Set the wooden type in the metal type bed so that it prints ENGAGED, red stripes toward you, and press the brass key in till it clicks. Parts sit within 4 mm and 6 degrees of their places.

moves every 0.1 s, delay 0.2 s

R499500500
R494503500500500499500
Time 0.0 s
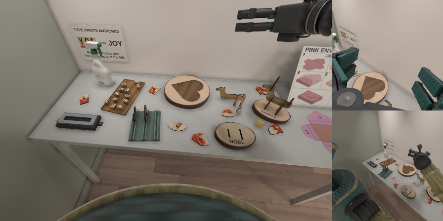C548 R565540375459532586591511539112e682553256

R484507501500500497500e496488512
R471512502499500496500e491476522
R459518503498500494500
R452521502498500493500
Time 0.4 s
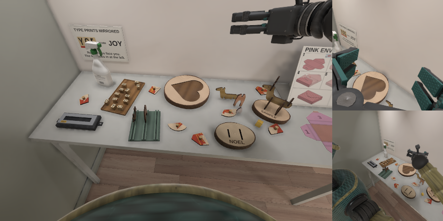C548 R558543376460533586592508539112e680547261

R449522502498500494500
R449522503497500495500
R449522503497499496500
R449522503496499497500
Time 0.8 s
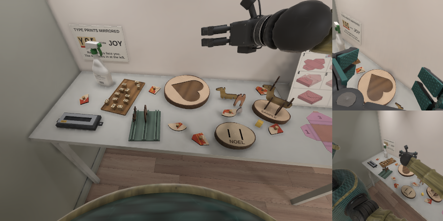C548 R537553377464540584592501539112e668525279

R450523503496500498500
R450523503496500498500
R450523503496499498500
R450522503496499498500
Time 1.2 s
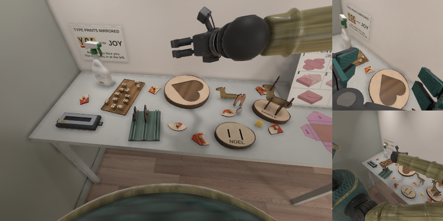C548 R515563378465546582592500539112e648509300

R450522503496500498500
R449523503496500498500
R449522503496500498500
R450522503496500498500
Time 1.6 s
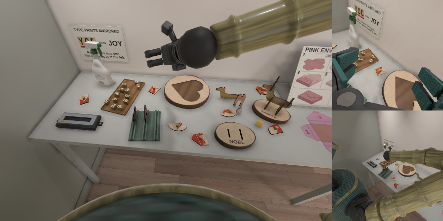C548 R493573380467552578592500539112e624501319

R450522503496499499500
R450523503496499499500
R451523504496500498500
R451522503496500498500e441499520
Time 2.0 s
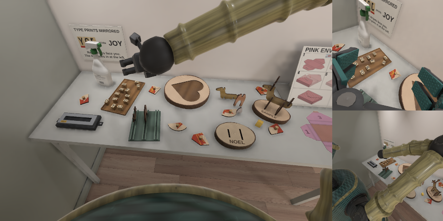C548 R473582381468557575592500539112e605499330

R452521503496499498500e444499516
R460517502497499499500e455503513
R472512502498500500500
R485507501499500500500
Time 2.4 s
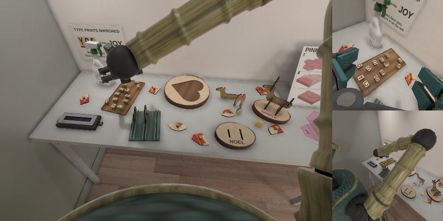C548 R451593383470563571592499539112e576500341

R495501500
hold
hold
R500501501499499500470
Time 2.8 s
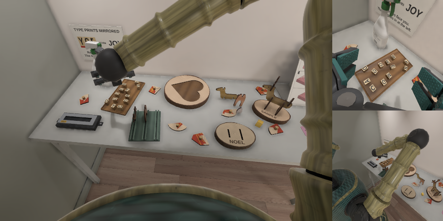C548 R446594383470564571592500539112e571501343

R499504504498497499500
R500508510496495498460
R500514516493491496460
R500519521491487495466
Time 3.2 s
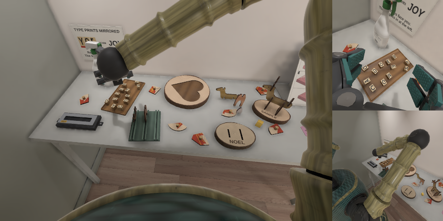C548 R446596385468567567590500543072e572502343

R500521524491486495500
R500521525491486494500
R500521525491486493500
R500521524491485492500e500522513
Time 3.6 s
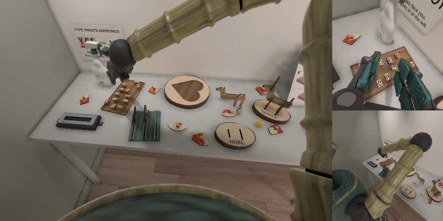C548 R446605395462578551580499560039e575507346

R501522525491485492500e501531517
R501522524492486492500e500536519
R500519521494487493500e496534517
R500517516495489494500
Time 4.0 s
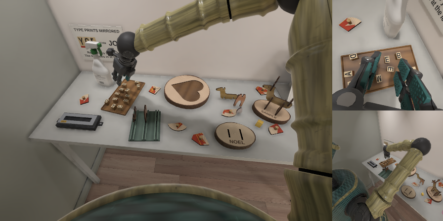C548 R446614406463588531565500576039e574519353

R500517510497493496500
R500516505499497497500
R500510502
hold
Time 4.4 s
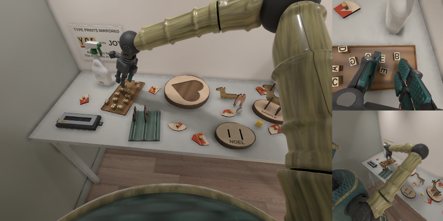C548 R446622411466591522556501583039e572528357

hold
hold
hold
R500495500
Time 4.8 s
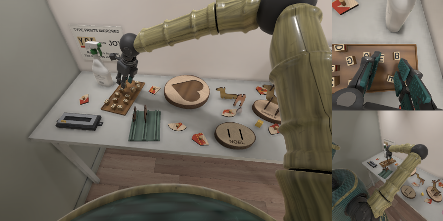C548 R446622411467591523556500583039e572529357

R501491501
R504499503
R508511505
R509516506
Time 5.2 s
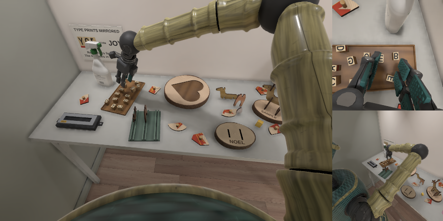C548 R447621412467591523556500583039e573528357

R506512505
R503506502
hold
hold
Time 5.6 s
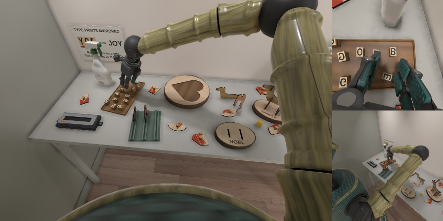C548 R450626414466591523556500583039e575531358

hold
R502503501
R505507503500501500500
R505509503
R503510501
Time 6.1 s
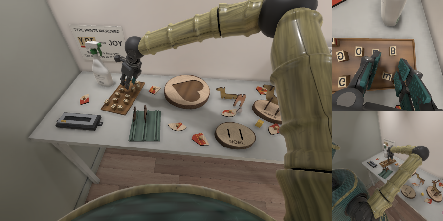C548 R451627414467591523556500583039e575532358

R501510500
R501509500
R501510500500500500477
hold
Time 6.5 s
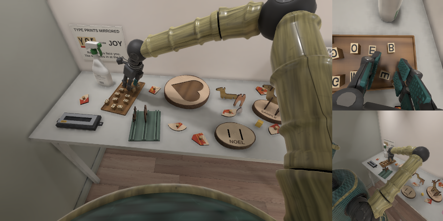C548 R452630415467591524557499582039e575533359

hold
hold
hold
R499499500499500500493
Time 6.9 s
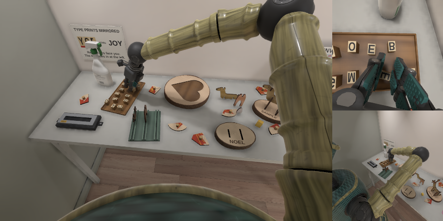C548 R452632415467591524557499582021e575534359

R499499500500500500504
hold
R500500499500500500500
hold
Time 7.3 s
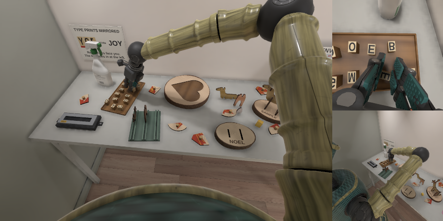C548 R452632415467591523557500582021e575534359

R500500500
hold
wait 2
R500489500
R500479500
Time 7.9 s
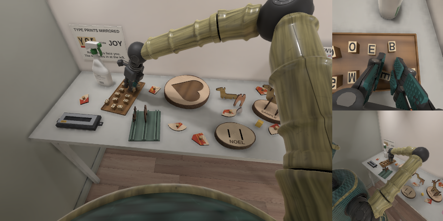C548 R452632415467591523557500582021e575534359

R499473498500498500500
R497475497500495500500
R495481495500490500500
R494488492500486500500
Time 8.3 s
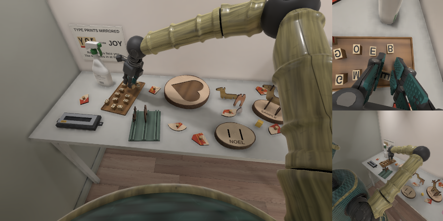C548 R452623415466591523555500583021e577530357

R493490490499483500500
R492490490499481500500
R492490490500481500500
R491490489500481500500
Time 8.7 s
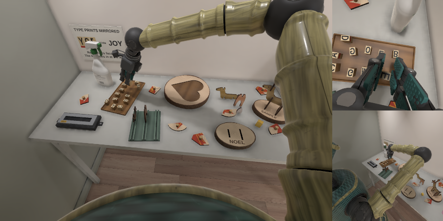C548 R449617411462592514535500594021e579535358

R491490489500480500500
R491491489500480500500
R492493489500481500500
R492494489499481500500
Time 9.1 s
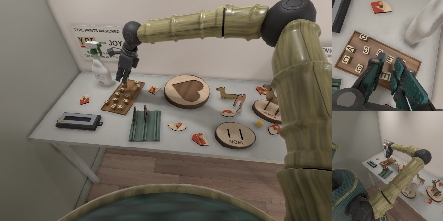C548 R445613406460591503506500600021e579540360

R492495489499481500500
R492496489500481500500
R492497489500481500500
R492498489500481500500
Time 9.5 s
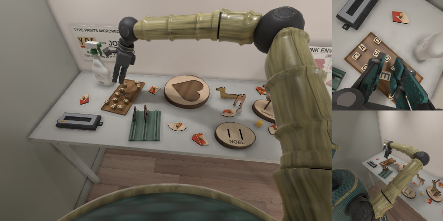C548 R442610401461591491478500597021e576545362

R492499489500480500500
R492499489500480500500
R492500489499481500500
R492500489499481500500
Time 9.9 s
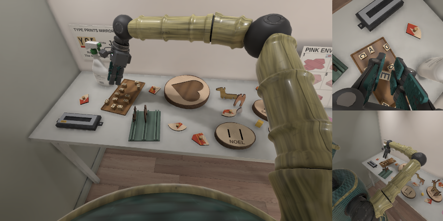C548 R439609397465591480450500586021e571550364

R492500490500481499500
R492500489500481499500
R492500489500481500500
R492500489500481500500
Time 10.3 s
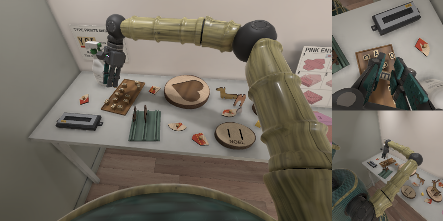C548 R435609392472591470427500569021e563553365

R492500490500481500500
R492500489500481500500
R492500489500481500500
R493500489500480500500
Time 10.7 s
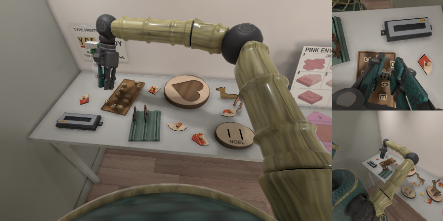C548 R432610387482591464411500545021e555555366

R492500490500480500500
R492500490500481499500
R492500489500481499500
R493499489500481500500
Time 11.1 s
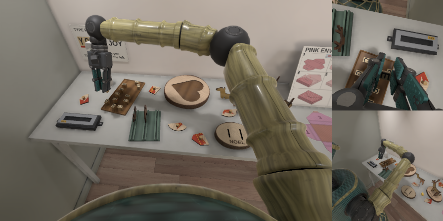C548 R429610383493591460401500516021e546557365

R493499490500481500500
R492500490500481500500
R492500490500481500500
R492500489500481500500
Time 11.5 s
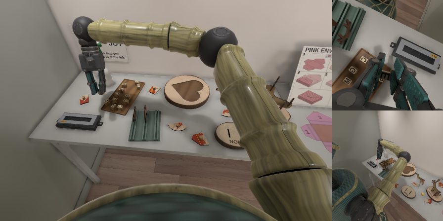C548 R425609378505591459401500487021e537557365

R493499490500481500500
R493499490500480499500e479488494
R493499490500481499500e480479492
R492499489501481500500e481484493
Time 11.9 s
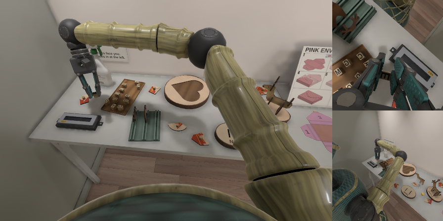C548 R422610374516591462409500459021e529555363

R492500490500481500500e483494494
R492500491500481500500
R493499491500481500500
R492499489500480500500
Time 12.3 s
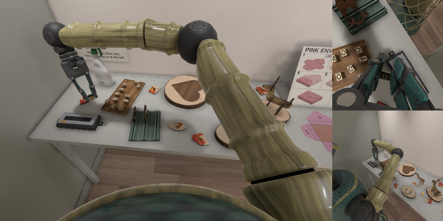C548 R419610370527591469424500435021e521551360

R492499490500481500500
R492499490500481500500
R493499490500481500500
R493499490500481500500
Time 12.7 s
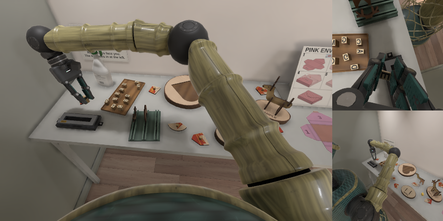C548 R416609365534591478447500415021e515550358

R492499490500481500500
R492499491500481500500
R493500492500484500500
R495502493500487500500
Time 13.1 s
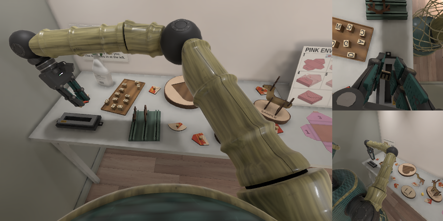C548 R412609361539591489473500404021e510548356

R497508496500491500500
R499512498500496500500e498512502
R499509499500499500500e500511502
Re500505501
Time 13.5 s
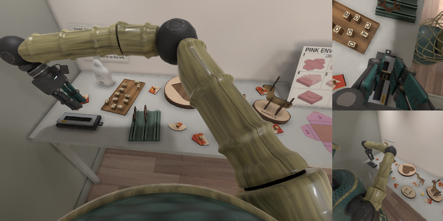C548 R410611359541591496490500400021e508550356

hold
hold
R505507499e503494500
R509514498e506489500
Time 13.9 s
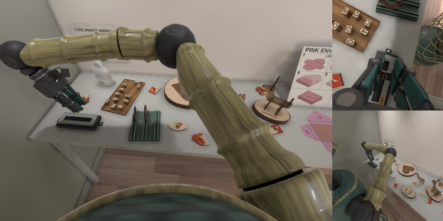C548 R410613358540591496491500400021e508552356

R511518497e508494502
R510520498500501500500e510506505
R507518498e506509504
R503514499
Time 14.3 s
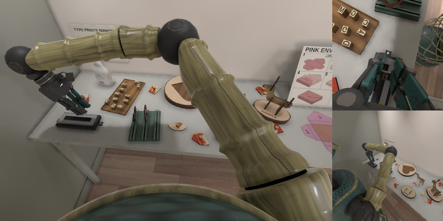C548 R414619358541591496490500400021e511550357

hold
R500501500
R500500500
hold
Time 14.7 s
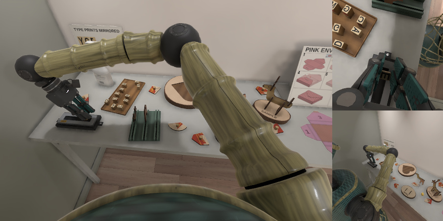C548 R415624357541591496490500401021e511552357

R500500500
R501502500
R502504501
R503505501
R502505500
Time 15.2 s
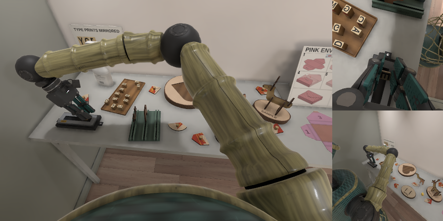C548 R415624357541591496490500401021e512552357

R501505500
R500506500
R500506500
R500506500
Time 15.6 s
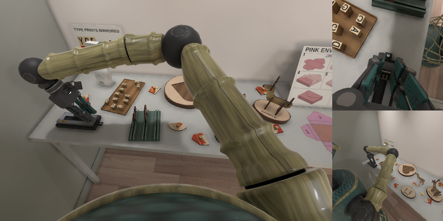C548 R416627358541591496490500401021e512553358

R500505500
R501505500
R500500500
hold
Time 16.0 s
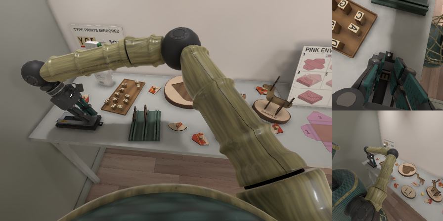C548 R416629358541591496490500401021e512555358

hold
hold
hold
hold
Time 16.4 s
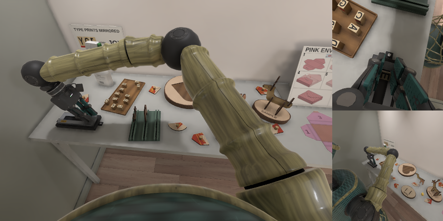C548 R416629358541591496490500401021e512554358

R503499499
R505499499500500500510
R504500500500500501508
hold
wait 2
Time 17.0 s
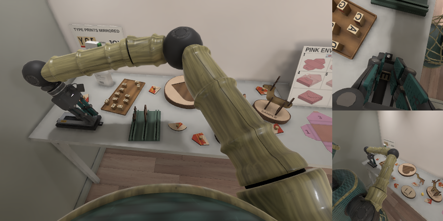C548 R417629357540592496490500401021e514554359

R501500500500500499500
hold
hold
hold
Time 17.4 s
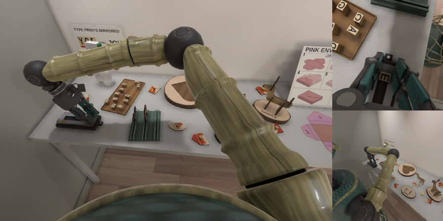C548 R417629357540592496490500401029e514554358

R500489500
R501478502500501500500
R507471508500505500500
R513470516500510500500
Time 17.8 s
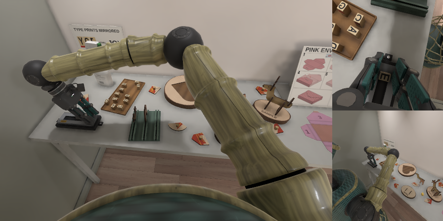C548 R417626357540591496490500401029e514552358

R518470524500515500500
R522473529500518500500
R524481531500519500500
R525489531500519499500
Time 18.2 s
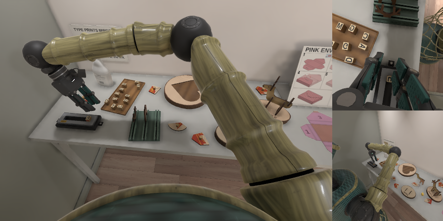C548 R423613365539592489473500404029e523546360

R524495531500519499500
R523499531500519500500
R524500531500519500500
R524500531500519500500
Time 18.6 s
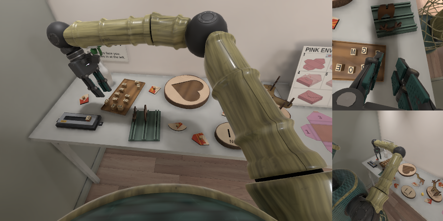C548 R434608379534591478446500416029e533547362

R524500531500519500500
R524501531500519500500
R523502531500519500500
R523504531501519500500
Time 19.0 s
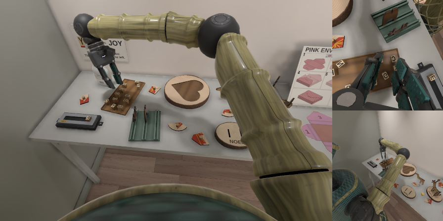C548 R444608393526591469424500435029e542549364

R523512531501519500500
R524520531500519500500
R523528529500518500500
R520531526501516500500
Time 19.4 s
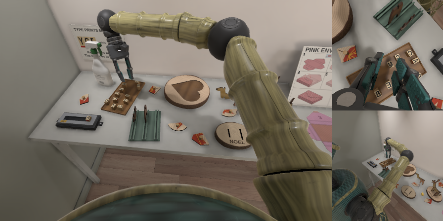C548 R454612407516591463409500460029e549553365

R512527517501510500500
R506520507500505500500
R501511502
R501504500
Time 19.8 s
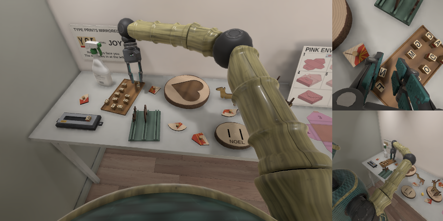C548 R461624416508591460402500478029e553560366

R500500500
hold
R499500500
R499505499501501499500
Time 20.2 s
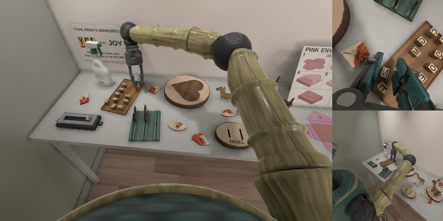C548 R462626417508591460402500479029e553561366

R499511498
R499513498500501500500
R500511499
hold
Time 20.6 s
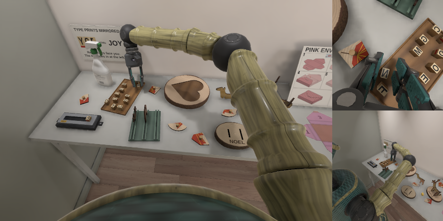C548 R462630416508591460402500481029e553563366

R500501500
R499500500500500500480
hold
R500500500
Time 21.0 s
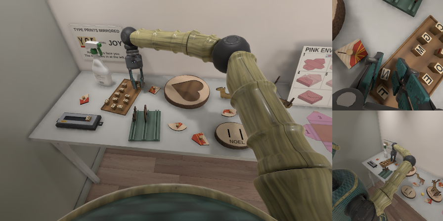C548 R462631416508591460402500481029e553564367

hold
hold
R500500500500500500494
R500499500500500500504
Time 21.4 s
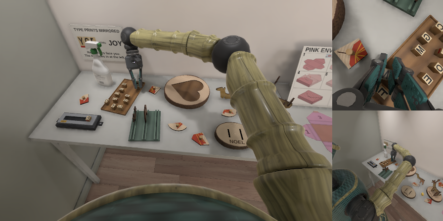C548 R462631416508591460402500481014e553564367

hold
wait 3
R500500499
Re503512501
Re504524502
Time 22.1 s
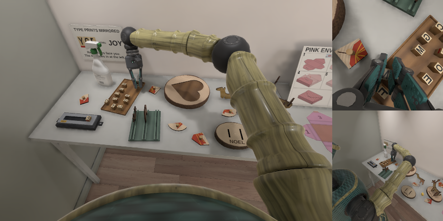C548 R462631416508591460402500481014e553564367

Re505529501
R499500500e503527501
hold
hold
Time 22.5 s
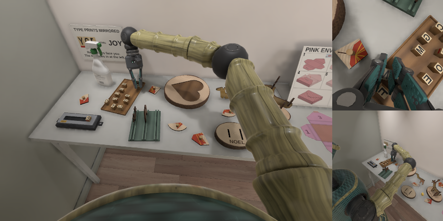C548 R462631416508591460402500481014e555575367

R500489500
R499479499
R498474499501503500500
R497475497501506500500e504491500
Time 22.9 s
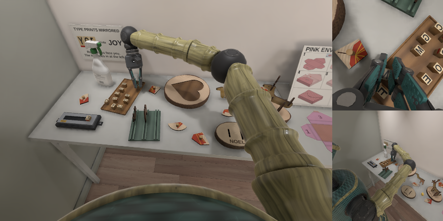C548 R462628416508591460402500481014e555573367

R494479494500510500500
R491485491499514500500
R489488490499517500500
R489488489500519501500
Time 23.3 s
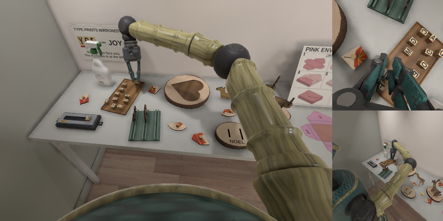C548 R459618414504592460400500492014e557570367

R489487489500520501500
R488488489500520500500
R488489489500519500500
R488490489500519501500
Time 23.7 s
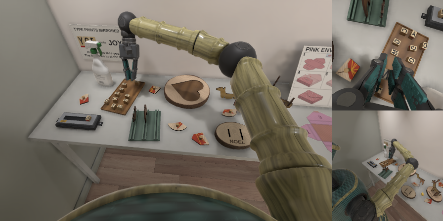C548 R455613410492592461402500521014e562568367

R488491489500519501500
R488493489500519501500
R488495489500519501500
R489496489500519500500
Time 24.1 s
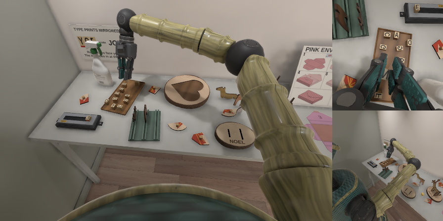C548 R449609405481592465412500548014e567566366

R489497489500519500500
R489498489500520501500
R489499489500520501500
R488499489500519500500
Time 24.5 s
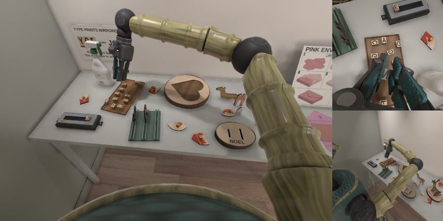C548 R444608400472592472430500571014e572564366

R488500489500519500500
R489500489500519500500
R490500490500519501500
R489499490500519501500
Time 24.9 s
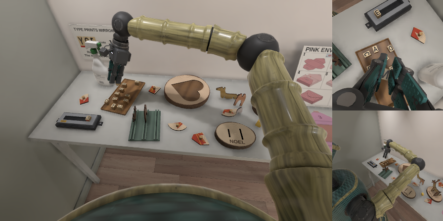C548 R439608395464592481454500589014e574560365

R488500489500519500500
R488499489500519500500
R489499489500519500500
R489499489500519500500
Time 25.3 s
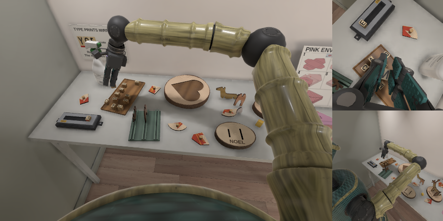C548 R434608391460591492481500598014e575555364

R489500489500519500500
R489499489501520500500
R489499490501520500500e489484498
R489499490500519501500e488485498
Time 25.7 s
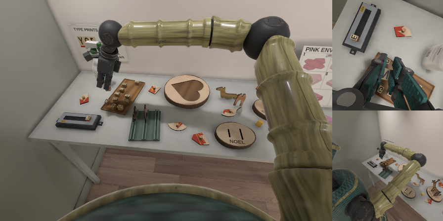C548 R430608386460592504510500599014e572546363

R489500489500519501500e486482497
R489499489500519500500
R489499489500519500500
R489500489500519500500
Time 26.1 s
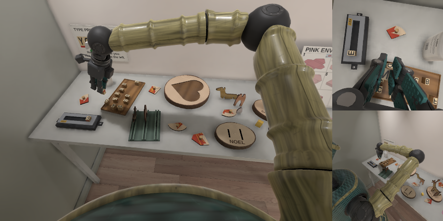C548 R425608381462591516538500592014e566539362

R489500490500519500500
R489500489500520500500
R489500489500520500500
R490501489500519500500
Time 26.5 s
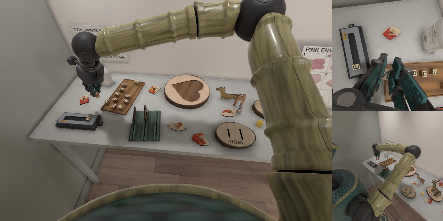C548 R420608377468591526563500577014e556532360

R489503489500519500500
R489504490500519500500
R489505489500519500500
R490505489500519500500
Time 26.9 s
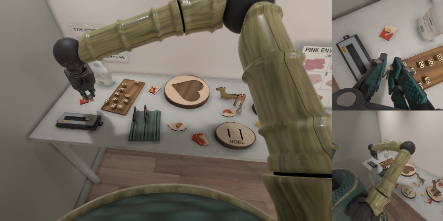C548 R415609372477591533583500556014e545526357

R490506488501519500500
R489508489501520500500
R489509489500520500500
R489508489500519500500
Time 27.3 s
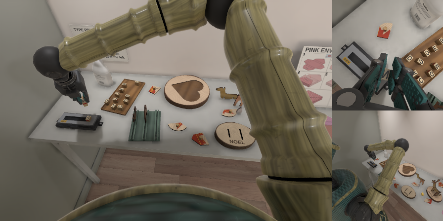C548 R411612367488591539596500529014e532523354

R490508489500518500500
R491509490500517500500
R493512492500513500500
R495515495500509500500
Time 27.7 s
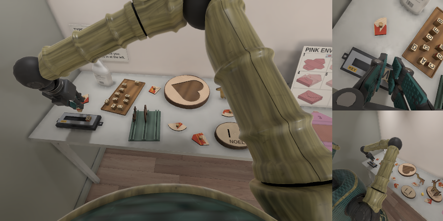C548 R407616363499591541600500501014e520524351

R498518497
R499518499500501500500
R500512500
R500504500
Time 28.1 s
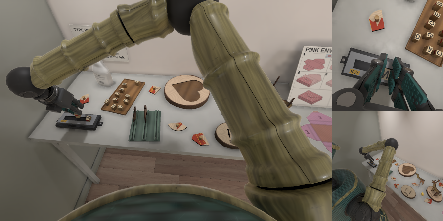C548 R405623361504591540599500490014e515527351

hold
hold
R500500500
R501502500
R502504500
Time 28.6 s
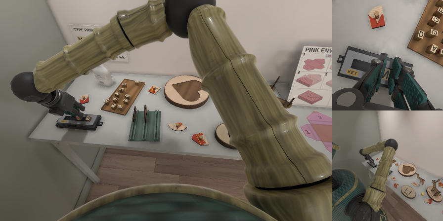C548 R405625361504591540599500490014e514528351

R502506500
R502506500
R501505500
R500505500
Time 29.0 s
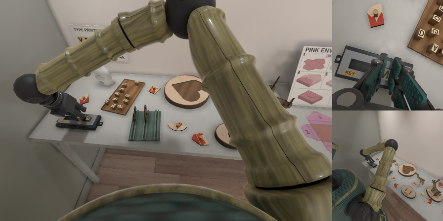C548 R405627361504591541599500490014e515529352

R499505500
hold
R500500500
hold
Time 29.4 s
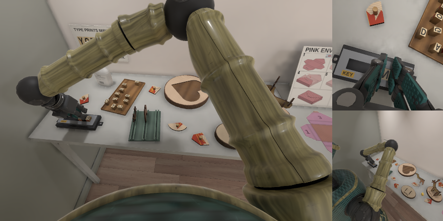C548 R405629361504591540599500490014e514530352

hold
hold
hold
hold
R500500499500500500510
R500500499500500500508
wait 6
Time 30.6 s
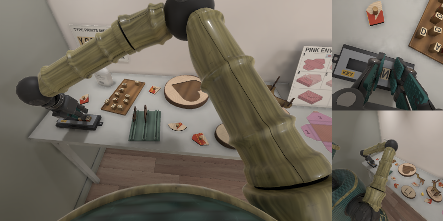C548 R405629361504591540599500490023e514530352

R499492501
R497486501
R489488501
R481496502
R480503502
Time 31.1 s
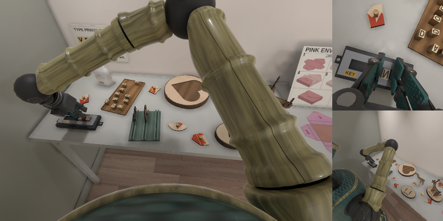C548 R404625361504591540599500490023e513528351

R484506502
R493508501
R501510500
R508508499
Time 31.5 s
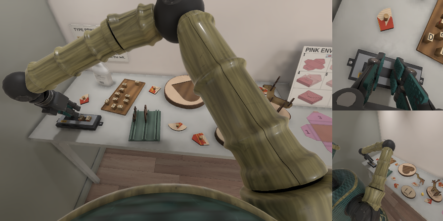C548 R397626362504591540599500490023e507531350

R512503499
R512500498
R511499499
hold
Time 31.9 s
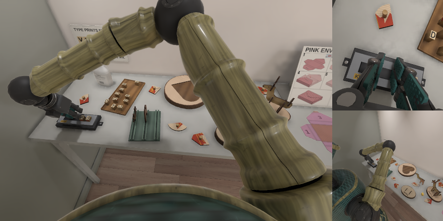C548 R400629362504591541599500490023e510531351

R500499500
hold
hold
hold
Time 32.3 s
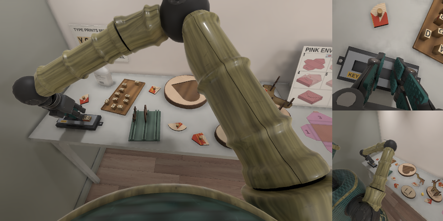C548 R402629361504591540599500490023e512530351

R500490500
R501480501500500500507
R508472505502501499500
R517469511505503499515
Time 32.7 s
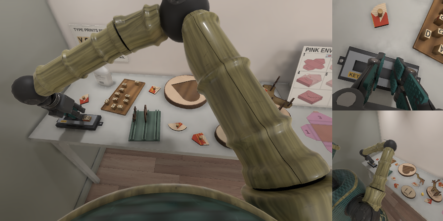C548 R402626361504591540599500490023e513528350

R527471517507504499500
R536477521509504499500
R541486526511505498500
R543494527511506498500
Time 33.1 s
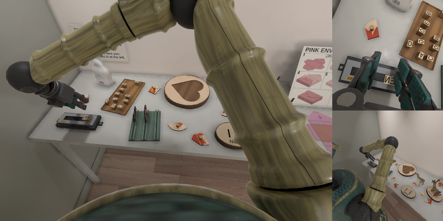C548 R411614367507588548599500486038e522518349

R543498527511506497500
R544500528512506497500
R543507527511505497500
R541514525510505497500
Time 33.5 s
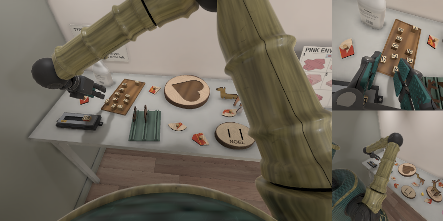C548 R430611379514578561597500478038e531511347

R535522522509505497500
R528526517508504497500
R517525510505503498500
R507520504
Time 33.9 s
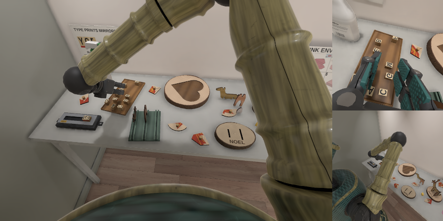C548 R446618389521568570596500471038e534512349

R502511500
hold
hold
hold
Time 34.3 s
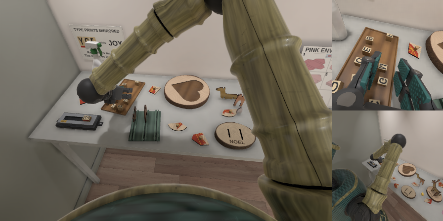C548 R450625391523566572595500469038e533515350

R500507501
R500514501500501500500
R500516500
R500512499
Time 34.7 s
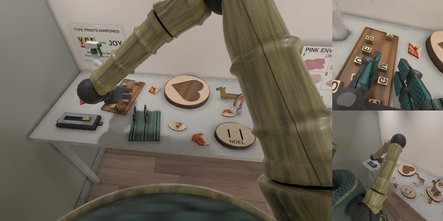C548 R450627392524566572595500469038e532516351

R500507499
R500502500
hold
R500499500500500500478
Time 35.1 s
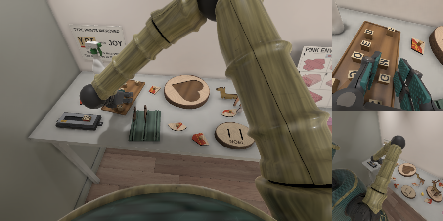C548 R450632391524566572595500468038e531519352

hold
hold
hold
hold
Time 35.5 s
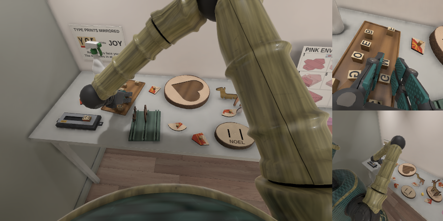C548 R450631391524566571595500468021e531519352

R500500500500500500494
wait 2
R500490500
R500479500
R498472498500498500500
R495472496500495500500
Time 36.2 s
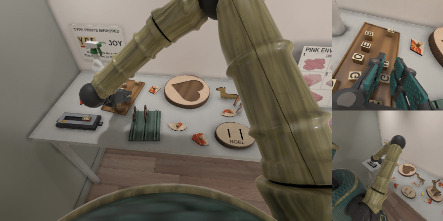C548 R450627391524566572595500468021e533516351

R490476494500490500500
R486482492500486500500
R483484490500483500500
R483486489500481500500
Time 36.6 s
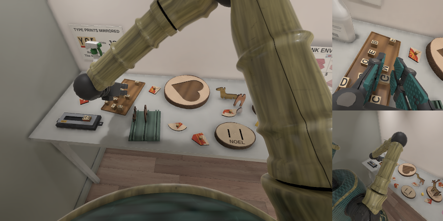C548 R446617389514566574598500482021e537509348

R483488489500481500500
R482491488500481500500
R482495488500480500500
R482498489500480501500
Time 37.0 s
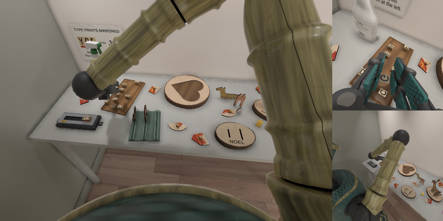C548 R438612384493565575600499510021e542505346

R483500489499481501500
R482500488500481500500
R482500488500481500500
R483500488500481500500
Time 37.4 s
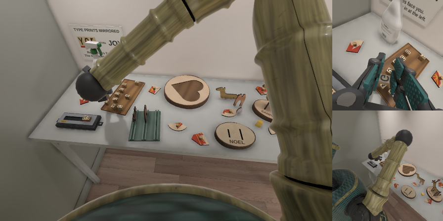C548 R430611379472565570593499538021e547506347

R483501488499480500500
R482500488499480501500
R482500488500481501500
R483500488500481500500
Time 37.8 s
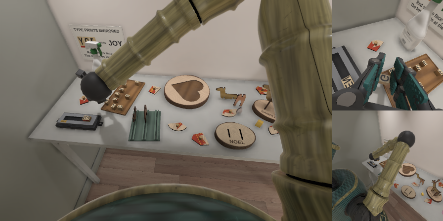C548 R423611374453566559578500563021e551507348

R483500488500481500500
R482500488499481500500e501499500
R483503488499481500500e498498499
R483505488500480500500e495499499
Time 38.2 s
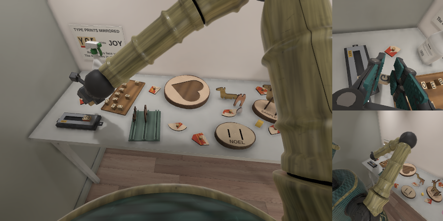C548 R415611368438566543557499582021e552508349

R483506488500480501500e492499499
R483507488499481500500e487498498
R484509488499482500500e484497497
R485510490500483500500
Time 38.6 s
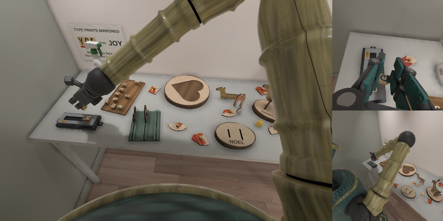C548 R408614363428566523531500595021e549507348

R489513492500487500500
R492516494500492500500
R496519497500496500500
R499519500
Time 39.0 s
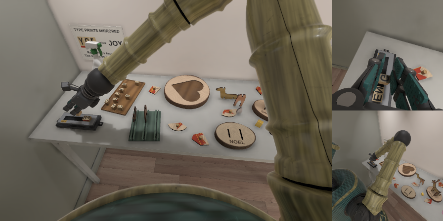C548 R402619359425566509512500599021e542509348

R500512500
hold
hold
hold
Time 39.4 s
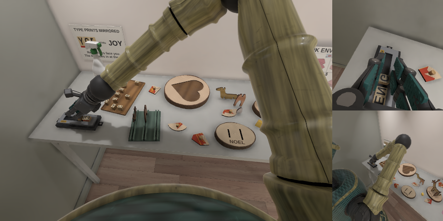C548 R402625359425566508510500599021e542514351

hold
R501501500
R503503500
R504504500
R503505500
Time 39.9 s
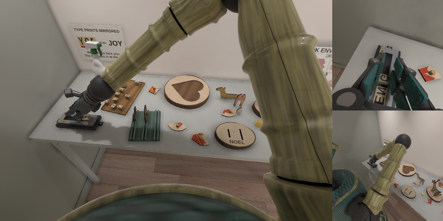C548 R402625359425566508510500599021e543515352

R500505500
R499506500
R500505500
hold
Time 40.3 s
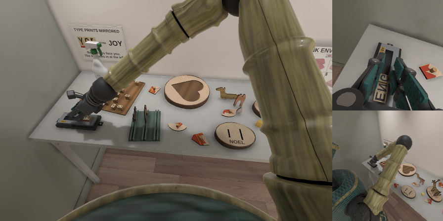C548 R403627359425566508510500599021e544517353

R500501500
hold
hold
R501501499
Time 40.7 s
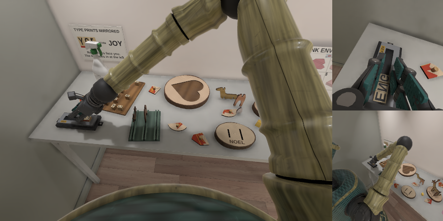C548 R403628359425566508510500599021e544518353

R502501499500500500510
R502501500500500500508
hold
hold
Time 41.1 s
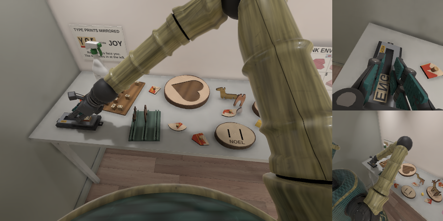C548 R404628359425565508511500599021e545518354

hold
hold
R500500500
hold
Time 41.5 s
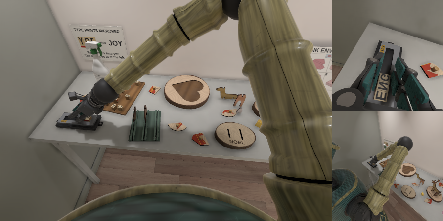C548 R404628359425565508511500599029e545519354

hold
R500490500
R500480500500499500500
R501478500500496499500
R502482501500493499503
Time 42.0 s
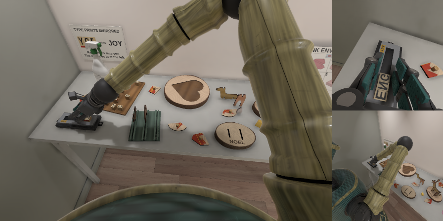C548 R404625359425565508510500599029e544514351

R504487502500489498500
R507491503501484498504
R507493503501482497500
R508494504500481497500
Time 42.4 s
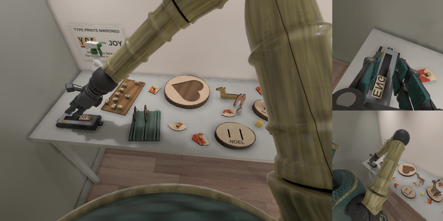C548 R405619360426567498497500600034e538501342

R508493504500481497500
R508494504501481497504
R508495504501481497500
R507496504501481497500
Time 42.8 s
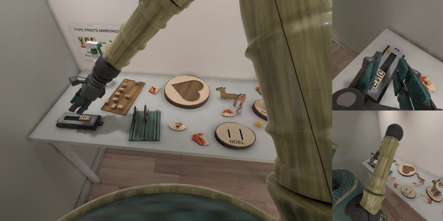C548 R409616361432570478469499595037e530495337

R508498504502481497500
R508498504502481497500
R508499504502481498500
R507500504502481498500
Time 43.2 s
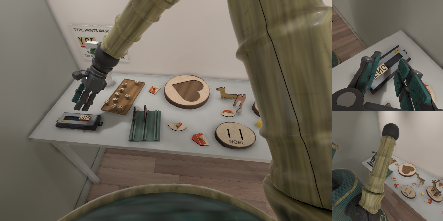C548 R413614363444573462443499582038e525496336

R508500505502481498500
R508500504502481498500
R508501504502482498500
R508500505502481498500
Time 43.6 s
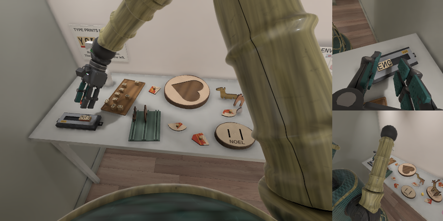C548 R416614365459576450422498563038e520500338

R508500504503481498500
R508500504503481498500
R508500504502481499500
R508500505502481499500e497514508
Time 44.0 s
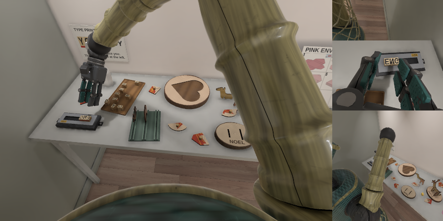C548 R420614367476579444407499538038e515504338

R508501504503481499500e502516511
R508500504503482500500e499511507
R508500504503482500500e493507502
R507500505503481500500
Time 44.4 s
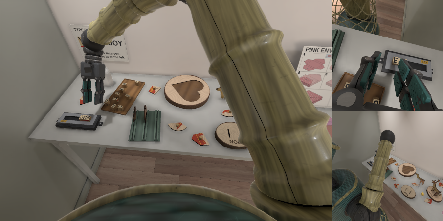C548 R423614369493581442401499510038e514509342

R508501505503481500500
R508500505503481500500e497507503
R508499504503481500500e504510508
R508500505503481500500
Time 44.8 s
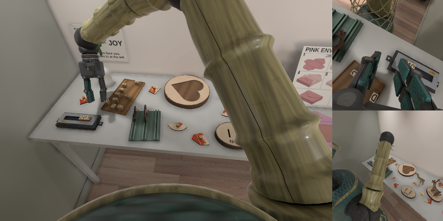C548 R427614371509584446402499482038e512512342

R508501505503481501500
R507502504502481501500
R508503505502481501500
R508504506503481501500
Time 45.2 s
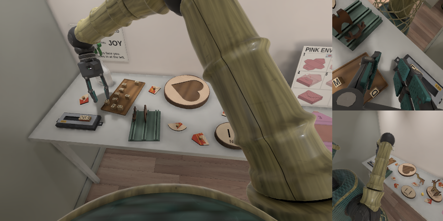C548 R430614373522586455411499454038e511513343

R508504505503481501500
R507505504502481501500e501499500
R507507505502481502500
R508509506502481502500
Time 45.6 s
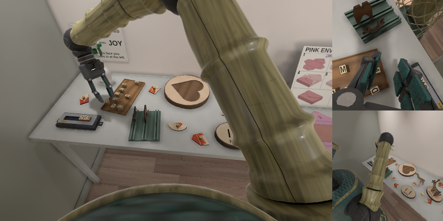C548 R434616376532588466428499431038e511513342

R508509505502481502500
R507508505502482502500
R506508504502484502500
R505509503501487502500
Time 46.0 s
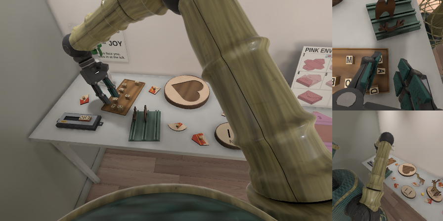C548 R437620378537590478451499413038e511512342

R503512502501492501500
R502513501501496501500e501507504
R501509500
R501503500500500500500
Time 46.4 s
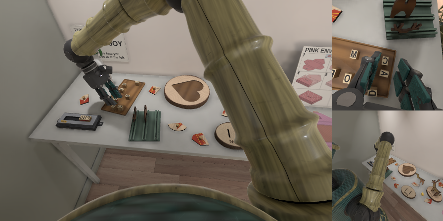C548 R439625379538591486465500406038e512513343

hold
hold
R500507498
R500514496500501500500
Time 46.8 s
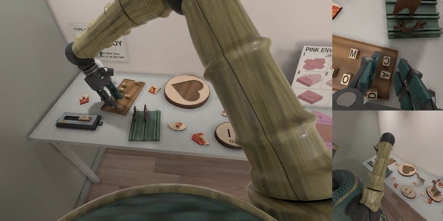C548 R439626379538591486466500406038e513513343

R499515497
R499512499
R500506500
hold
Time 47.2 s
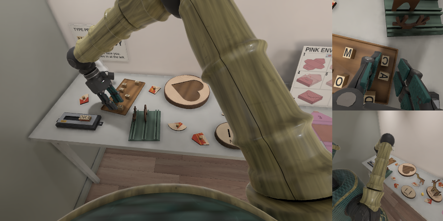C548 R439631378538591486465500406038e511516344

R500500500
R500500499500500500478
hold
hold
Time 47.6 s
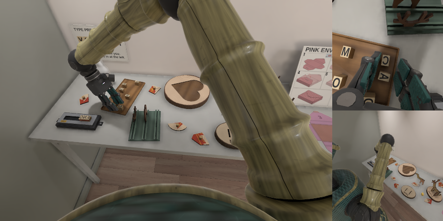C548 R439633378538591486465500406038e511516344

hold
hold
hold
R500500500500500500493
R500500500500500500504
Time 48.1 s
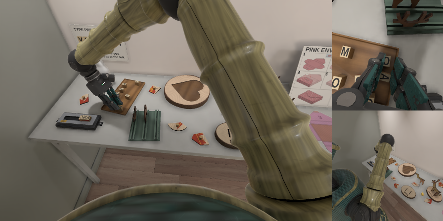C548 R439632378538591486465500406021e511516344

hold
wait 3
Re506506506
Re514513513
Re519519517
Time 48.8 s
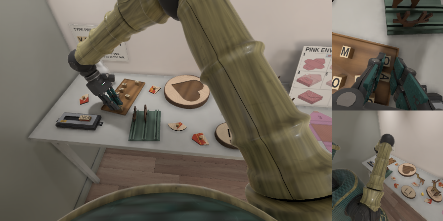C548 R439632378538591486465500406021e512517345

Re519522518
Re519523517
R500501500e517525516
Re517528516
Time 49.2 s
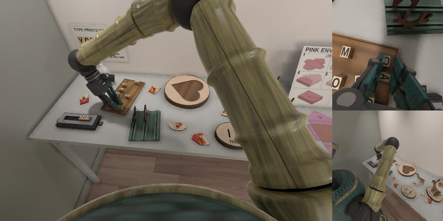C548 R439632378538591486465500406021e520526352

Re516528515
Re515527513
R500501499e513529512
R500497499e511523509
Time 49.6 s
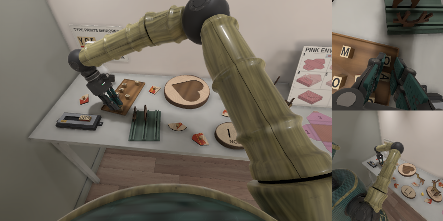C548 R439632378538591486465500406021e527537358

R500488500e507508504
R499479500500501500500e503494499
R498474499500503500500e501488497
R497476498500506500500
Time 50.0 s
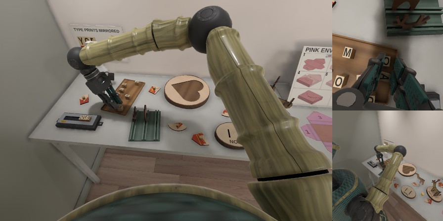C548 R439628378538591486465500406021e531541360

R495483497500510500500
R492489496500514500500
R491491496500517500500e497501500
R491491495500518500500
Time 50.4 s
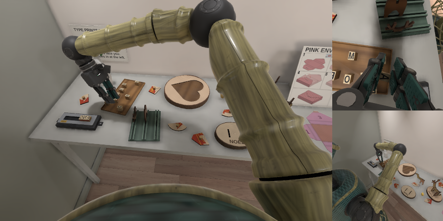C548 R437620377535591481452500413021e530537359

R491491495500519500500
R490491495500519500500
R490493495500519500500e501499500
R490494495500519501500e503500501
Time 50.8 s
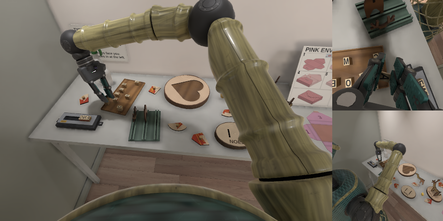C548 R433616375529591472429501430021e530536359

R491495496500519501500e502499501
R491496495500518500500e503498500
R490498495500518500500e503499500
R490498495500519500500
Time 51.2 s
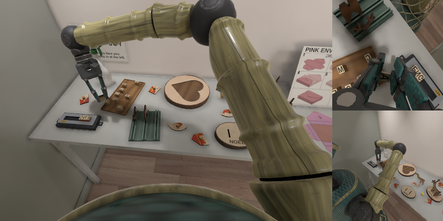C548 R428614373520591465412501452021e531536359

R490499496500519501500
R490499496500519501500
R491500495500519500500e506499501
R491500495500519500500
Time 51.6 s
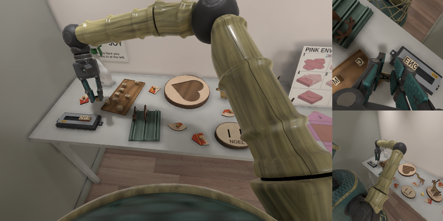C548 R424613371509591460402500479021e532534358

R491500496500518501500
R490500496500519501500
R490500495500519500500
R490500496500518500500e506495499
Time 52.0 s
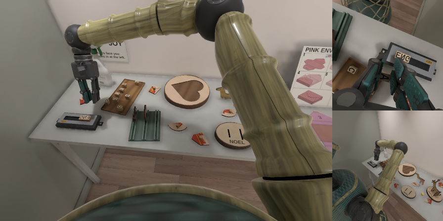C548 R420613369497591460400500508021e534532358

R490499496500518501500
R491500496500519501500
R490499496500519500500
R490499495500519500500
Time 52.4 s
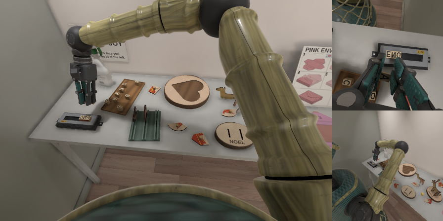C548 R415613367486591462406500535021e536529357

R490500496500519500500e503489496
R491500496500518501500e503489496
R491500496500518501500e501486494
R491499496501519500500e499483492
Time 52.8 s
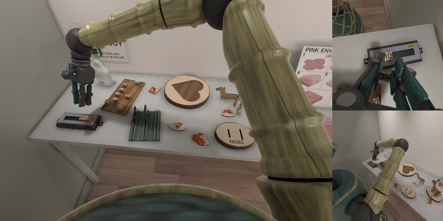C548 R411614365476591467420500560021e537524355

R490499496501519500500
R491499496500519500500
R491500496500518500500
R491501496500518500500
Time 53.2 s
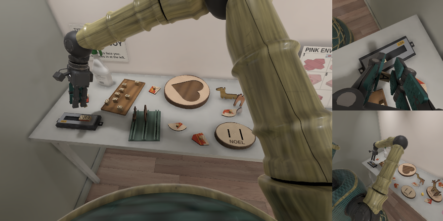C548 R407613364468591476440500580021e535516351

R490502496500519501500e489480486
R491503496500519500500e487480485
R491503496501518500500e483479482
R490503497501518500500
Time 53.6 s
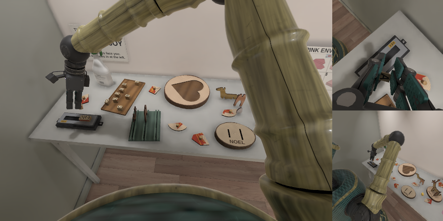C548 R403615362462591485465501594021e530507345

R490503496500519500500
R491503496500519500500
R492504495500517500500
R493506496501515500500
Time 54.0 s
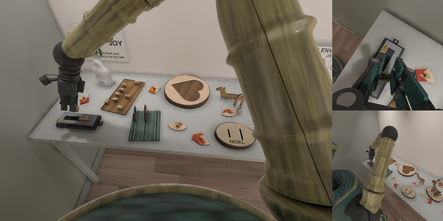C548 R399616361460591497493500600021e520497335

R494510498501511500500
R497515499500507500500
R499518500e491507502
R500516500e495508505
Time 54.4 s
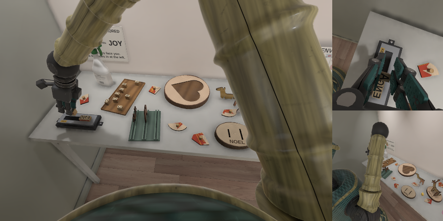C548 R396621360460592504510500599021e510493327

R500509500
hold
hold
hold
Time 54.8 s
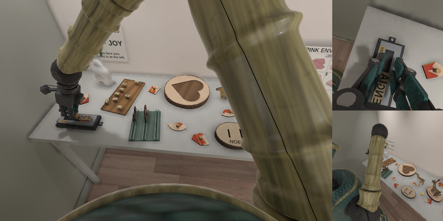C548 R396625360460591504511500599021e509495329

R500501499
R502502499
R503504499
R504504499
R503504499
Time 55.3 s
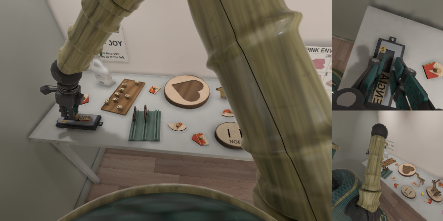C548 R397626360460591504511500599021e509495329

R501504499
R500506500
R500507499
R500506499
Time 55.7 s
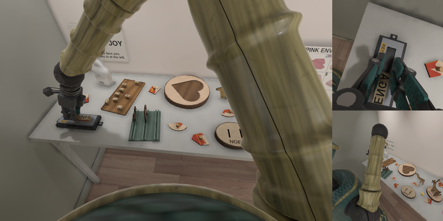C548 R398628359460591504510500599021e508496329

hold
R500498499
hold
hold
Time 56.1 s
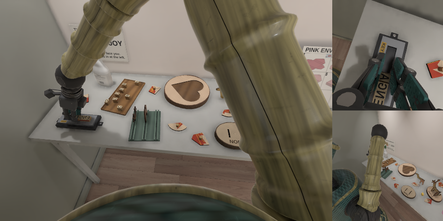C548 R398629359460591504510500599021e507496329

hold
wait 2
R501500499
R503500499500500500510
R503500499500500500508
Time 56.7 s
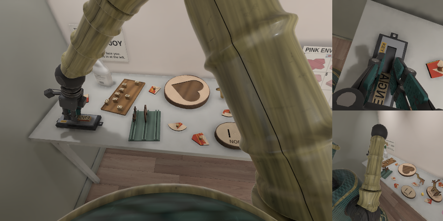C548 R398629359460591504510500599021e508496329

hold
hold
hold
hold
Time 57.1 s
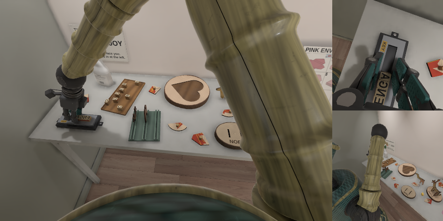C548 R399629359460591505510500599029e508496329

R500490500
R501479501500500501497
R508470507500500504500
R517467514500499507497e536486504
R527472524501499511500e549492512
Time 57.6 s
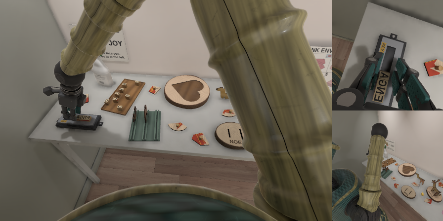C548 R399623360459591505510500599027e513492328

R533480530501499513500e563504524
R538491534501499515500e574521536
R540498536501498516500e581535540
R539504535501498516500e583549540
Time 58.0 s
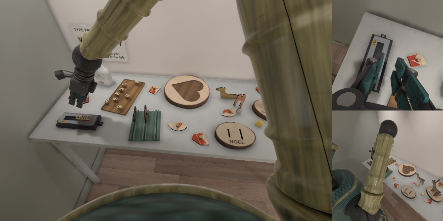C548 R411612371444583505509500600026e539493337

R538510534501499516500
R533520530501499514500
R527528524500499511500
R515527514500500507500
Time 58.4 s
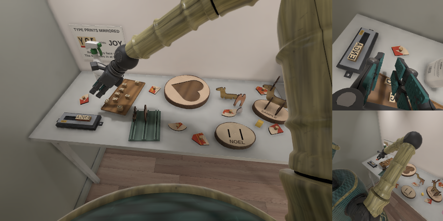C548 R428615386426567506507500600026e573517352

R507521506500500503500
R501511501
hold
hold
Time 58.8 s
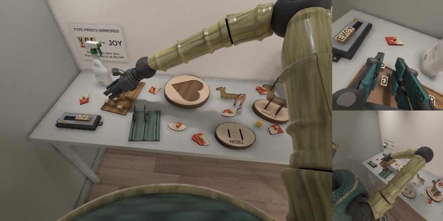C548 R434625391420560505506500600026e582532357

hold
hold
hold
R500506501500501500500
R499511503500502501500
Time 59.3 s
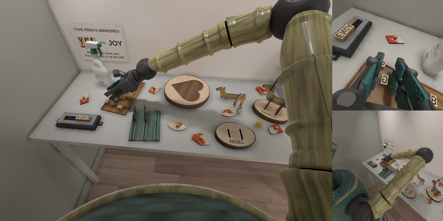C548 R434625391421560505506500600026e582532357

R499513502
R499511501501501500500
R500506500
hold
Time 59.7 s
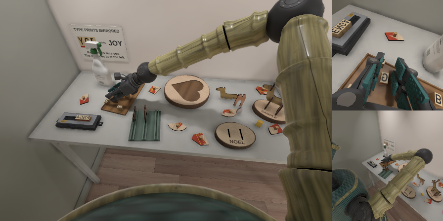C548 R434630392420560507508500600026e580535358

R500500500
R500500500500500500484
hold
hold
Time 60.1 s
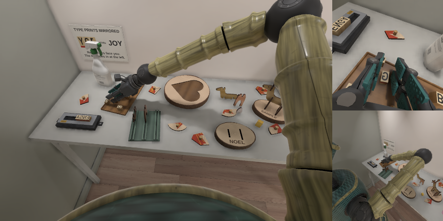C548 R434631392420560507509500600023e580535358

hold
hold
R499500500500500500494
R500500500500500500504
hold
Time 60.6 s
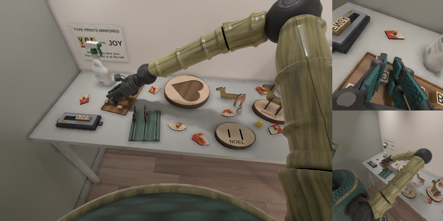C548 R434631392420560507509500600014e580535358

hold
hold
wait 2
Re497496499
hold
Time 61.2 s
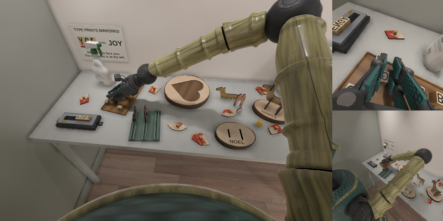C548 R434631392420560507509500600014e580535358

Re493493499
hold
Re494492498
hold
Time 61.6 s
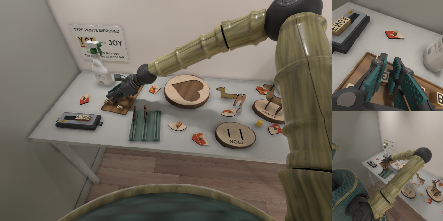C548 R434631392420560507509500600014e578532358

Re494492498
hold
Re494494499
hold
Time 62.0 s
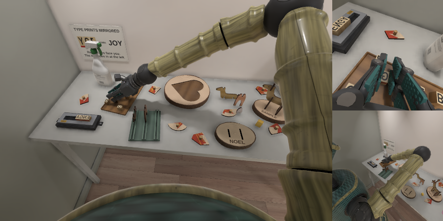C548 R434631392420560507509500600014e576529357

Re494492498
hold
Re493492498
R499498500
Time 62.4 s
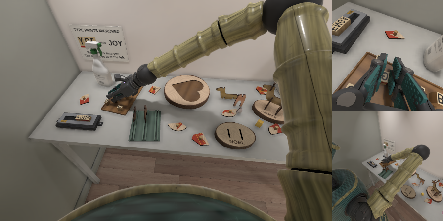C548 R434631392420560507509500600014e574527357

R499490500
R500482499
R499475498500502500500
R495472497500505501500
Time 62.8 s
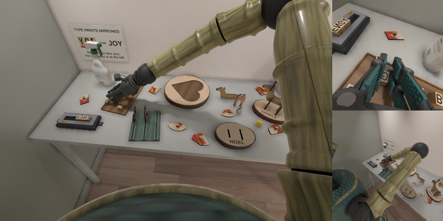C548 R434628392420560507509500600014e573522355

R490475495501509503500
R487481492501512505500
R485484490501515506500e522533511
R484485489501517506500e519539513
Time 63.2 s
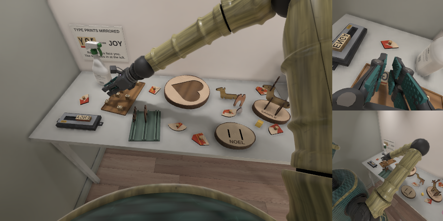C548 R431618391420558516518499598014e575519353

R484488487501518504500
R483491487501519503500
R483495487500519501500
R483498488500519499500
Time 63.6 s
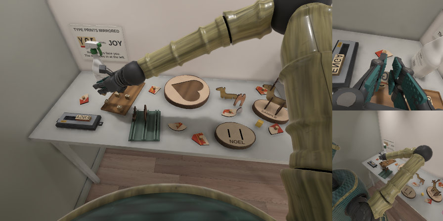C548 R424612386423552536543500590014e578532358

R482499487499518498500
R482500487499518498500
R483501488499519498500
R483500488499519498500
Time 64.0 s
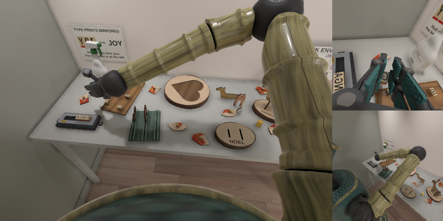C548 R417611380436554555566501575014e563533360

R482500487498519499500
R483500487498519499500
R483500487499519498500
R483500487499519498500
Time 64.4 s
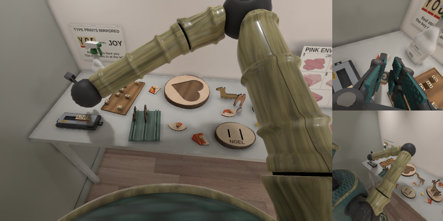C548 R410611375455557569584501554014e543532359

R482501487498519499500
R483503487498519500500
R483505487499518499500
R483507487500518499500
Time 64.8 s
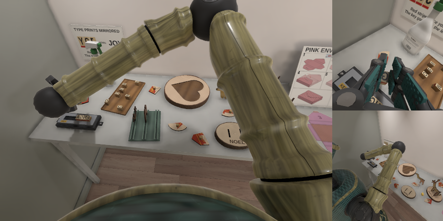C548 R403611369477560577596500528014e522533356

R483510487500518500500
R485512488501517500500e461521490
R488514491501513500500e468522492
R492517493500509500500e479519495
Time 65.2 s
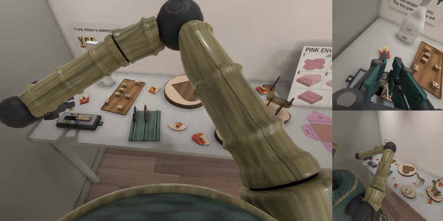C548 R396615363499561580600500501014e503540351

R497519497
R500519499
R500512500
hold
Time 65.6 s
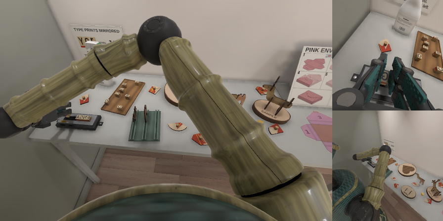C548 R393623361509560579599499490014e497547350

hold
hold
hold
R502501500
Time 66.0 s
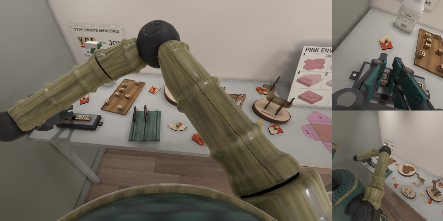C548 R393625361508560579599500490014e496547350

R503503500
R504505500
R502505500500501500500
R501505500
R500505500500500500500
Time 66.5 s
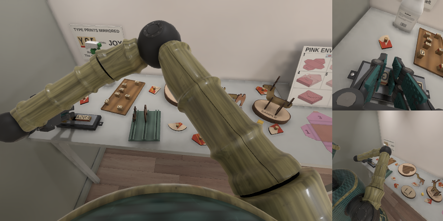C548 R394626361508560579599500490014e497548350

R500504500
hold
hold
R500500499500500500510
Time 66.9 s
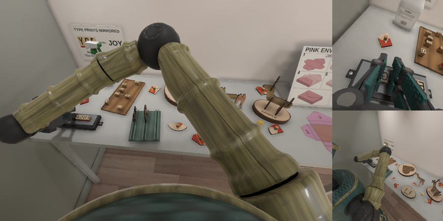C548 R394628361509560579599500489014e497549350

R500500499500500500508
R500500500
hold
hold
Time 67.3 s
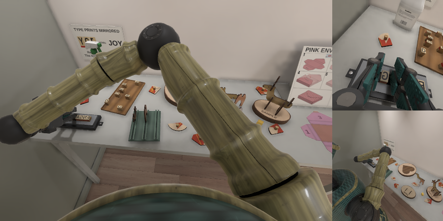C548 R394628361509560579599500489022e497549350

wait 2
Re502508503
Re504518506
Re506521507
R500501500e505521506
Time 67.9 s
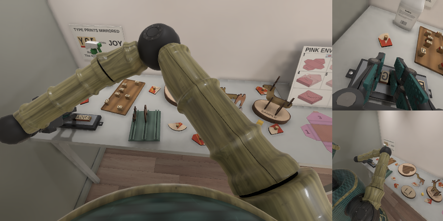C548 R394628361509560579599500489022e498553352

R499496499e504513504
R499489500e501503501
R494488500e497497498
R484493501
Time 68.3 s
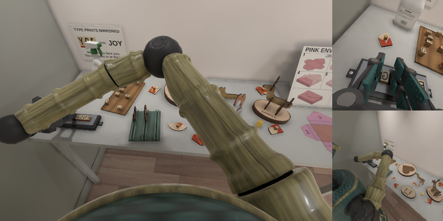C548 R394627361509560579599500489022e499558353

R479499502e484508493
R481504502e487521496
R489508501e493524499
R497511501
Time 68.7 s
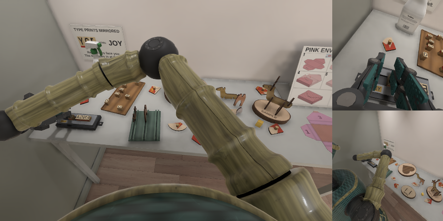C548 R387625362509560579599500489022e494562351

R504509500
R510505499
R513501498
R512500498
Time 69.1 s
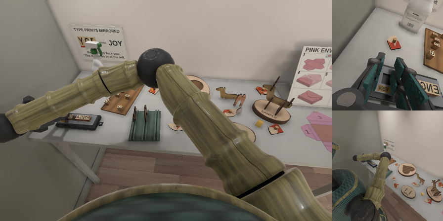C548 R387628362509560579599500489022e495566352

R508499499
R502499500
hold
R499500500
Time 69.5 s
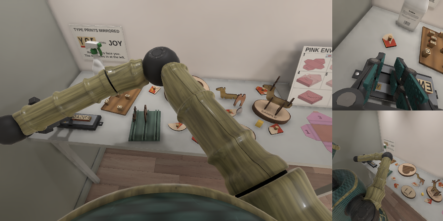C548 R391628361508560579599500490022e498566353

hold
hold
hold
R500489500
R502478502500500500507
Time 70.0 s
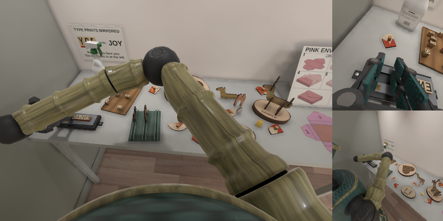C548 R390628361508560579599500489022e498566353

R508470508500501500500
R516468517500503500510
R524469526499504500500e525471507
R531473532499505500500e529463506
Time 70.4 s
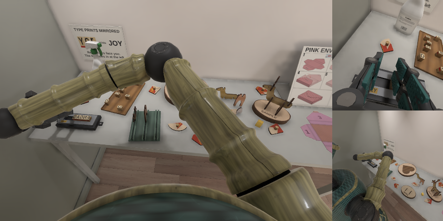C548 R393618364509560579599500488033e502559355

R535481536499506500500e533474508
R537492538499506500500
R538498539499506500500
R538499539499506500500
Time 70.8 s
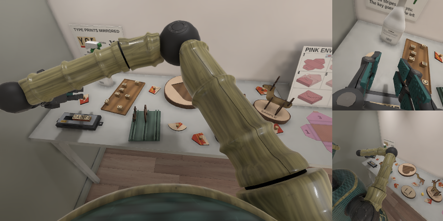C548 R406609378515561577598500481038e516549359

R537500538499506500500
R537503539499506500500
R536511538499505500500
R535519535500505500500
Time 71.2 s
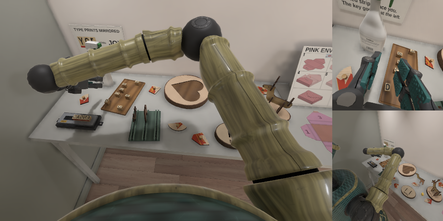C548 R423609395522563575596500472038e531549362

R530526531500505500500
R524529525500504500500
R515527515500502500500
R508520507
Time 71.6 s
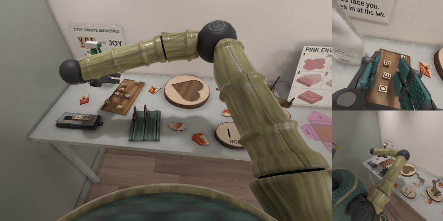C548 R437618410527563572594500465038e540555365

R502511502
R500504500
hold
hold
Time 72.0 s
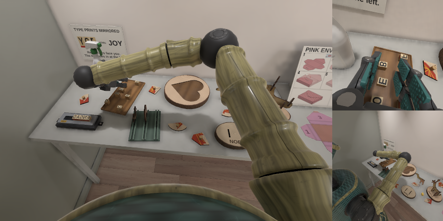C548 R440625413528563572593500464038e542558365

hold
hold
R500506500500501500500
R501513500
R501515500
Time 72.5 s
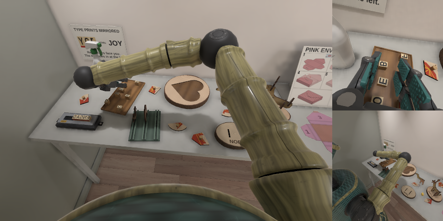C548 R440626413528563572593500464038e541559365

R501512500
R500507499
R500503500
R500500500
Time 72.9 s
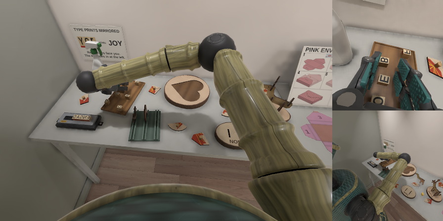C548 R441631413529563572593500463038e541562366

R500499500499500500478
hold
R500500500
hold
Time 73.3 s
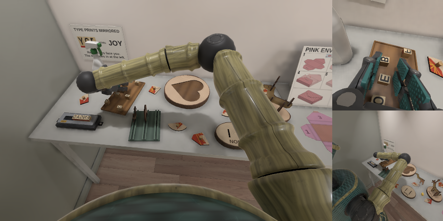C548 R440631413529564571593500463021e541562366

hold
R500500500500500500494
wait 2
R500490500
R500479499
R498471497500498500500
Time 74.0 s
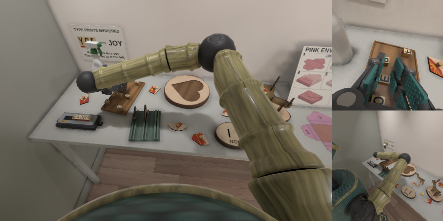C548 R441630413528564572593500463021e541561365

R494470494500494500500
R489473490500489500500
R485479485500485500500
R483481483500482500500
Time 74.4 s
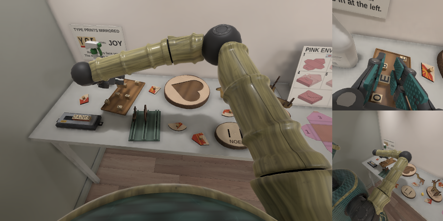C548 R438618410522564574596500472021e544553365

R482483482500481500500
R482485482500481501500
R481490481500481501500
R482495481500480500500
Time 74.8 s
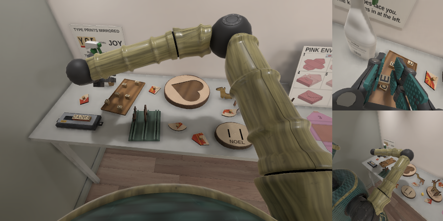C548 R430610403501564577600500499021e548547364

R482498481500480500500
R481499481500480500500
R481499481499480500500
R482500481499481500500
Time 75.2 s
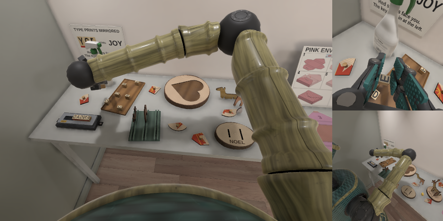C548 R422609394478563574596499528021e552546364

R482500482500481501500
R482500481500480500500
R482500481499480500500
R482500481499481500500
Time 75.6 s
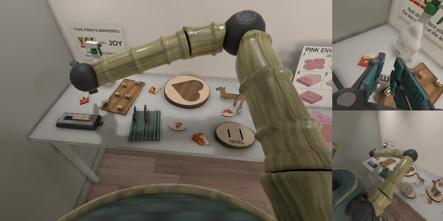C548 R414609386458564565584499555021e556546364

R482501481500481500500
R482501481500480500500
R483501481499480501500e505505501
R483503481499480501500e502505501
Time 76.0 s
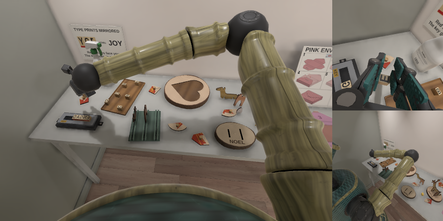C548 R406609378441564550564499577021e558546364

R482506481500480500500e497500500
R482508480500481500500e494500500
R482510480499481500500
R483512481499481500500
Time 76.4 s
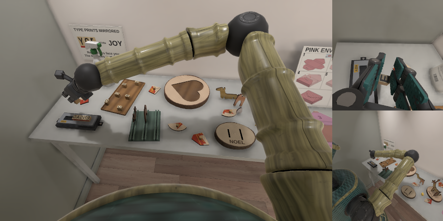C548 R399611369429564531540499592021e557547364

R484514483499482500500
R488516486500486500500
R492518491500490500500
R497520495
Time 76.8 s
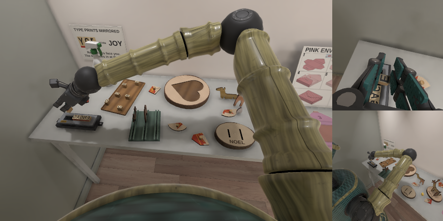C548 R392617362424564512515500599021e552545364

R499519499
R500512500
R500504500
hold
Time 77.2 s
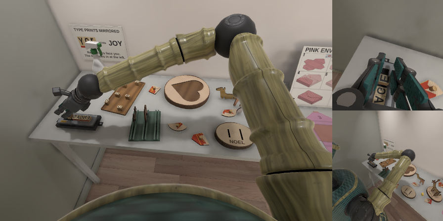C548 R391624360423563508511500599021e550549364

hold
R501501500
R502503500
R502505500
R501505500
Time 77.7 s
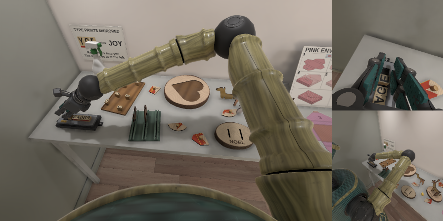C548 R391624360423564508511500599021e550550365

R500505499
R500505499
R500504499
hold
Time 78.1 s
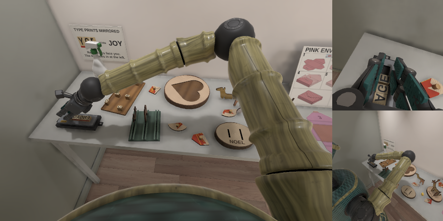C548 R391627360423564509511500599021e550552365

hold
hold
R502500499
R503499499500500500510
R502499499500500500508
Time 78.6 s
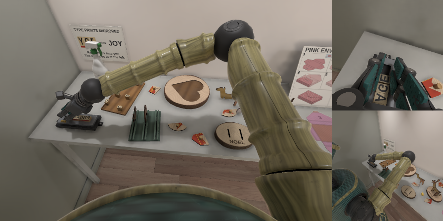C548 R392627360423564509511500599021e551552365

hold
hold
hold
hold
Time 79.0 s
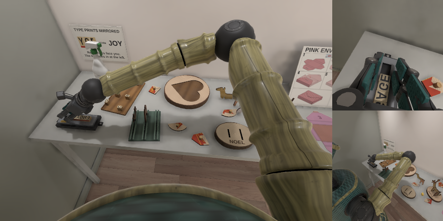C548 R392627360423564509511500599029e551552365

R500490500
R500480501
R502478501500503499500
R503483502499507499503
R504489504499512498500
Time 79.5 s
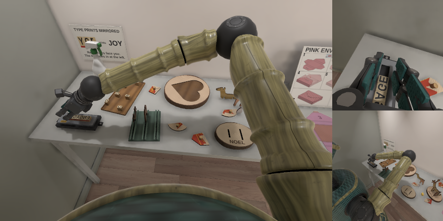C548 R392622361423564509512500599029e552547364

R506492506499516498504
R506492507499519498500
R507493508499519498500
R507494507499519498500
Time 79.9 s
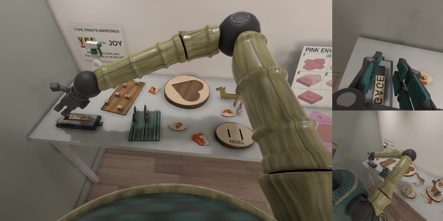C548 R395617362428566522531501595034e552548364

R507495506499520497504
R507495506499520497500
R507495506499519498500
R508496506499519498500
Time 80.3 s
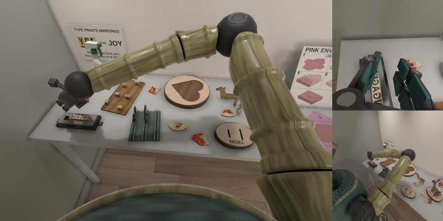C548 R398615365440569540557501582038e548546364

R508497506498519498500
R507498506498519498500
R507499507498519498500
R508500506498520498500
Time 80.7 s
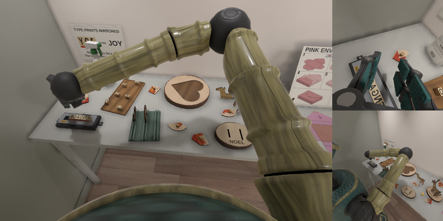C548 R402613368455572553578502563038e542543363

R508500506498520499500
R507500506497519499500
R508499506497519499500
R508500505498519499500
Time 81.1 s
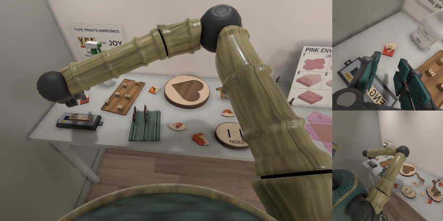C548 R405613371474575561593502537038e535542361

R507500505498519499500
R507500506497519499500
R508500506497519499500
R508500506498519499500
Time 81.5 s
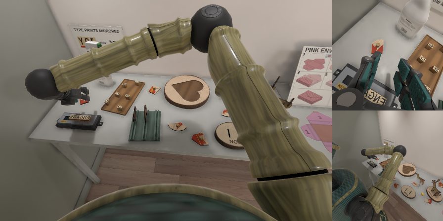C548 R408613374493578563600502509038e528542360

R508500506498520500500
R507500505498520500500
R508500505498519500500
R508500505498519501500e493509500
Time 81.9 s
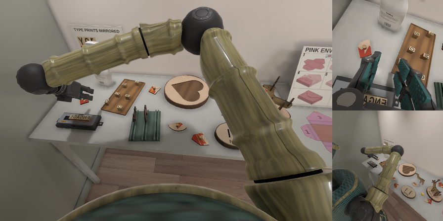C548 R412613376511580559598501480038e523544359

R508500506497519502500e493508500
R507500506497519502500e491494496
R507499505498519501500e491487494
R507499504498519501500e493490495
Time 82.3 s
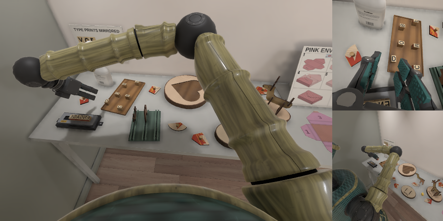C548 R415613378525583550588502453038e520545358

R508500505498519502500e492487494
R508500506498519502500e493490495
R507500505498519502500e496499498
R508502506498519502500e495494497
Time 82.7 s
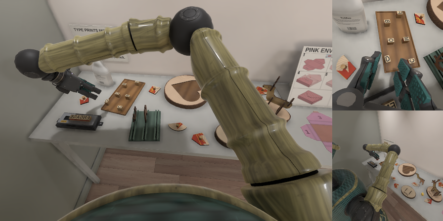C548 R419613381536585539571502430038e516540356

R508503506498519502500e496491496
R507502504499519502500
R507505504499518502500e498500499
R507507506499518503500e498495498
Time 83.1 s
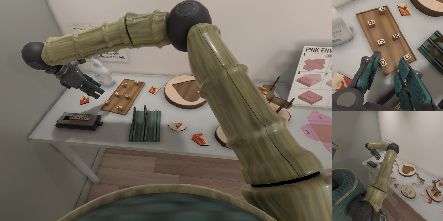C548 R422614383543587524548501412038e515539355

R507506505499519503500e500499500
R507507504499519503500
R508510506499519502500e502502501
R508510506500519502500e500496499
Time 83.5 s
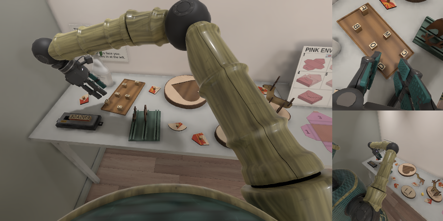C548 R425617385545589510521501402038e515539356

R506508504500518503500e502496500
R505508503500516503500e497485494
R505509504500513502500e487471485
R503510502500509501500e486476486
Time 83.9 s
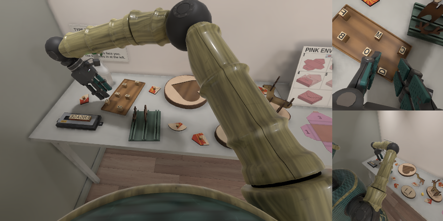C548 R428621387542591497493500400038e515536354

R501511501500504501500e491490493
R501509502e496499498
Re499500499
hold
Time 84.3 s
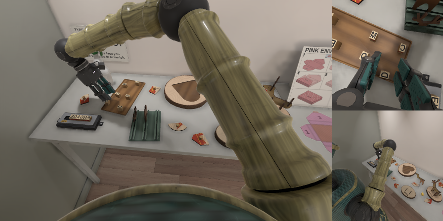C548 R429626388540591493482500402038e510530350

hold
R500507498e497498498
R500513496500501500500e494498497
R499513496e494501498
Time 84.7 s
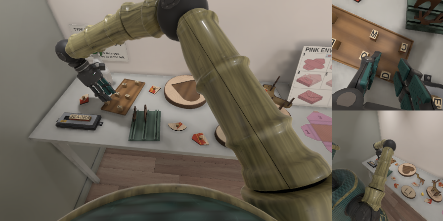C548 R429626388540591493482500402038e510529350

R500511498e497502499
R500507499e498501499
hold
hold
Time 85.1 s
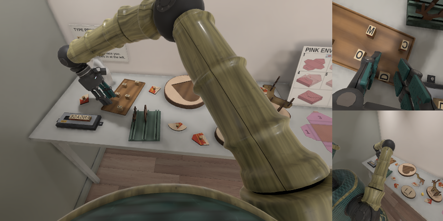C548 R429632387540591492481500402038e508530349

R500500500500500500478
R500500500
hold
hold
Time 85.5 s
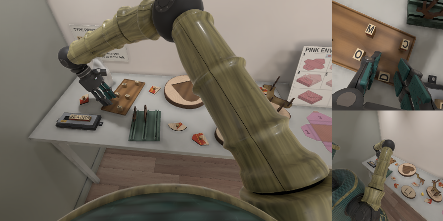C548 R429632387540591492481500402032e508530349

hold
R500500500500500500494
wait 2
R500489500
R500479499
R499474499500498501500
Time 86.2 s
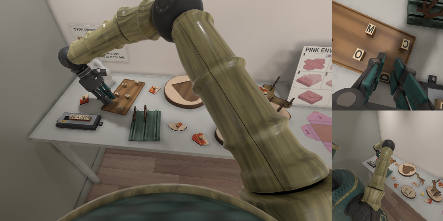C548 R429632387540591492481500402021e508529349

R498475498500495500500
R496481498500490500500
R493488496500486500500
R492491495500483500500
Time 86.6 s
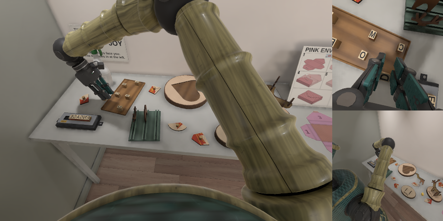C548 R428621387540591495487500401021e509523347

R491491495500482499500
R491490495500482499500
R491491495500481500500
R491492495500481500500
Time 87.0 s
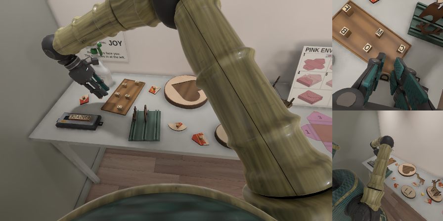C548 R425617385541591505512500401021e507519344

R492493496500481500500
R491494496500481500500
R491495495500481500500
R491496494500481500500
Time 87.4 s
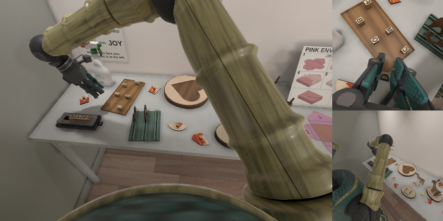C548 R421614383538591517540500408021e508516343

R491497495500481500500
R491498495499482501500
R491499495499482501500
R491500495500481500500
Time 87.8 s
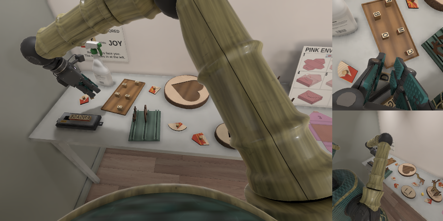C548 R417612381531591527565500424021e509514342

R491500495500481500500
R491500495500481500500
R491500495500481500500
R491500495500481500500
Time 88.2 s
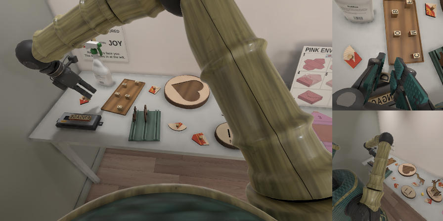C548 R413612378523591534583500445021e511513342

R491500494500481500500
R491500494500481501500
R491500494500481501500
R491499495500481500500
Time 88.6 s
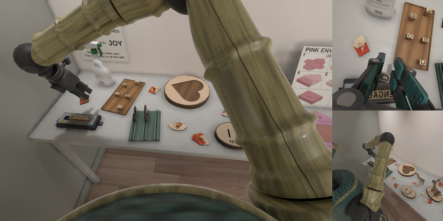C548 R409613376512591539596500471021e514512343

R491500495500481500500
R491500495500482500500
R491500494500482500500
R491500494499481500500
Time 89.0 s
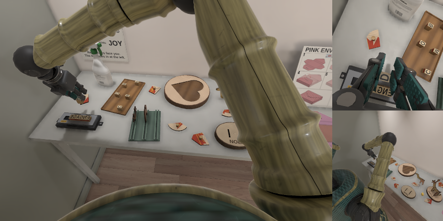C548 R405612374500591541600500500021e517513345

R491500495499481500500
R491500495500481500500
R491500494500481500500
R491500494500481500500
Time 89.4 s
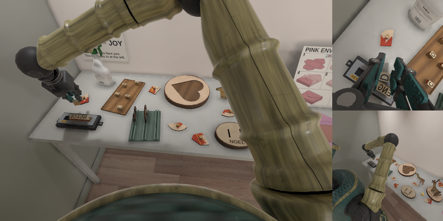C548 R401612371489591539596500528021e520515347

R491501495500481501500
R491501494500481501500
R491501493500481500500
R491501494500481500500
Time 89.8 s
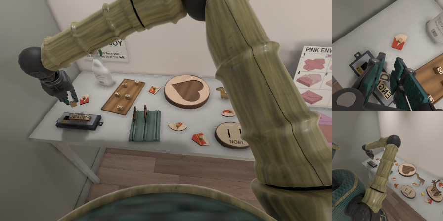C548 R397613369478591534584500554021e524519350

R491502495500481500500
R491502494499481500500
R491504493499482500500
R491504494500482500500
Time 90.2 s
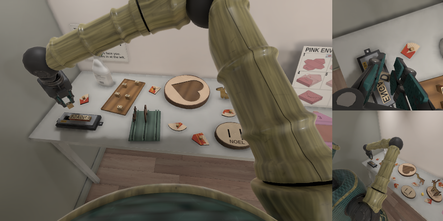C548 R393613366469591527565500576021e527525354

R491504494500481500500
R491504494500481500500
R492505494500481500500
R492505495500482500500
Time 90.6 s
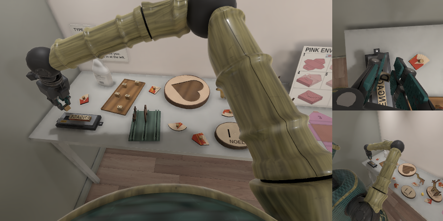C548 R389615364463591517541500591021e528533357

R493505495500483500500
R494509496500487500500
R496514497500492501500
R498518498500496500500
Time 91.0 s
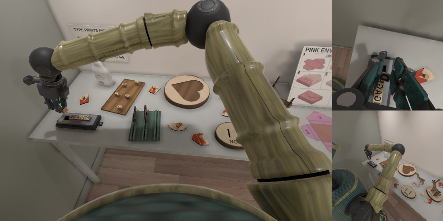C548 R386617362460591507516500599021e527541359

R500518499
R500511500
R500504500
hold
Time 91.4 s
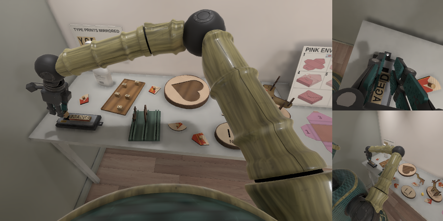C548 R385624361460591505511500599021e527546360

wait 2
R501501499
R503503499
R504504499
R503505499
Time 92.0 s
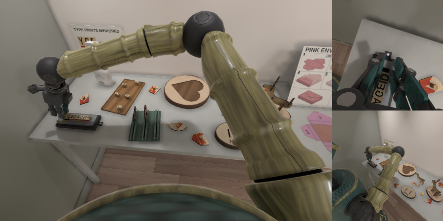C548 R385625361460591505511500599021e527546361

R501505499
R500505499
R500505500
R500504500
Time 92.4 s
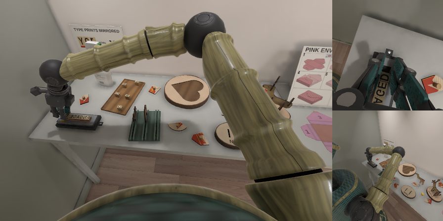C548 R386627361460591505511500599021e527546361

hold
R500500500
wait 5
R502500499
R503501499499500501510
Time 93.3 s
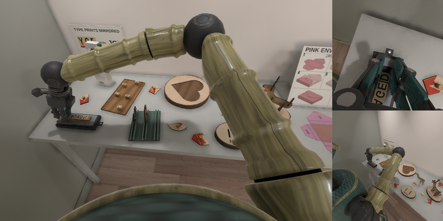C548 R386628361460591505511500599021e527547361

R503501500499500501508
R501501500500500500500
hold
hold
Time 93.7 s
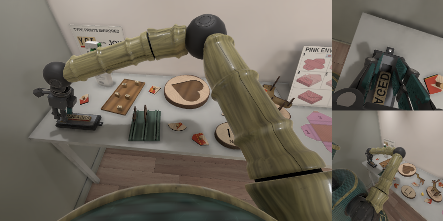C548 R387629360459591504511500599029e529547361

hold
R501489500
R502479501500500500503
R512475504500503500500
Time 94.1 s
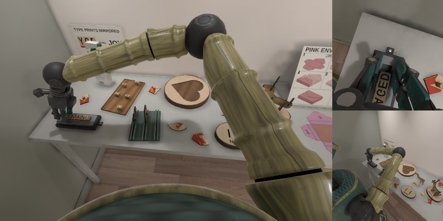C548 R387627360459591504511500599029e529547361

R524479507500507500509
R537481511500511501500
R546483515501514502507
R551484516501516502500
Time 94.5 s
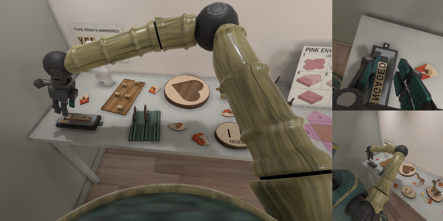C548 R397618363459591509521500598038e539538361

R552485515500516501506
R552486514500516501500
R553489512500516501500
R554491509501517500500
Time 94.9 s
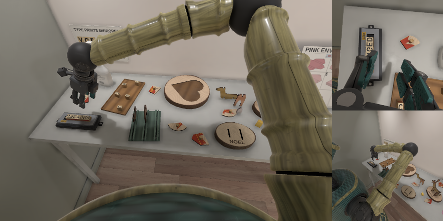C548 R419611370460590519543500590051e560528358

R554492507501517500500
R554494505501517501500
R556496503501517501503e543487485
R556498501501517500500e542491485
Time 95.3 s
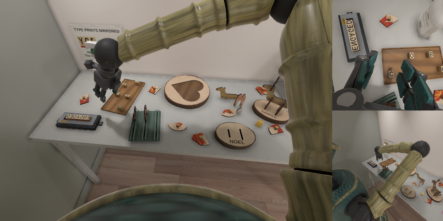C548 R440608373464589529562500578051e574521354

R556500499501517500500
R556500498501518500500
R556500498501518500500
R556500498501517500500
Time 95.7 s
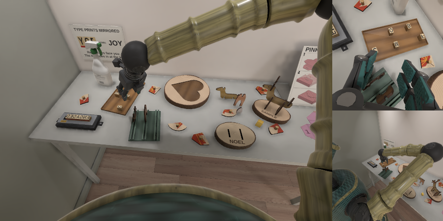C548 R468607374472587540582500557054e598515345

R556500499501517500500
R556500499501518500500e538501480
R555501499501518499500e537503480
R555501498501517499500
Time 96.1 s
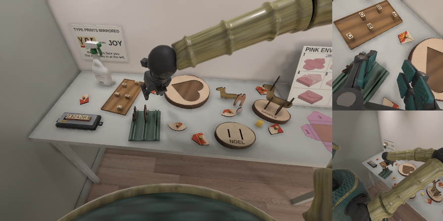C548 R492607373483586548594500534054e616515336

R556500498501517499500
R556499498501518499500
R556500499501518499500
R556501499502518499500
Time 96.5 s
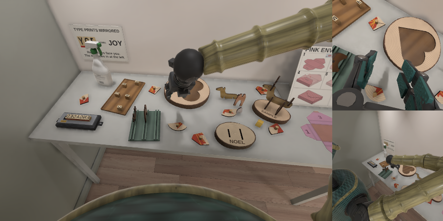C548 R517607372495585552600500509054e632516325

R557501499502518499500e535512473
R557501497501518499500e534515472
R557501497501518499500e532515471
R555503495501517498500e530516471
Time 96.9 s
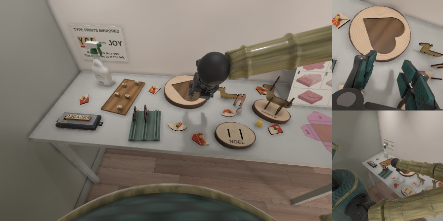C548 R542607371509584554598501482054e648522312

R555505492501517498500
R555507490502518498500
R555509488502518498500
R553511485501517498500
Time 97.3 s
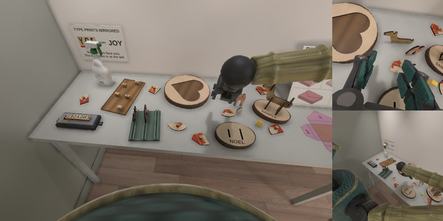C548 R566609368523582552591501458054e661530297

R552513483500516498500
R552514482501517498500
R551514481501516498500
R546514482500515498500
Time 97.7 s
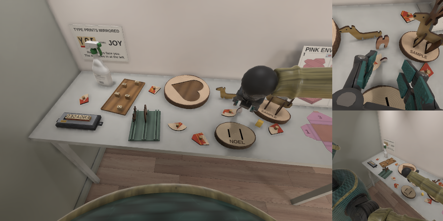C548 R589614361536581546578501437054e673543282

R540514485500513498500
R526515490500509498500
R513515495
R504510499
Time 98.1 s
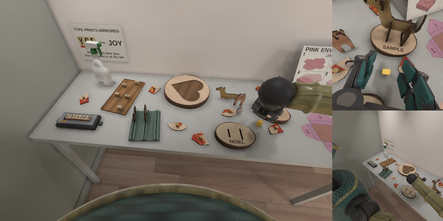C548 R605620354545580539565501424054e680556268

R501504500500501499500
hold
R500499500
hold
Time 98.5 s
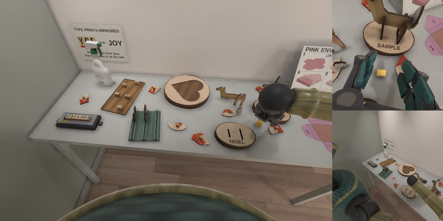C548 R606623354546580539564500423054e680557268

hold
R499499500
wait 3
R499501502500497500494
R499502503500493500486
R499504504500491500500
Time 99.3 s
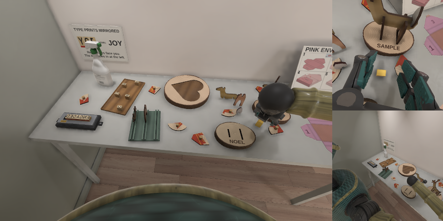C548 R606623354546580539564500423054e681557268

R499505504500490500500
R499508504500492500500
R499510501500495500500
R499512500
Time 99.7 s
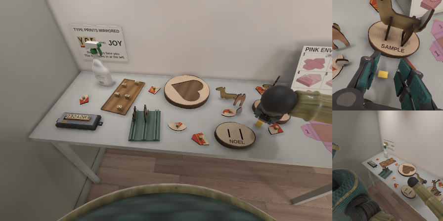C548 R606625356541580544574500433040e682561264

R499511500500499500497
R499507500
hold
hold
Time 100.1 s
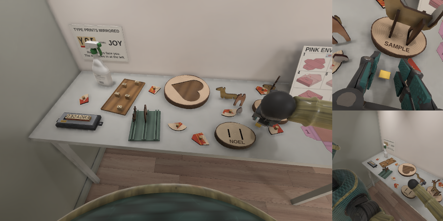C548 R606630356539580546576500435038e682562264

R500499500500500500474
hold
hold
hold
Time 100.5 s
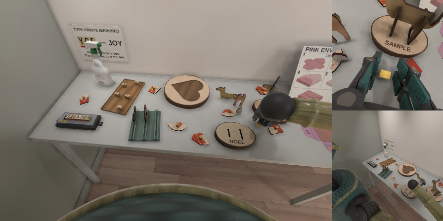C548 R606630356539580546576500435026e682563264

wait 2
R499490500
R498479501
R493471502500499500500
R486469505500496500500
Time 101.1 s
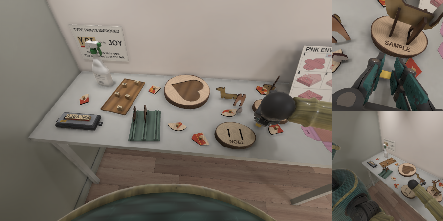C548 R606628356539580546576500435021e682562263

R473472510500492500500
R462475515500489500500e485464532
R455476517500488500500e481461537
R454476517500487500500
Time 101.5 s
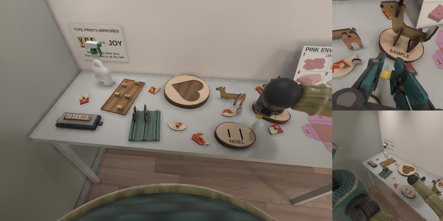C548 R597615359535580549581500442021e678551272

R453476516500486500500
R452478515500486501500
R450480514501486501500
R450483512501486501500
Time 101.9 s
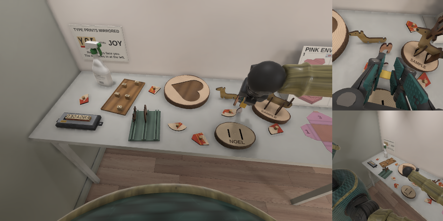C548 R577605367526580554591499459021e668534287

R449487510500485500500e473476530
R447489509500484500500e473479529
R446492507500484501500e471481529
R445494505500484501500e470483529
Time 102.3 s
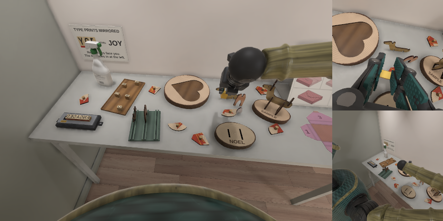C548 R555599372514580559598499478021e656522300

R445497503500484501500e469485528
R445499502500484501500e468488528
R446499501501484500500e468490528
R445499502501484500500
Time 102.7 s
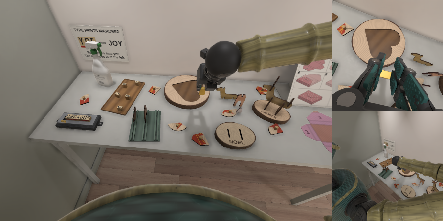C548 R532597373499580560600500501021e642515313

R445500501500484501500
R445500501500484501500
R446499502500484501500
R446500502500484501500
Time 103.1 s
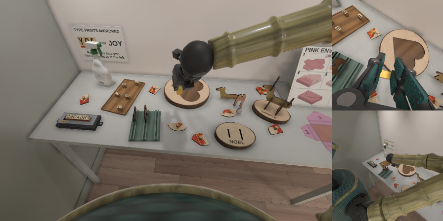C548 R508597374486580558597499525021e627510325

R445499501500484501500e466501523
R445499501500485501500e465503522
R445499502500485501500
R446500502501484500500
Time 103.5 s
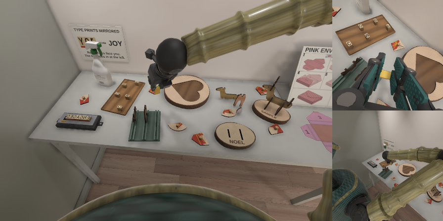C548 R484597374473580553589500546021e611509335

R446500501501484500500
R446500501500484501500
R446500501500484501500
R446501501500484501500e463511518
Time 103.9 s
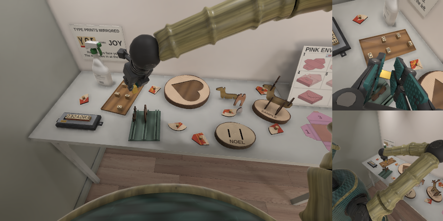C548 R460597375462580546576499565021e594510343

R446503499500485501500e463514518
R446505497500485501500
R447508495501485501500
R447509493501485501500
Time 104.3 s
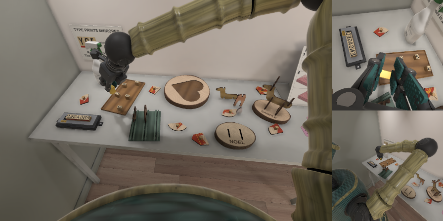C548 R436598374452580535559500581021e577514350

R449512490500485500500
R450515489500485500500
R451517487501486501500
R451518486501486501500
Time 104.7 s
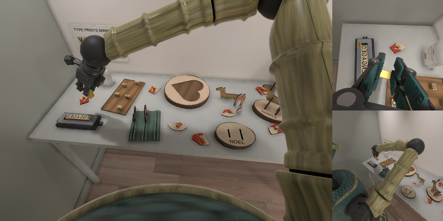C548 R414603370446581523539500592021e559522356

R453518486500487501500
R455519486500487501500
R464520489500490501500
R475522493500493500500
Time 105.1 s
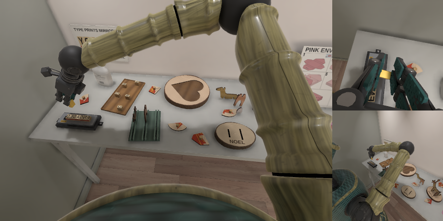C548 R393611364441580512520500598021e541534360

R488521497
R497519500
R501511500
hold
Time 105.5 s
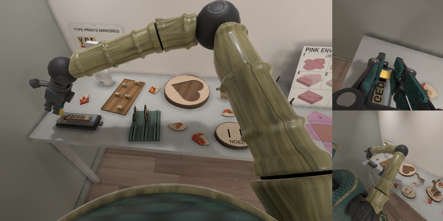C548 R383620361441580506511500599021e534541361

hold
hold
hold
R502501500500499500500
R504503500
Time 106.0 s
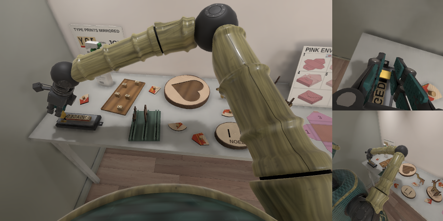C548 R383622361440580506511500599021e534541361

R505504500
R504503499
R502504499
R500505500
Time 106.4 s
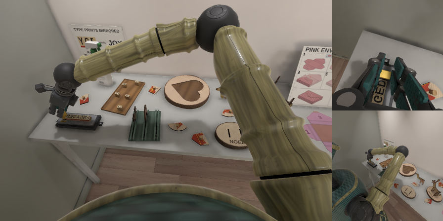C548 R385623361440580506510500599021e536542361

R500506500
hold
R500501499
hold
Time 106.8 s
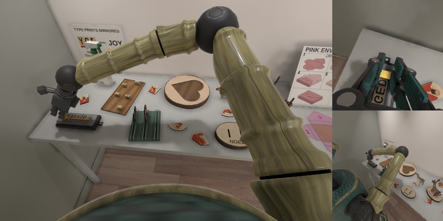C548 R385625361440580506510500599021e535543362

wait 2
R500501500
R500503500
R500505500
R500507500
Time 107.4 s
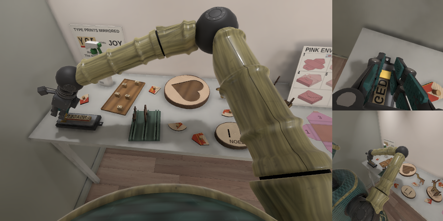C548 R385626361440580506510500599021e535544362

R500510500500500500500
R500512500
R500514500
R500516500
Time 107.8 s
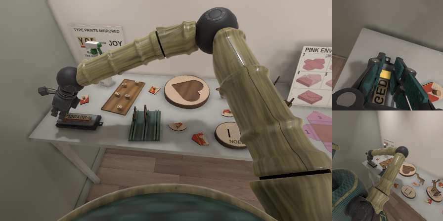C548 R385626361439579506510500599021e535544362

R500518500
R500517500
R499515500500499499500
hold
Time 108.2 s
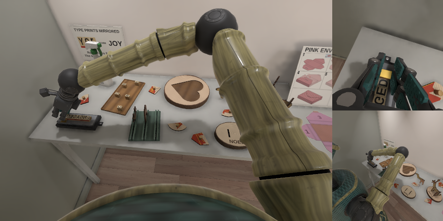C548 R385628361439579507511500599022e535545362

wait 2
R499509500
R499506500
R499504500
R499502500
R499500500
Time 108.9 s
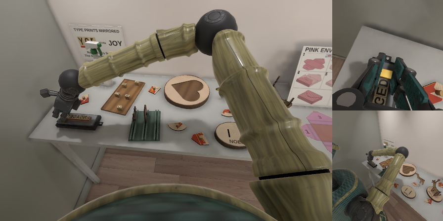C548 R385628361440579506510500599021e535545362

R500498500
hold
hold
R500499500500500500500
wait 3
R500500500500500500510
R500500500500500500508
hold
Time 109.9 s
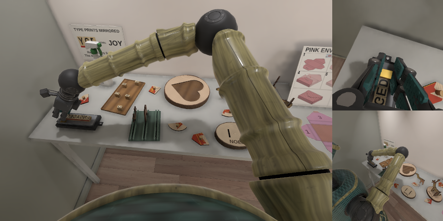C548 R385628361440580506510500599022e535545362

R500500499
hold
hold
hold
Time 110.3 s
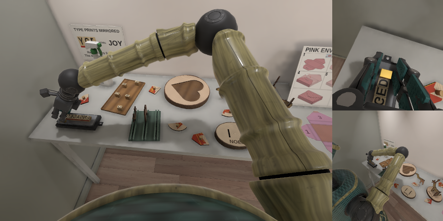C548 R385628361440580506510500599030e535545362

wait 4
R501501500
hold
hold
hold
R500492500
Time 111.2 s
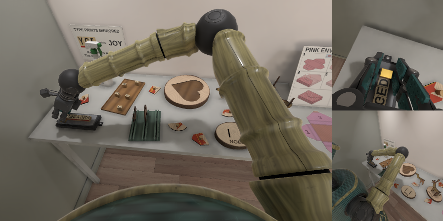C548 R385628361440580506510500599030e535545362

R500482500501500499507
R506474499
R514471498500500500526
R526472498
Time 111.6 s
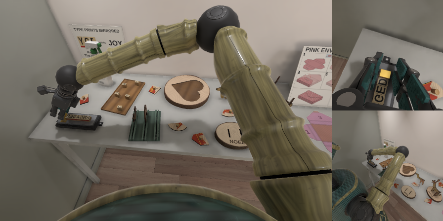C548 R386622361440580507510499599037e537541361

R534474496500499500525
R536476496
R534479496500500500512
R526485497
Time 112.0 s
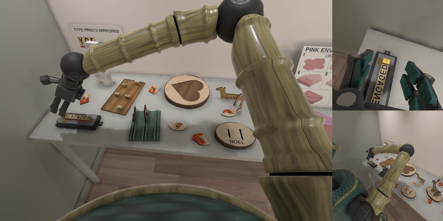C548 R400610359440580506510499600073e551533360

R517490498
R507495500
hold
R500500500
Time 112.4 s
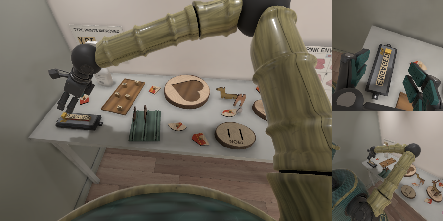C548 R408605358440580507510499599080e560530359

hold
hold
hold
hold
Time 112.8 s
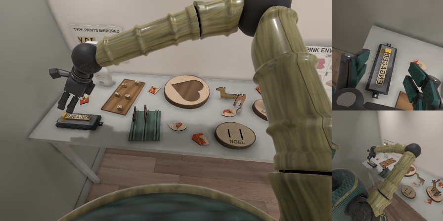C548 R408605358440580506510500599080e560530359

hold
hold
hold
hold
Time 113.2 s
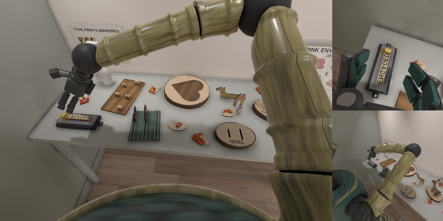C548 R408605359440580506510500599080e560530359

hold
hold
hold
hold
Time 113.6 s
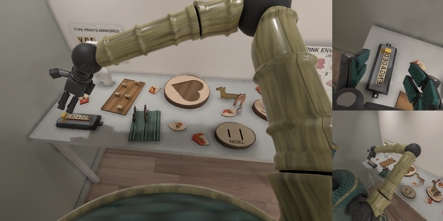C548 R408605359440580506510500599080e560530359

done
